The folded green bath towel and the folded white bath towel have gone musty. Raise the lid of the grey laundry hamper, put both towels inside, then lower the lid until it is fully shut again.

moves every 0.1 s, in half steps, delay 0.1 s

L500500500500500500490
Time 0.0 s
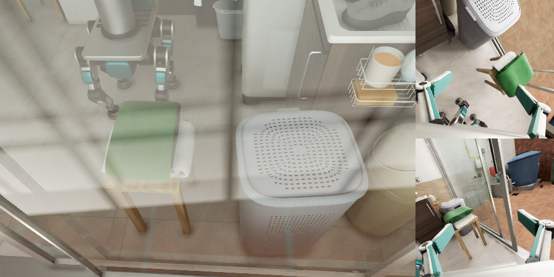C554 R238670457576513437436507424144e229684568 L498651495498591458426471439144e537648573

L499500480
L500500451500500500476
L499500416
L499500390500500500483
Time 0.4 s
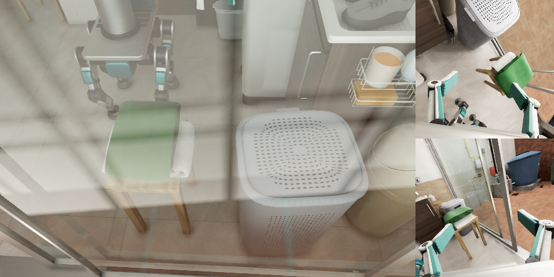C554 R238670457576513437436507424144e229684568 L498651491498591458426471439120e537647571

L498500374
L499500366498500499483
L501500363
L499500362498500499484
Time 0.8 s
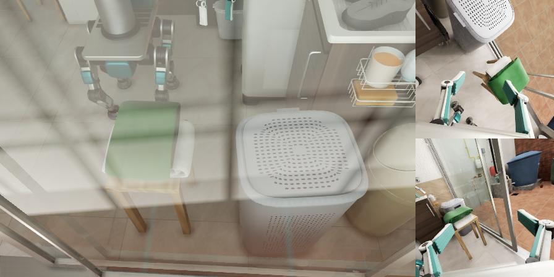C554 R238670457576513437436507424144e229684568 L498651472498591459426472439092e539637560

L499500362
L499500362497500501490
L499500373
L501500389
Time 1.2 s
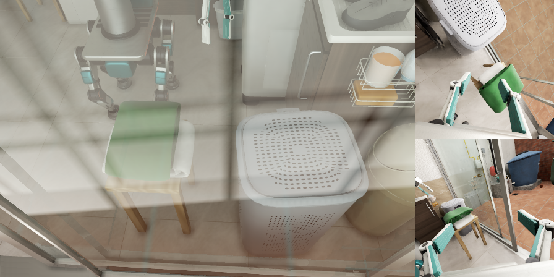C554 R238670457576513437436507424144e229684568 L498651451498592460426472439070e537625547

L499500420
L499498452
hold
hold
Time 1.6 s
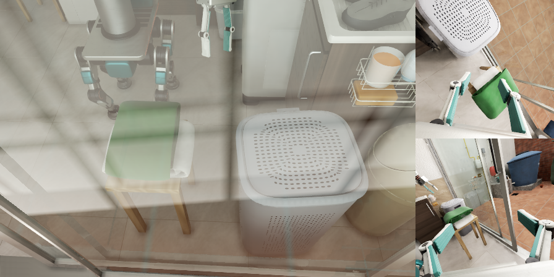C554 R238670457576513437436507424144e229684568 L498652439498591459426471439070e535618538

hold
L501500498
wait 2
L498502499500502500500
L492502499499504502500
L486504499499508502500
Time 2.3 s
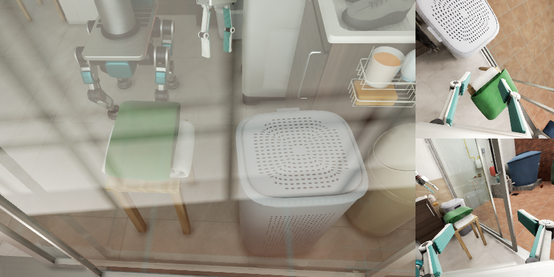C554 R238670457576513437436507424144e229684568 L498651438498591458426471439070e535618538

L480506496499512504500
L472506495497516507500
L465508495496520509500
Re500500500 L457508494493524512500e502498507
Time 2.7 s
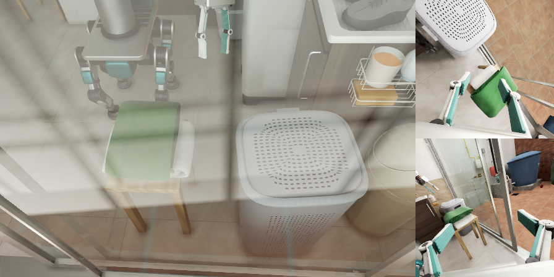C554 R238670457576513437436507424144e229684568 L495652438494591458423469444070e535618538

L451508493492526514500e501496509
L445506491491528518500e499490513
L441502492490530520500e502494512
L437500490487530523500e500494511
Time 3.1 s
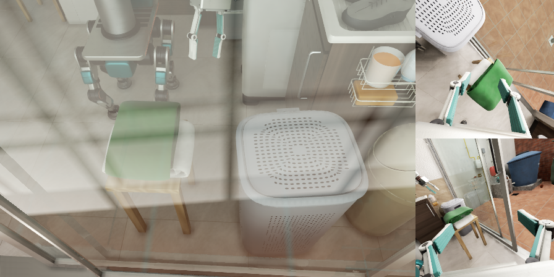C554 R238670457576513437436507424144e229684568 L488653437483588457419462455070e535617539

L433496491485530526500e501494513
L432490488482528529500e502494516
L432484486479524532500e503494520
L436476483475520535500e504494523
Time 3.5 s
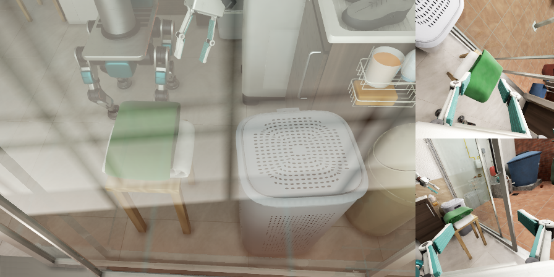C554 R238670457576513437436507424144e229684568 L478653435465582455419449471070e535616540

L442468479474516539500e505500521
L450460474470510542500e504498523
L464454466470502544500e506504524
L479450460468494543500e505500526
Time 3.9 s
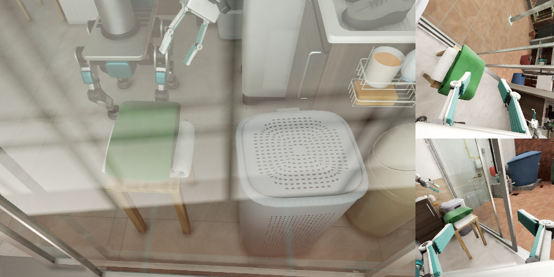C554 R238670457576513437436507424144e229684568 L469649432446567449428432487070e535615543

L499446454466486542500e505504526
L518448449467480541500e506508524
L541450445467470539500e505506526
L564456441471462536500e506512524
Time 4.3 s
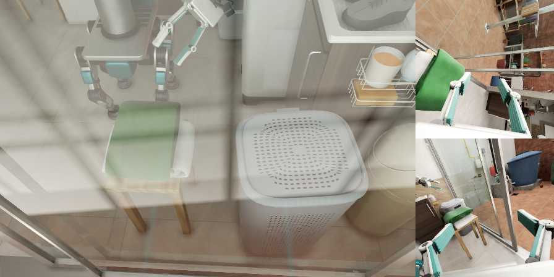C554 R238670457576513437436507424144e229684568 L467641426436544437445416497070e536614547

L586468440474454533500e505508526
L607482441477448530500e505508526
L628498448483442526500
L644514456489438522500
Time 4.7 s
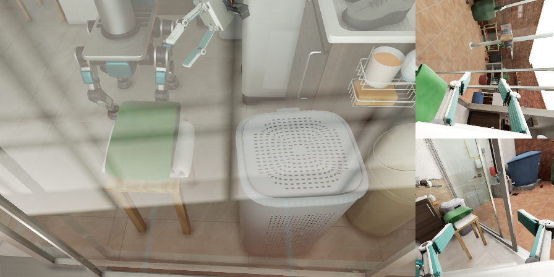C554 R238670457576513437436507424144e229684568 L478635417445522419462408500070e537616551

L657534468496434516500
L663554479502432512500e504510523
L666572495509432510500e503510520
L665588512515434506500e504514523
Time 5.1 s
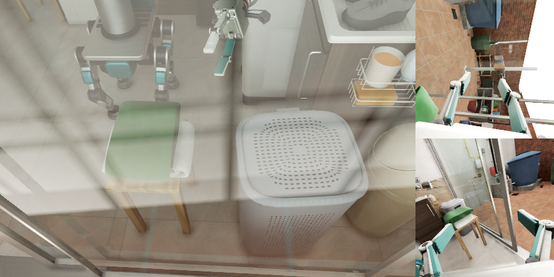C554 R238670457576513437436507424144e229684568 L501639411473514405472404494070e537617554

L661604527522436504500e503512520
L652614541527438502500e504512523
L638620555532442500500e502514516
L624622566535446499500e502514516
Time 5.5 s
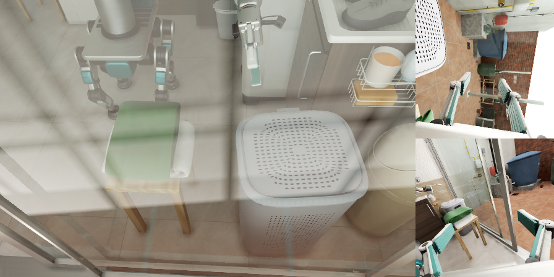C554 R238670457576513437436507424144e229684568 L526653413505522403481405477070e538619558

L608622575538452498500e502514516
L593618580538458498500e502514516
L580612581539462500500e502514512
L564602582537468500500e502514512
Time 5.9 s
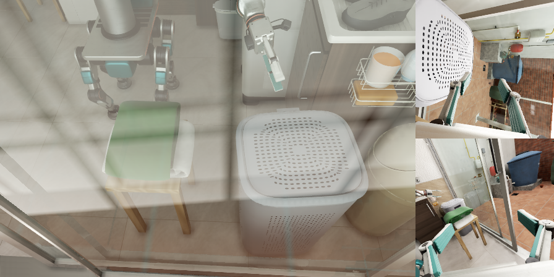C554 R238670457576513437436507424144e229684568 L544672424530539413489411456070e538621560

L553594579537472500500e502512507
L542584573532476500500e502512507
L533572565530480501500e502510507
L525560557525484501500e500506504
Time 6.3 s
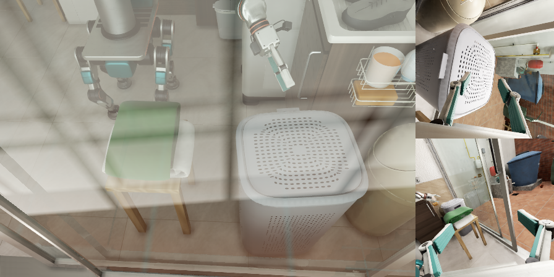C554 R238670457576513437436507424144e229684568 L553687436542555428497421439070e538623562

L518546546522488500500e501506503
L511534537515492500500e500506500
L506522522511494500500
L504514512
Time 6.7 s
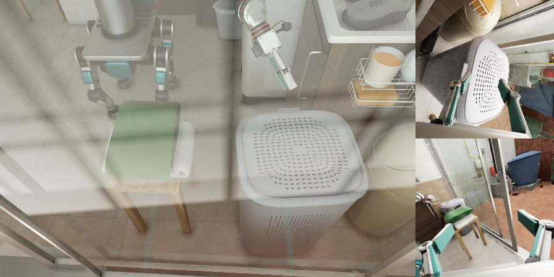C554 R238670457576513437436507424144e229684568 L556694444547562437502428430070e539624563

hold
hold
hold
hold
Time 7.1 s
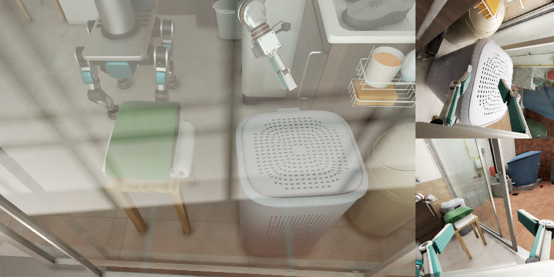C554 R238670457576513437436507424144e229684568 L556697446548564440504431428070e539625563

hold
R500510500e493496506 L501508503
R500530500503500499500e484494518 L500528504503500499500e496492488
R500554500504500500500e477500525 L500554504504500500500e494490476
R500574500506500500500e474510526 L500572504e489486461
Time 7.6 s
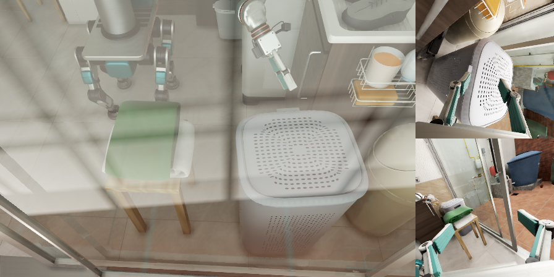C554 R238671457576513437436507424144e228684569 L557698446548564441504431428070e538625562

R501580498e479522522 L499580502e486488454
R501568498e483528517 L498568499e484484455
R500556500498500499500e487534512 L499556497e481482456
R500544500496500499500e490536509 L498544495e476478456
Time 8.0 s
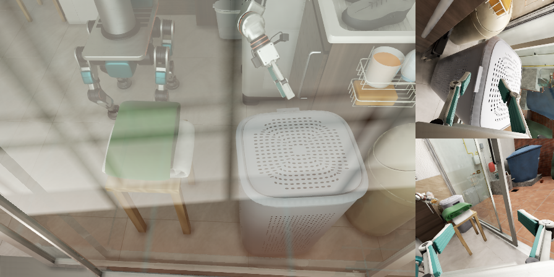C554 R238683457576516437436509424144e224686573 L557710447548566442504432426070e537623556

R500532500494500498500e491536505 L498532495497502501500e472472457
R500512500e492526503 L498514493496502500500e471466465
R500498500494500500500 L498500495e479472477
Le487482489
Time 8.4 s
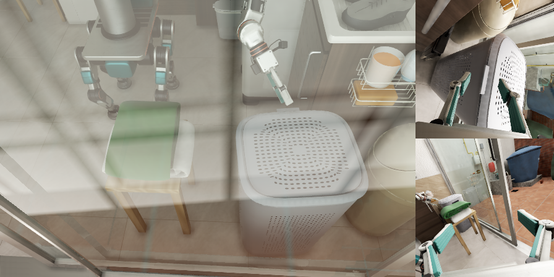C554 R238689457576514437436508424144e223691574 L557716446548565441503432427070e533619549

hold
hold
hold
hold
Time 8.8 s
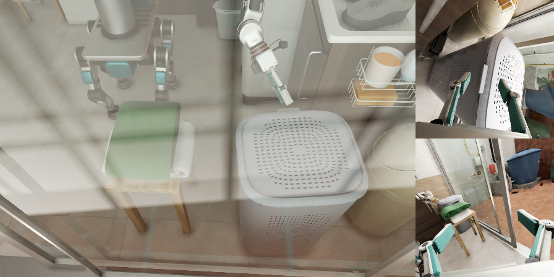C554 R238688457576513437436507424144e223692574 L556715446548564440503431428070e531617548

L503518475
L507530451
L508530436
L508514441498500499500
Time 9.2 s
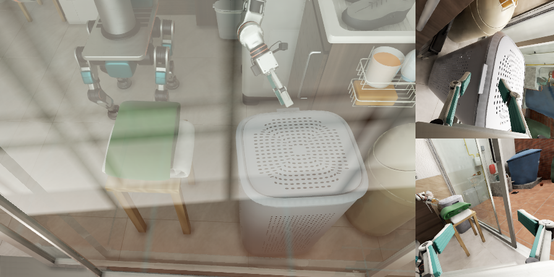C554 R238688457576513437436507424144e223692574 L557716443547564440503431428070e532620546

L504476458
L501446475494500500500
L502418484492498499500
L500398483490498498495
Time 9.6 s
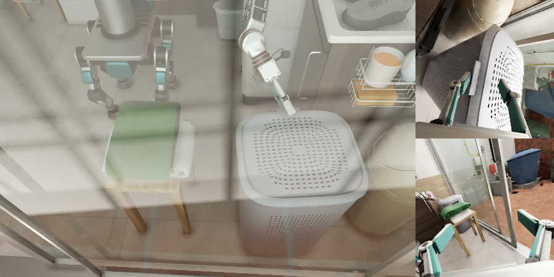C554 R238688457576513437436507424144e223692574 L558716435548564440503430428070e534624543

L500378474488498497500
L499368465488498497489
L499358454486498497500e472438506
L500356446484498496494e472444500
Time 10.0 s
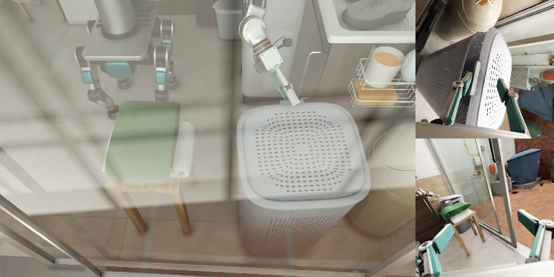C554 R238688457576513437436507424144e223692574 L558699432549560437503427432060e530614545

L502358436484498496500e473450492
L502362430484498498494
L501366421484498498500
L502370415484500498496
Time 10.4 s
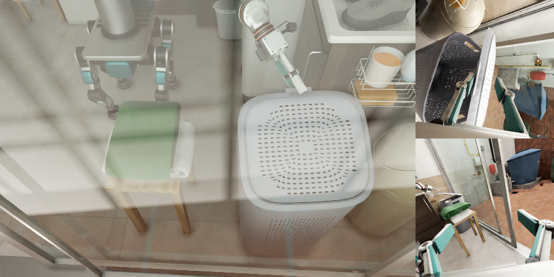C554 R238688457576513437436507424144e223692574 L558678424551555434503422438050e526606543

L501376406482500497500
L501384399482500497500
L502392391482498497500
L503400385482498497500
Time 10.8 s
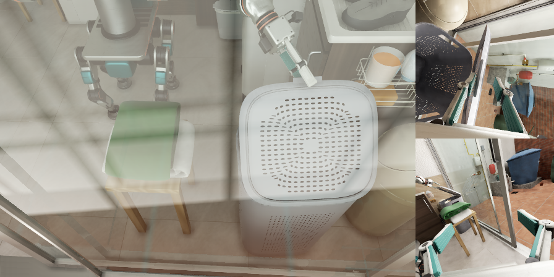C554 R238688457576513437436507424144e223692574 L559658410552548430503417445046e521600536

L504408377484498498500
L503416372481500499497
L504424366481500499500
L503432363482500497500e458530384
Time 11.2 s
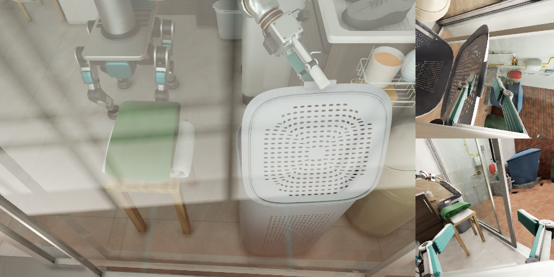C554 R238688457576513437436507424144e223692574 L559644392554542427503412452046e514597521

L503442368484500498496e463546386
L504454377484500498500e471562394
L506468388486500499500e465564398
L506478399486500499497e459564402
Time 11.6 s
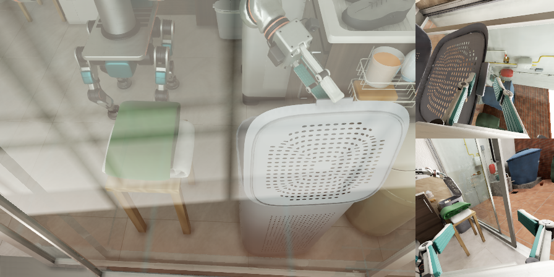C554 R238688457576513437436507424144e223692574 L560634371554535424502409459044e508602504

L506484408488500497500
L506486421490500498500
L505492444492500499500
L504496469
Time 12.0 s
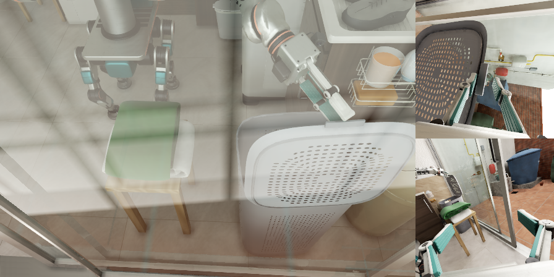C554 R238688457576513437436507424144e223692574 L560631356554531422502406465041e501612489

hold
hold
hold
hold
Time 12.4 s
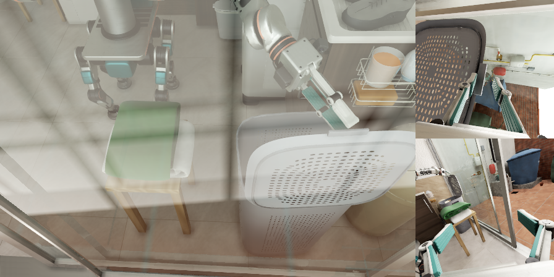C554 R238688457576513437436507424144e223692574 L561630353554529421502406467041e499616484

hold
L493502529502494501500e517468533
L486504561502488501500e540448563
L478510599503486499500e566436604
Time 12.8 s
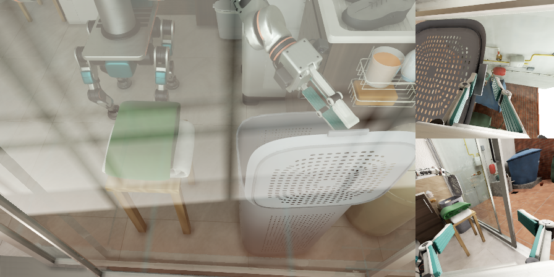C554 R238688457576513437436507424144e223692574 L561631353554529421502406467041e499616485

L468518623501486498500e581448622
L464534634501490498500
L460544639500494496500
L460554639498500495500
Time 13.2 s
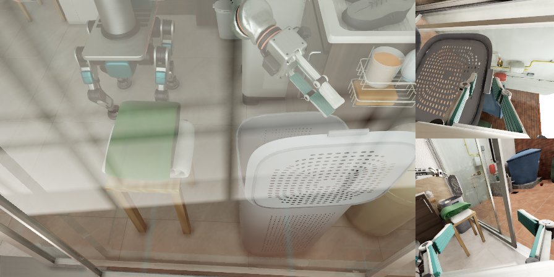C554 R238688457576513437436507424144e223692574 L557633369560529426504406466041e510607502

L459564636498504495509
L458576632498506495500
L457580629498510495520
L459576615496510494500
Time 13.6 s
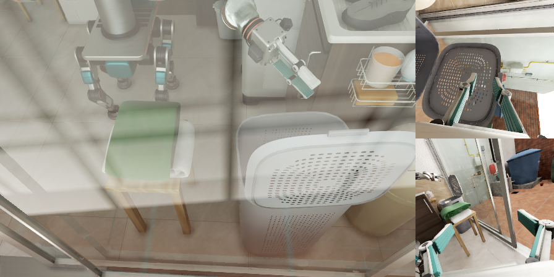C554 R238688457576513437436507424144e223692574 L551642391561526425501406467042e524611522

L462570597496512494500e560618593
L463562578498510495500e535572574
L462562573498510495511e510504566
L461570583496512494500e495458567
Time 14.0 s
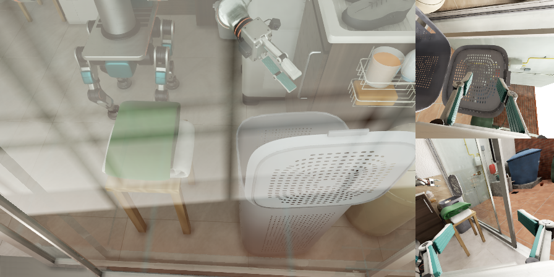C554 R238688457576513437436507424144e223692574 L545653407557523421496405470061e535629539

L460586596496514494512
L458596606496518494500
L455602609495518496512
L449606607495520496500
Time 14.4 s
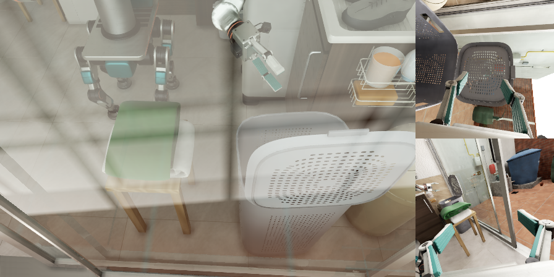C554 R238688457576513437436507424144e223692574 L539664420551518416490404473083e534622549

L444608603493520495512
L439608599493520495500
L435608595491520496513
L430608590493520497500
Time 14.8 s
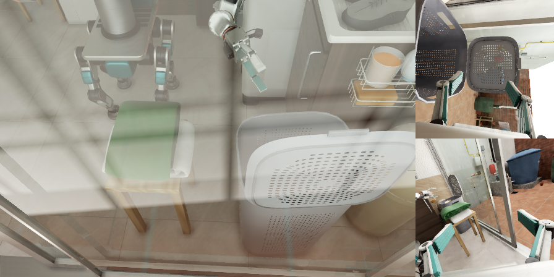C554 R238688457576513437436507424144e223692574 L530680436542514411485404477105e533621556

L423608586492520499511
L417608579492520499500
L409606572491518501503
L400604562492516503500
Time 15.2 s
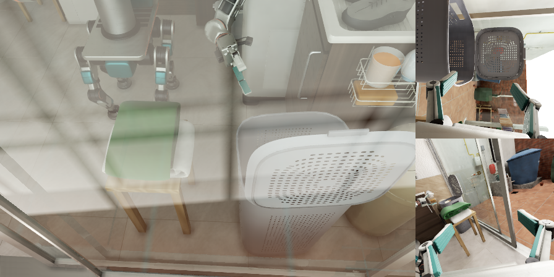C554 R238688457576513437436507424144e223692574 L519697450533510406481403484126e535628554

L393602552493512506500
L384596542493510508500
L375590532494508509500
L369582521496506511500
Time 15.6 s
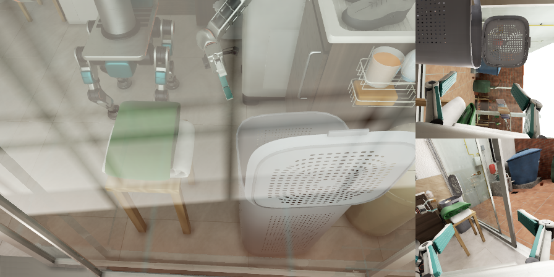C554 R238688457576513437436507424144e223692574 L503712459526506404483402489128e538647547

L368574512497504512500
L381560502497502512500
L404544498499500508500
L439526497
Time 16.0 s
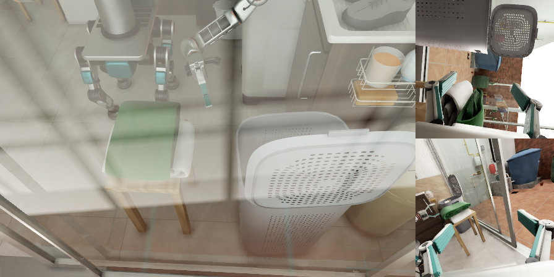C554 R238688457576513437436507424144e223692574 L483724461523506403488401492128e535672540

R500500500
hold
L496502500
hold
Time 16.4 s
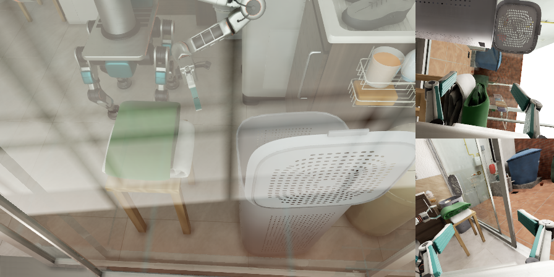C554 R238688457576513437436507424144e223692574 L476728461523506403490401492128e532681538

hold
L469508496500500504500e487530484
L439518491500500506500
L405526486500498511500
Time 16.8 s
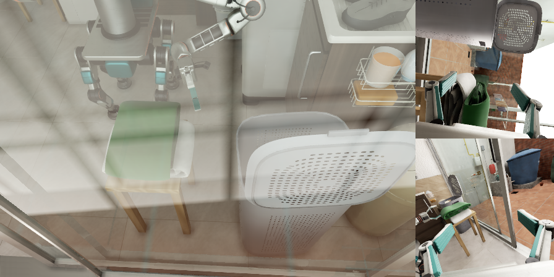C554 R238688457576513437436507424144e223692574 L474728461523506403491401492128e532682538

L384526482500498511500
L373522480501498513500e415626460
L369518478502500512500e407618459
L371512479502502512500e407602459
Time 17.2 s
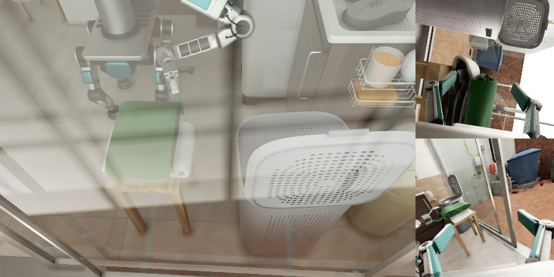C554 R238688457576513437436507424144e223692574 L457732458524507403497400492128e523699533

L379506480503504510500e410586462
L396500485e423566467
L416496488502506505500e439548474
L445496493e462528483
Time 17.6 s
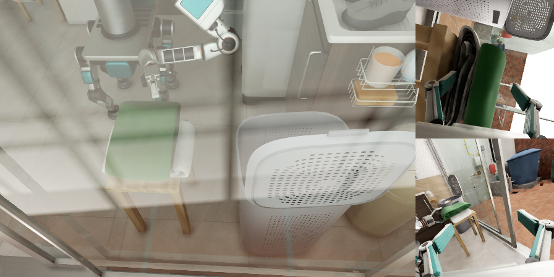C554 R238688457576513437436507424144e223692574 L439733455522509403502400491128e509714526

hold
hold
L496500500500502500460
L500500500500500500460
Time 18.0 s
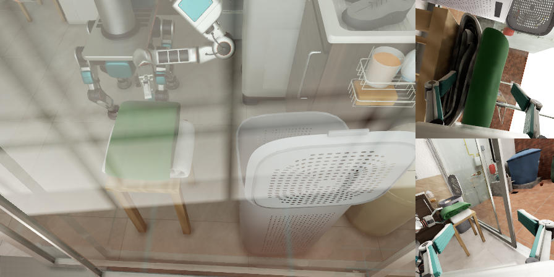C554 R238688457576513437436507424144e223692574 L433733454521510403502401490128e504718524

L501500498500500500460
L501500498500500500460
L501500498500500500460
L501496498500500500460
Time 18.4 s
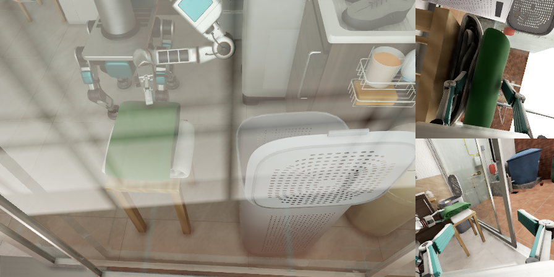C554 R238688457576513437436507424144e223692574 L433733454520511403502401489083e504718524

L501500496498500499460
L501504496497500501490
L501502498500500500490
L501500498502500501490
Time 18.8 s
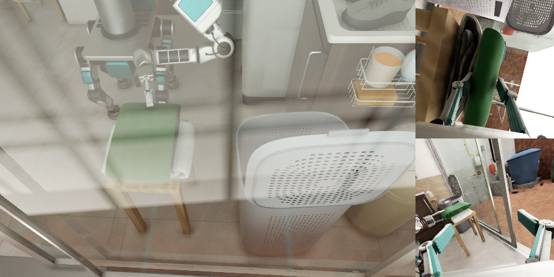C554 R238688457576513437436507424144e223692574 L433733454520510403502400490061e504718524

L501498498502500501490
L501500498502500501490
L501500498502500501490
L501500498500500500490
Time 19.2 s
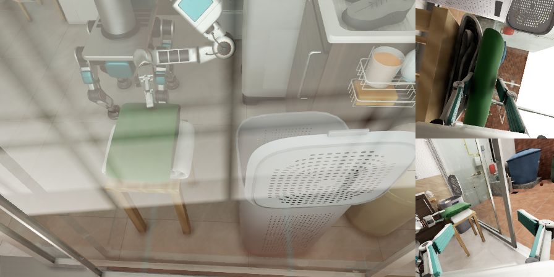C554 R238688457576513437436507424144e223692574 L433733454520510403502401490058e504718524

L501500498500500500490
hold
hold
L496474477506498496500
L492450454514496493500
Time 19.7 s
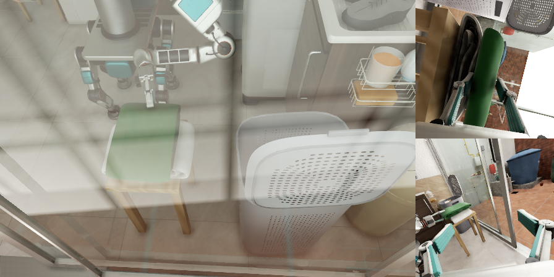C554 R238688457576513437436507424144e223692574 L433733454520510403502401490057e504718524

L493426424523498490500e484488442
L498414407530500490500e487476430
L510412399536506495500e502456425
L521410399541510499490e515440429
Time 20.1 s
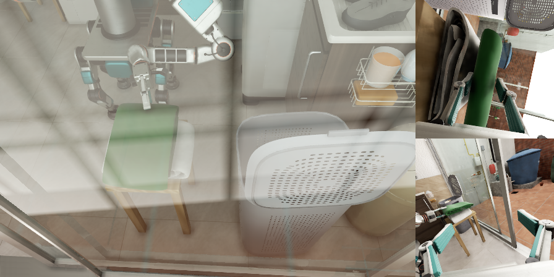C554 R238688457576513437436507424144e223692574 L433726447522518404499402481057e502716518

L536410404542512504500e535422434
L546410411540514507500
L560404420536516508500
L572400432531516508500
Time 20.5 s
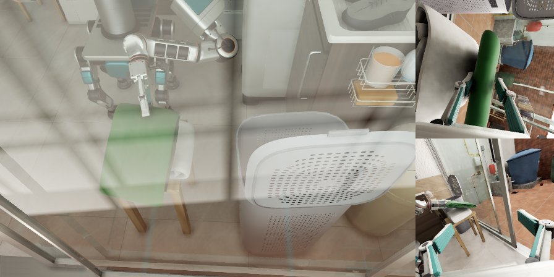C554 R238688457576513437436507424144e223692574 L438712429517544412497411455055e505707507

L584394445525512508500
L590394456517510505500
L596392469514510503500
L599394477508510501500
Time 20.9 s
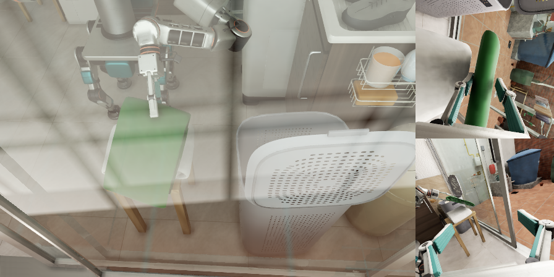C554 R238688457576513437436507424144e223692574 L450697420508561421495422438055e516687504

L603396485506508502500
L603400489502508501500
L593410494501506498500
L577424496
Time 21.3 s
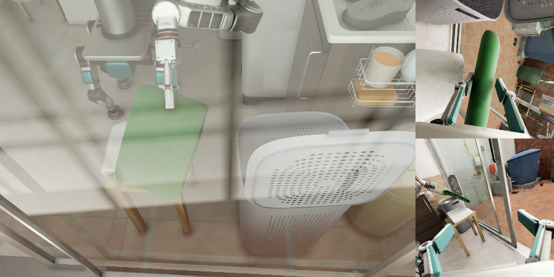C554 R238688457576513437436507424144e223692574 L465682417502568426491427433055e525673510

L550450498496502499500
hold
hold
hold
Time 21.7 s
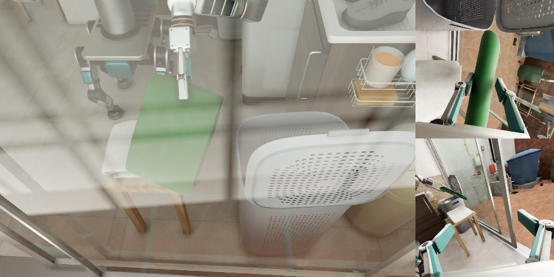C554 R238688457576513437436507424144e223692574 L475673416501568427488428432055e529667514

hold
L500494500495500502500
hold
L499496502
L499496502495500502500
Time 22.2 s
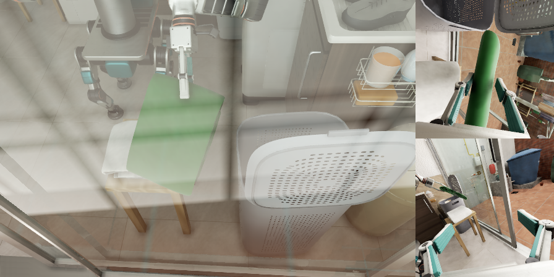C554 R238688457576513437436507424144e223692574 L476672416502568426488427433055e529667515

hold
hold
hold
hold
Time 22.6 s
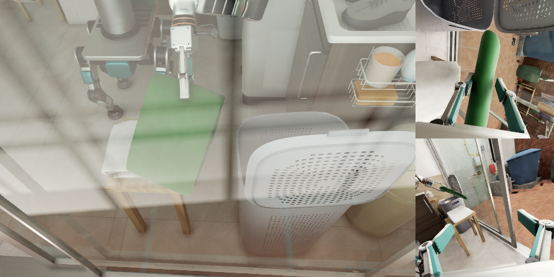C554 R238688457576513437436507424144e223692574 L476672416501567426488427433055e530667515

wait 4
L524472505496498500500
L551448507497496497500
L586420511497492492500
L605408512497490490500
L617406510497488490500
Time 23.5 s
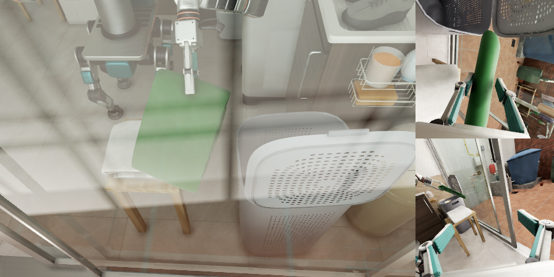C554 R238688457576513437436507424144e223692574 L481667417503568427488428432055e531664517

L624406508497486490500
L630412502497484490500
L634418497499480491500
L640430493500478494500
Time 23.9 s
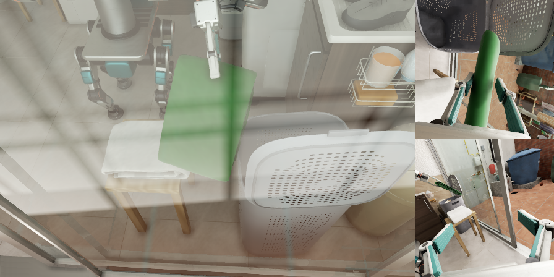C554 R238688457576513437436507424144e223692574 L500653418512569428488430430055e533658520

L643442486502476494500
L648458479505472493500
L648476473507470492500
L646502463514468491500
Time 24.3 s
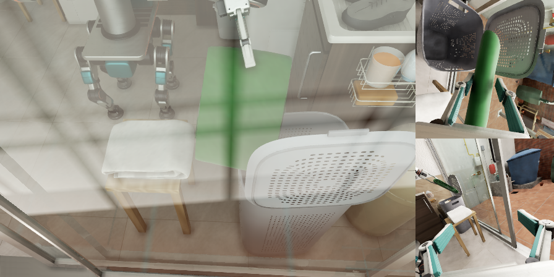C554 R238688457576513437436507424144e223692574 L522644417523571433494433426055e532656517

L639526458519468490500
L625558457525472491500
L606586460527476491500
L584612467528482494500
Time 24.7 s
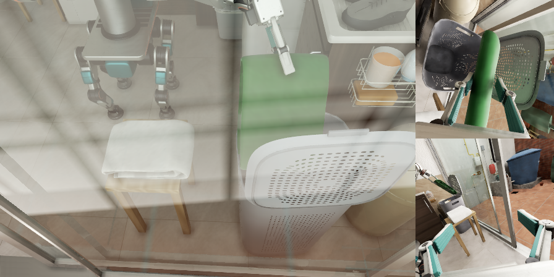C554 R238688457576513437436507424144e223692574 L545647411537576447504441419055e527655507

L565630472527486496500
L547642480525490497500
L532648485525494497500
L522652489522498498500
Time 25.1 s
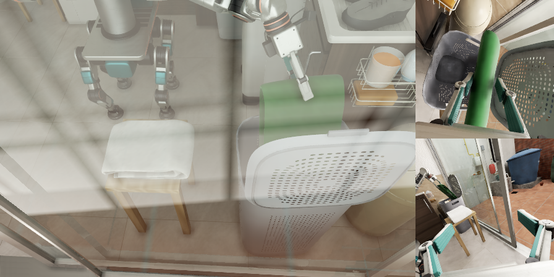C554 R238688457576513437436507424144e223692574 L557665406542583463510455411055e522658500

L514654493522500500500
L508654497520502499500
L504654500519504501500
L499654502519506501500e490540494
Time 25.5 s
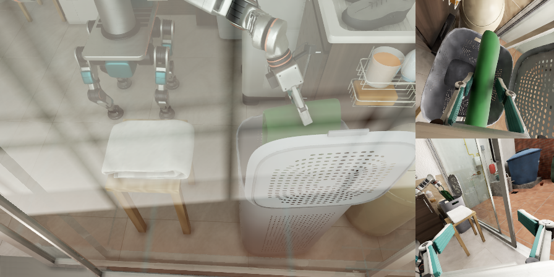C554 R238688457576513437436507424144e223692574 L560689405543586474511466407055e521665499

L497654503518506503500e487540490
L496652505516506502500e485540490
L493652506514506501500e481544488
L489652506514508503500e477548487
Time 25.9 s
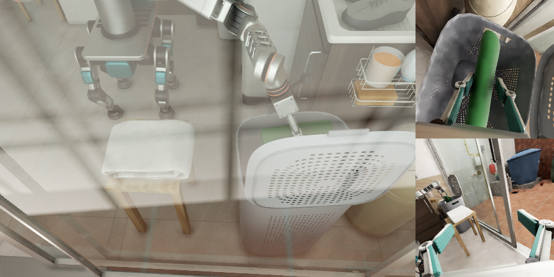C554 R238688457576513437436507424144e223692574 L560713405541589482509476403055e519672498

L487652510514508503500e474548483
L487652512514510503500e469548479
L487652512514510503500e465546475
L485650511514510503500e458544470
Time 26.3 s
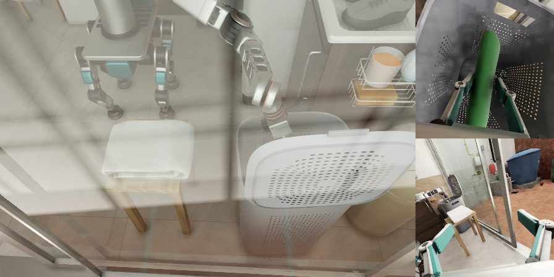C554 R238688457576513437436507424144e223692574 L559737406539591487505484401055e514679496

L485648511511510504500e452542464
L483640510511510504500e445538459
L485626511509510504500e439530454
L486604509507508503500e434520448
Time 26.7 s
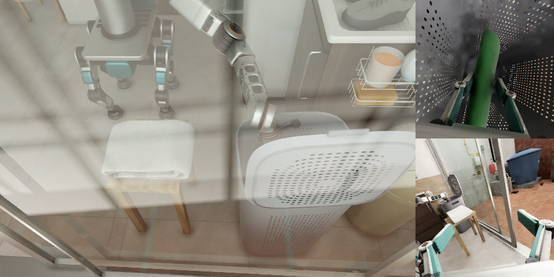C554 R238688457576513437436507424144e223692574 L557761407536593492500491400055e507686492

L488586508511506500529e430508444
L491554505e446500453
L495528502e466496467
L498510499503502499500e484496485
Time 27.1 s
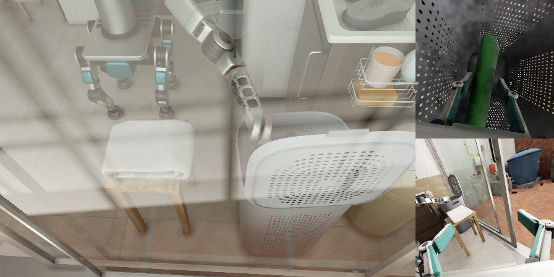C554 R238688457576513437436507424144e223692574 L555776409535594495496496400073e497688484

L500502500e493498495
Le496500499
hold
hold
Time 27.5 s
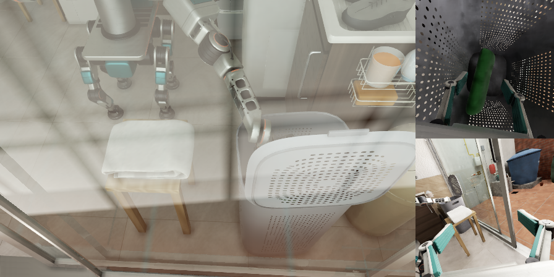C554 R238688457576513437436507424144e223692574 L555777409535593496496497400084e495687482

hold
hold
hold
L502466494498500499500
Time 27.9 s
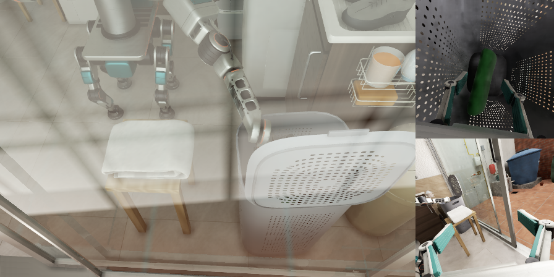C554 R238688457576513437436507424144e223692574 L555777409535593496496497400084e495688482

L504430489
L508390486497498497500
L504366489495498496500
L499354491493496495500e570468547
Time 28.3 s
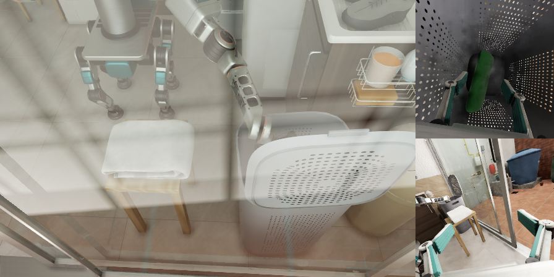C554 R238688457576513437436507424144e223692574 L555770407536593495496496400084e501687486

L495350496491496494500e566464550
L488348504488496493500e567462553
L478350511486496492500
L470354521481494493500
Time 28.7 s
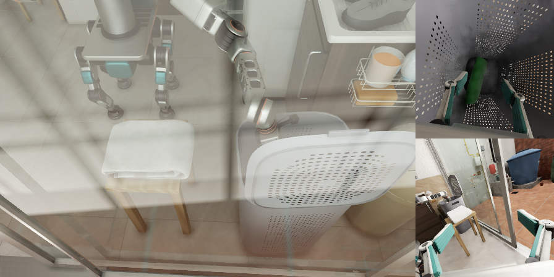C554 R238688457576513437436507424144e223692574 L554747406539592491497492400084e512682494

L458358529477494493500
L448364540471494493500
L436374548464494494500
L425390559458494498500
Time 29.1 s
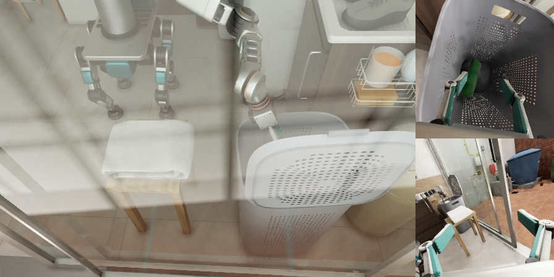C554 R238688457576513437436507424144e223692574 L549725410544588481499480402084e522677506

L414410565455496504500
L408434569453500509500
L404454569454504514506
L399478570455508516500
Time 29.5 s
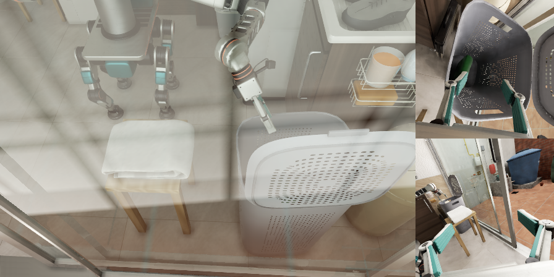C554 R238688457576513437436507424144e223692574 L537709419546580462501457410084e532668523

L396500566456512519516
L391528562457516522500
L389554557459522522511e503400568
L389578551463526522500e501438546
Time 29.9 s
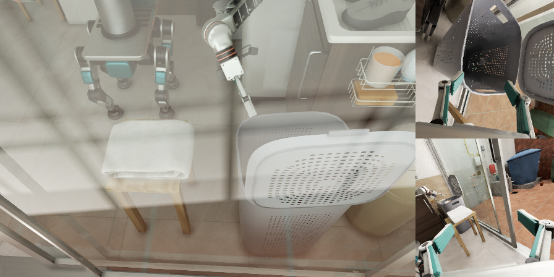C554 R238688457576513437436507424144e223692574 L522707429539571441501436423100e538650540

L392598545468530522511e499484523
L398608535471530519500e500520500
L401618527473530515509
L403622516473530513500
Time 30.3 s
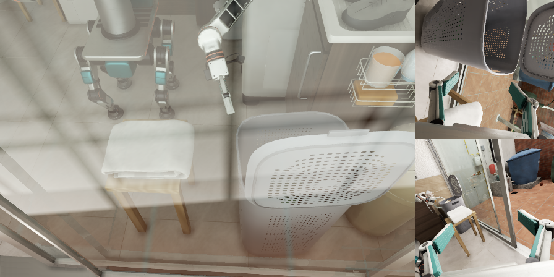C554 R238688457576513437436507424144e223692574 L506720435523561424499422437120e538644545

L405620507471530512500
L412602500472526510500
L422584497477522510500
L446552496483516506500
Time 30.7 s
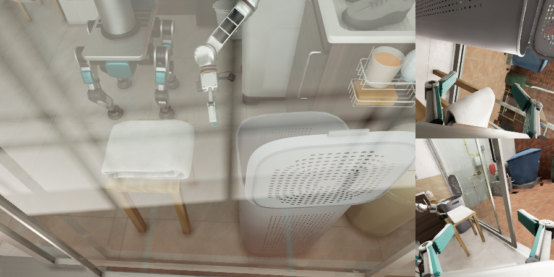C554 R238688457576513437436507424144e223692574 L492738437507550414495414450128e538657541

hold
hold
hold
hold
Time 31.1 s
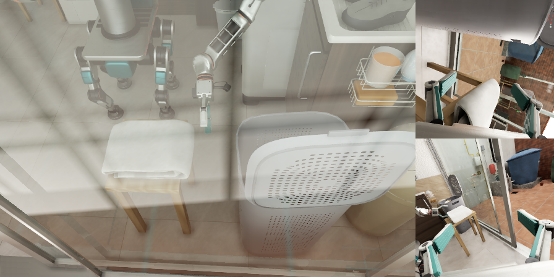C554 R238688457576513437436507424144e223692574 L485744436500543410495410457128e536665539

L500502500
L496504499
L477514493495504502500
L455524484487510506500
L433528473480516507500
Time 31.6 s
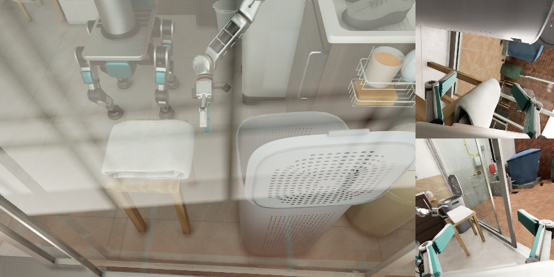C554 R238688457576513437436507424144e223692574 L484745436500543410494410457128e536666538

L421526466477518508500
L423518465477516508500
L435510470482514508500
L457504479
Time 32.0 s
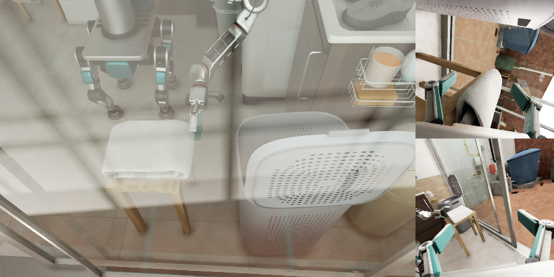C554 R238688457576513437436507424144e223692574 L474749431491533406495406467128e533678536

hold
L490500494497502501500
L496500499497500501460
L498500499500500500460
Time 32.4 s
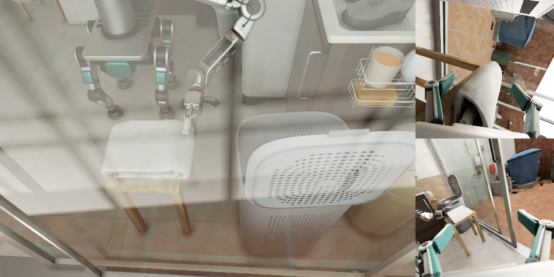C554 R238688457576513437436507424144e223692574 L468750429486528405496404472128e531683534

L500502500500500500460
hold
L501500498500500500460
L500500500500500500460
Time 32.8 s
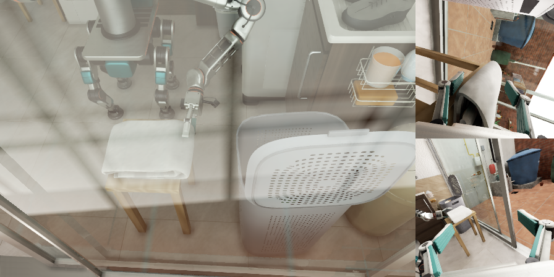C554 R238688457576513437436507424144e223692574 L468750429486528405496404473090e531683534

L500504500500500500490
L500506500502500501490
L500506500502500501490
hold
hold
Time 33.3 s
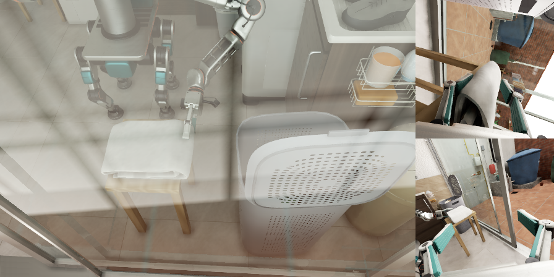C554 R238688457576513437436507424144e223692574 L468749428486527405496404474078e531683534

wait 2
L495484496506502490500
L490458492511506478500
L487424489515510467500
L486396486514514460500
L490380487512516458500
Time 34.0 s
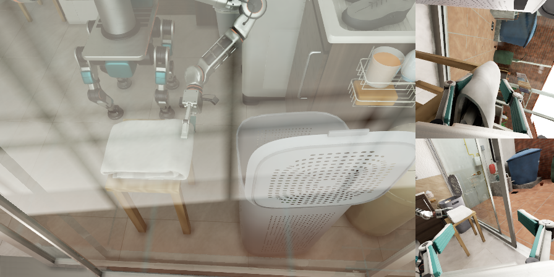C554 R238688457576513437436507424144e223692574 L468745427488532406487406470078e532679533

L494374487511518455500
L501366487511518455500
L503360486510520454500
L507358488507520455500
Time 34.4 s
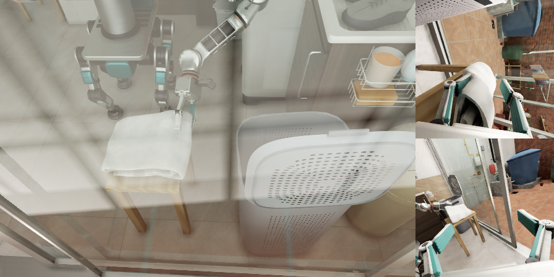C554 R238688457576513437436507424144e223692574 L467726425489542410461415465078e535667533

L510356487505520455500
L513354488504518457500
L518350488504518457500
L520348487502518456500
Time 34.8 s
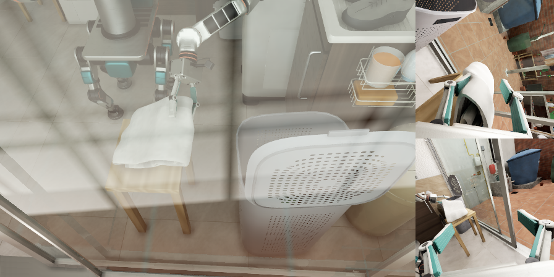C554 R238688457576513437436507424144e223692574 L468704423490550414437430466078e537658535

L523346485502518458500
L527346485500516457500e495484474
L533346483499514459500
L537346482498512461500
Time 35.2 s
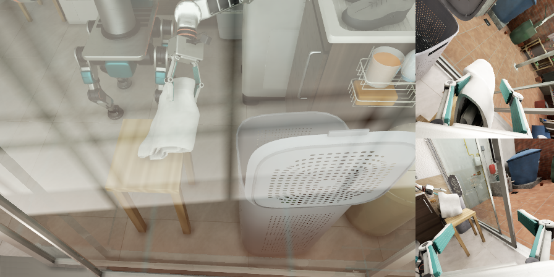C554 R238688457576513437436507424144e223692574 L472682422494556417419449472078e537654534

L543348483498508462500
L549350481496506466500
L556354479495502468500
L558372480496498473500
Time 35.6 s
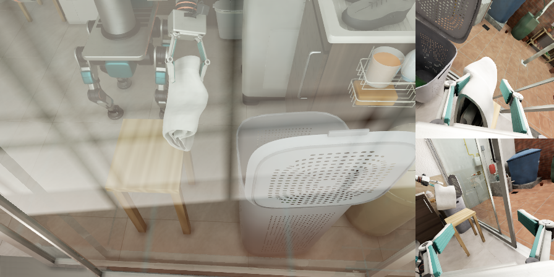C554 R238688457576513437436507424144e223692574 L478659419500558418408468477078e535653526

L552396482496494477500e485484455
L537432487
L523462492
hold
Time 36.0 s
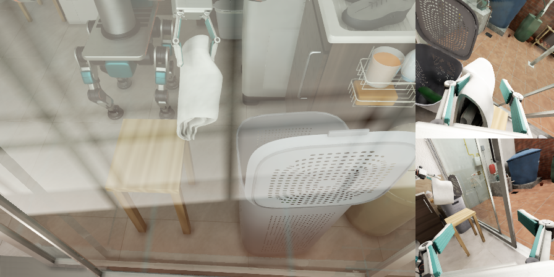C554 R238688457576513437436507424144e223692574 L486641417509556418405481477078e532651518

hold
hold
hold
hold
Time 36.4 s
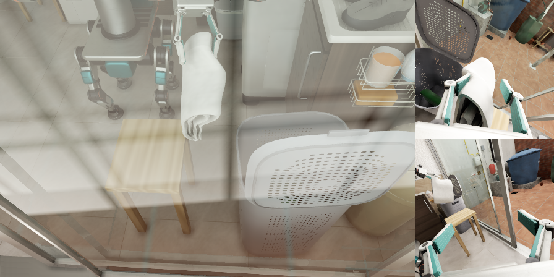C554 R238688457576513437436507424144e223692574 L487640416510556418405482476078e532650517

hold
L502498501
hold
hold
hold
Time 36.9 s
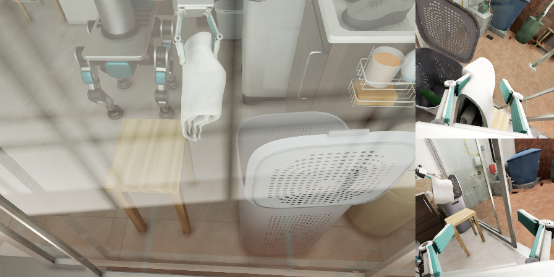C554 R238688457576513437436507424144e223692574 L487640416510556418405482476078e532650517

L499498502
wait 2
L523472492498496499500
L550446483496492499500
L582422472493486497500
L604414466491482494500
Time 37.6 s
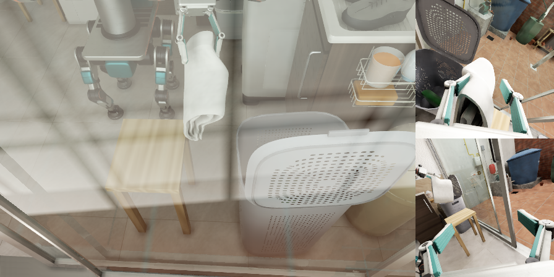C554 R238688457576513437436507424144e223692574 L490637415512555418405482475078e532650517

L623422461490476494500
L635438457492474493500
L644458456494472493500
L648478458497470492500
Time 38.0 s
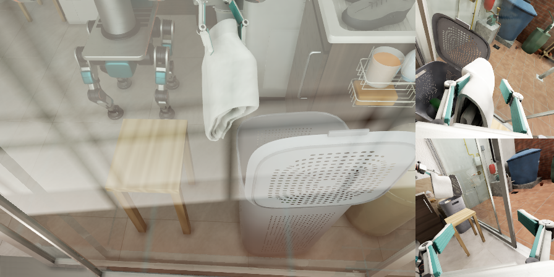C554 R238688457576513437436507424144e223692574 L507625409522552417408484465078e530648513

L650502458497468492500e498504495
L649524460499468491500e499506497
L643548460501466492500e500512500
L635568463503466493500
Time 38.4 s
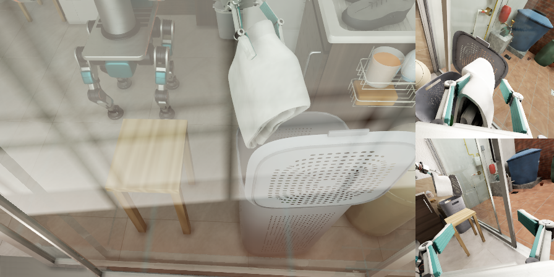C554 R238688457576513437436507424144e223692574 L530624402537549421414487451078e529649512

L619590465504466495500
L602608470506466496500
L584626473505466498500
L564636474504466500500
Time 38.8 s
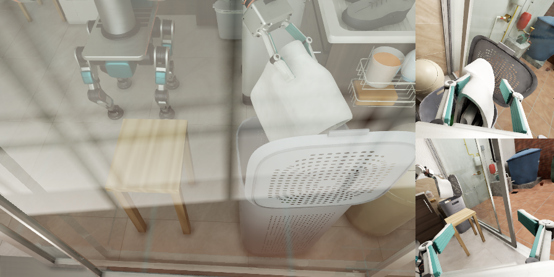C554 R238688457576513437436507424144e223692574 L550636397552548430423490436078e529652511

L546646475504466501500
L534650475503466503500
L521654474502466505500
L514656475502466505500e468544455
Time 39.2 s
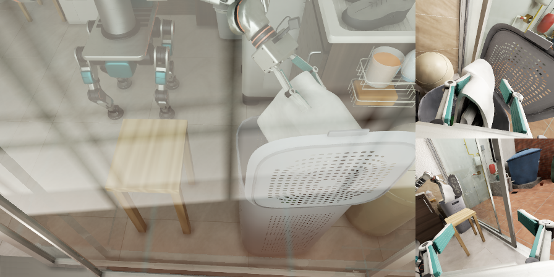C554 R238688457576513437436507424144e223692574 L559658392564549441436492423078e527658508

L508656475500466506500e463546453
L504656478497466507500e459548451
L502654479494468510500e455552450
L503658482490468513500e453554451
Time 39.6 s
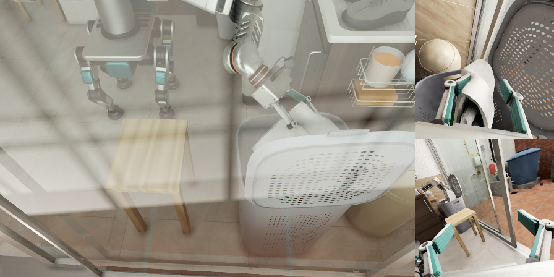C554 R238688457576513437436507424144e223692574 L562682388573550454452490413078e522665501

L504658484489468517500e449552454
L506656490486468520500e450550459
L509658495482470523500e451550466
L511658500480470524500e453548471
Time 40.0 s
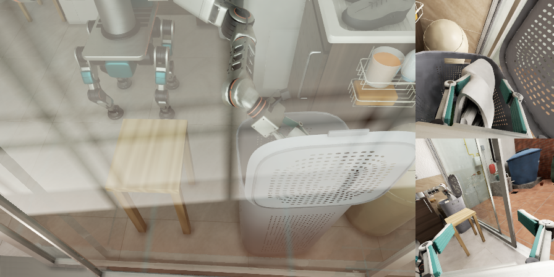C554 R238688457576513437436507424144e223692574 L563706386576553464468482407078e515673494

L515658506476472527500e459546477
L518656509473472530500e461544480
L520652514472472534500e464540483
L525646518471472536500
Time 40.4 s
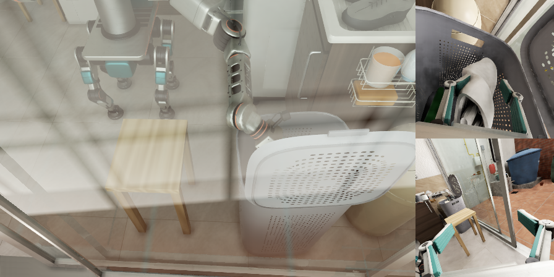C554 R238688457576513437436507424144e223692574 L565730386575559469486468406078e508681489

L525640523471476536500
L527628524473476535500
L523604522475480531500
L519582518482484525526
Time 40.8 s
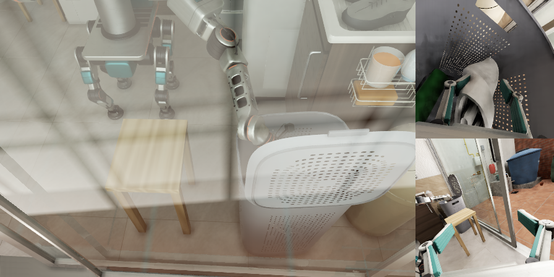C554 R238688457576513437436507424144e223692574 L570752389568567470506454412078e502686486

L513552511487488516500
L506528507494494510500
hold
hold
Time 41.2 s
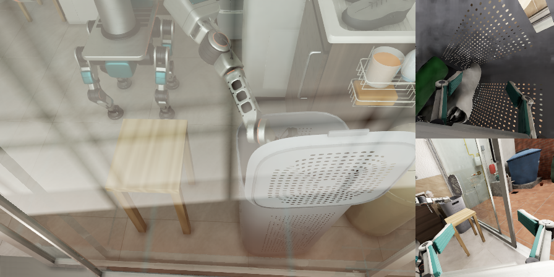C554 R238688457576513437436507424144e223692574 L572762391563571469518448417107e495687482

L500502500
hold
hold
hold
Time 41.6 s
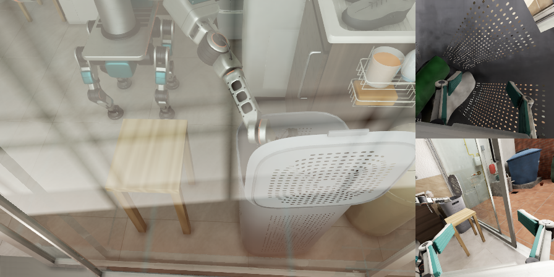C554 R238688457576513437436507424144e223692574 L572763391562572469519448417108e494687481

L501498498
hold
hold
hold
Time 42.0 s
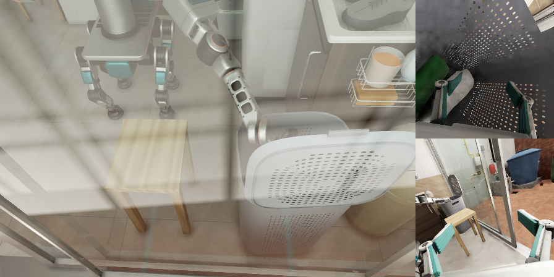C554 R238688457576513437436507424144e223692574 L572764391562572469519448417108e493686480

hold
L502466494
L503430488
L505390483497500501500
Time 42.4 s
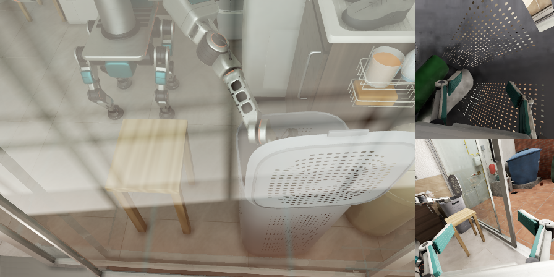C554 R238688457576513437436507424144e223692574 L572762391562572469519448417108e494686481

L503366477496502500500
L501356475496502500500
L501350475494504498500e548452519
L500348474492504499500
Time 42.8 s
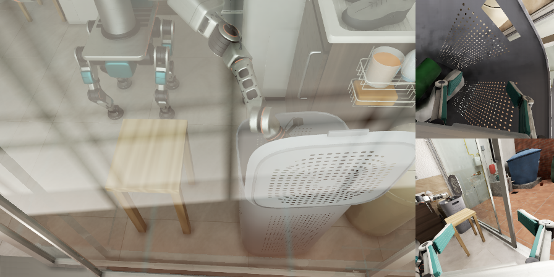C554 R238688457576513437436507424144e223692574 L573742387562571467518446418108e504682487

L498348473490504498500
L496350473488504497500
L492350471486506497491
L492348471484506496500
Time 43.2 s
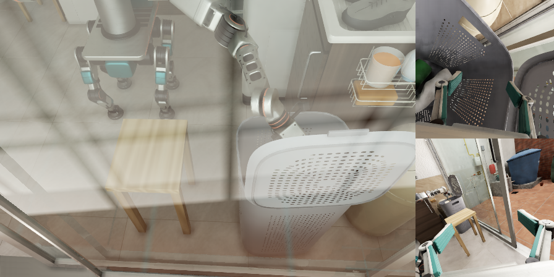C554 R238688457576513437436507424144e223692574 L572719383562569462516442420108e510675489

L490348472482508497483
L488348471479508498500
L486348471477508497490e517456507
L482348469475510497500
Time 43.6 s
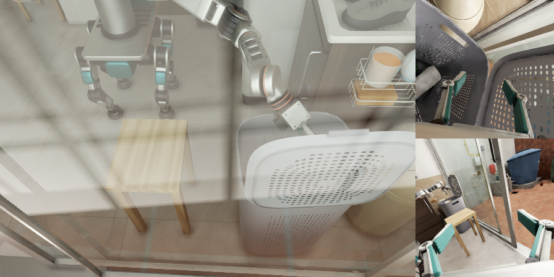C554 R238688457576513437436507424144e223692574 L571696379561564453512434426087e513669490

L480348468473510498491
L478350468470512499500
L477350467468512500490
L475350464466514499500
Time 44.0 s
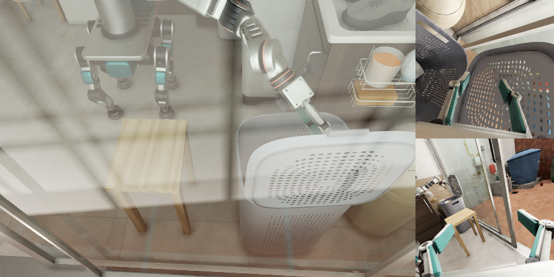C554 R238688457576513437436507424144e223692574 L568672374559556442507424435069e515663491

L475350464463514500495
L475350464462516502500
L475354464462516502500
L476368469467516502500
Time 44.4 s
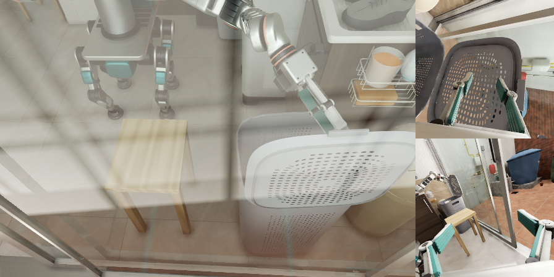C554 R238688457576513437436507424144e223692574 L564652369555546430504415448060e515658490

L481390473471512502500e497468497
L486428481480508501500e499478497
hold
hold
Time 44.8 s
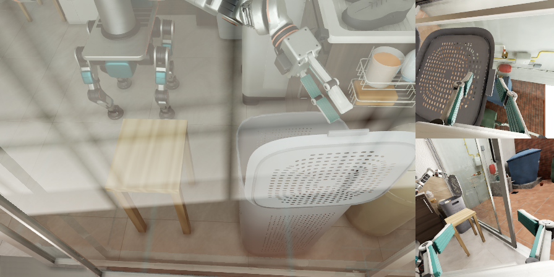C554 R238688457576513437436507424144e223692574 L561633364549534419502407462060e514653489

hold
hold
hold
L501514470499500502510
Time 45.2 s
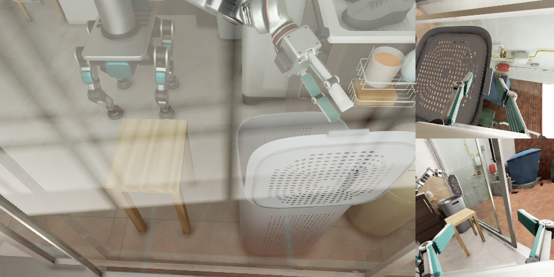C554 R238688457576513437436507424144e223692574 L561632364548532419501407464060e514652489

L502528441499502502514
L501538423
L499540426503502499505
L499530454504500500500
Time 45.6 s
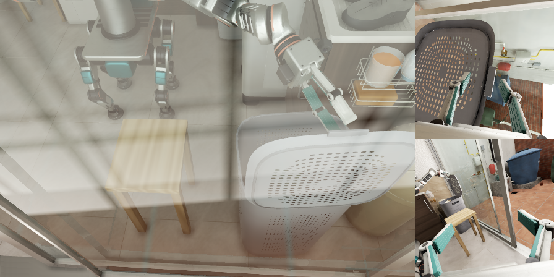C554 R238688457576513437436507424144e223692574 L561636356547533418502407464073e509650484

L498520484507500498474
L499504525509500499500
L497502557513500501483
L496500580516502502500
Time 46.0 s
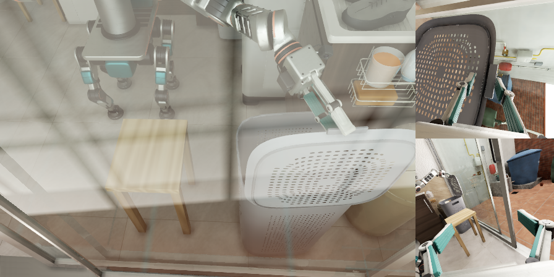C554 R238688457576513437436507424144e223692574 L561637354547534419501408462047e504647480

L496504597518502503490
L493514616520502504493
L493526631522502504500e583530600
L494540644525502503500
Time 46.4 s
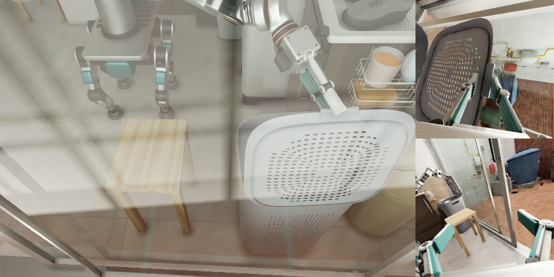C554 R238689457576513437436507424144e223692574 L560637369547541421502411455033e515653489

L497552649525504503500
L496564647525504503503
L496578640524504505511
L494590633524504505500
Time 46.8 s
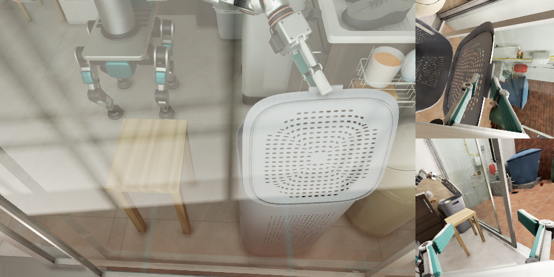C554 R238688457576513437436507424144e223692574 L560644391545549426502416445032e528657508

L496602625522504504517
L495612616520504504500
L495620610519504506508
L494628601517504505500
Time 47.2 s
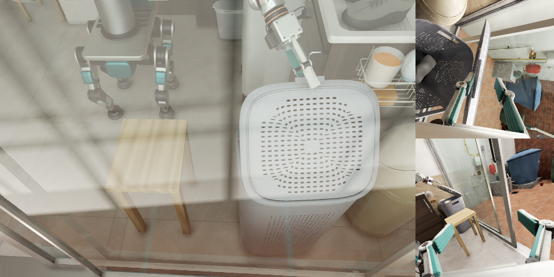C554 R238688457576513437436507424144e223692574 L559659410543557430502422437056e536653531

L495634595515504506506
L497640585513502505500e499440590
L498642577511502504504e496454569
L499644568509502504500e496472548
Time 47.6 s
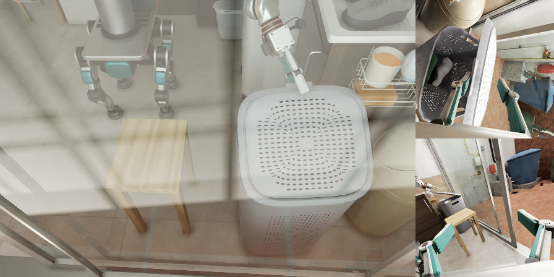C554 R238688457576513437436507424144e223692574 L558679424541563434503427432068e538642550

L498642559507502503500
L498634549507502503500
L499620536
L497602523
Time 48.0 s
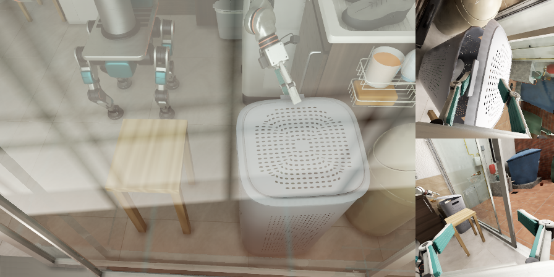C554 R238688457576513437436507424144e223692574 L558701432540566436503429429069e537638556

L499588514
L497576512502500501500
L499566513
L498546510
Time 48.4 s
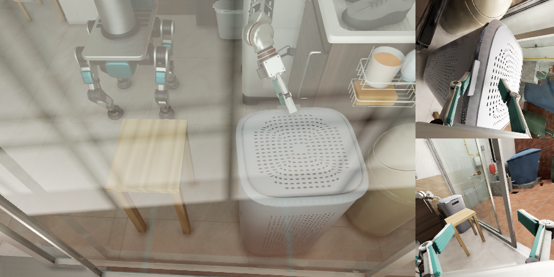C554 R238688457576513437436507424144e223692574 L558715435539566437503430429069e537639555

L500526506
hold
hold
hold
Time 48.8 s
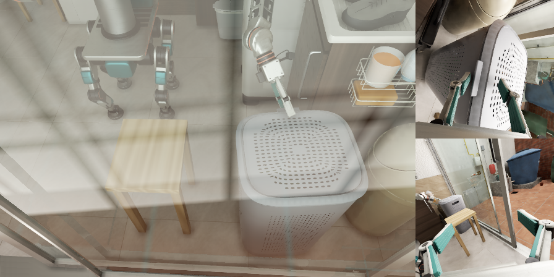C554 R238688457576513437436507424144e223692574 L558719436540567437503430428069e538640554

hold
L499490523500500500503
L499474545500500500513e493470545
L499442556
L501412548500500500512
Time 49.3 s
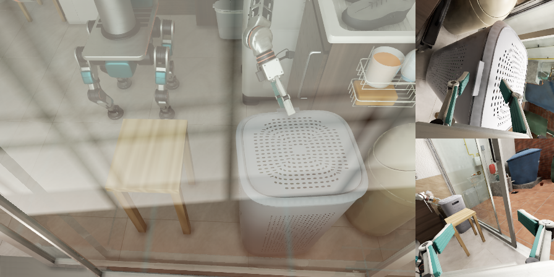C554 R238688457576513437436507424144e223692574 L558718438539567437503430428081e537639556

L501392530
L502384516502500501508
L502394507e485458533
L501412503
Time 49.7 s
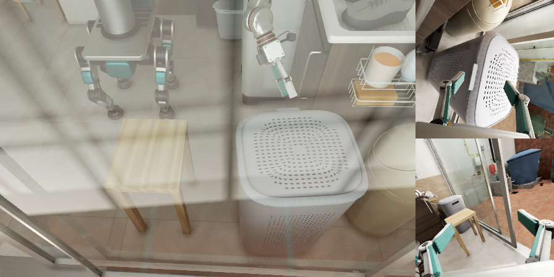C554 R238688457576513437436507424144e223692574 L558704445540567437503430428100e535630565

L500442500
L500468500
hold
hold
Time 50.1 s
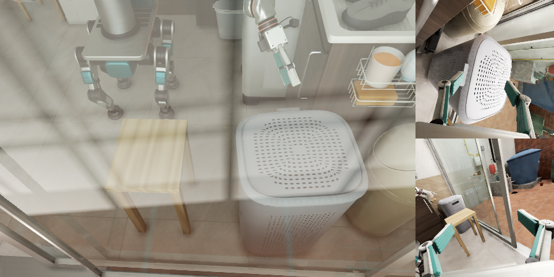C554 R238688457576513437436507424144e223692574 L558692445539567437503431428100e533626567

hold
hold
hold
hold
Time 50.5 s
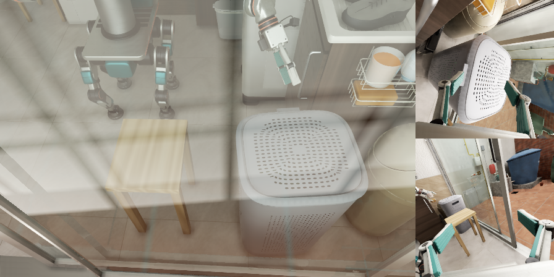C554 R238688457576513437436507424144e223692574 L558692445539567437503431428100e533626567

hold
hold
hold
hold
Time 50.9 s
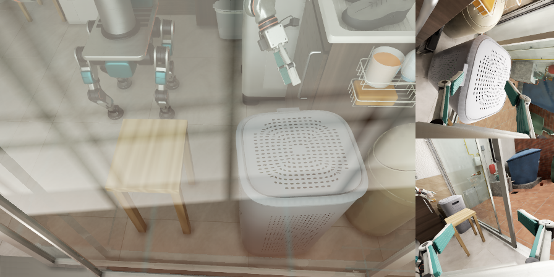C554 R238688457576513437436507424144e223692574 L558692445539567437503431428100e533626567

done
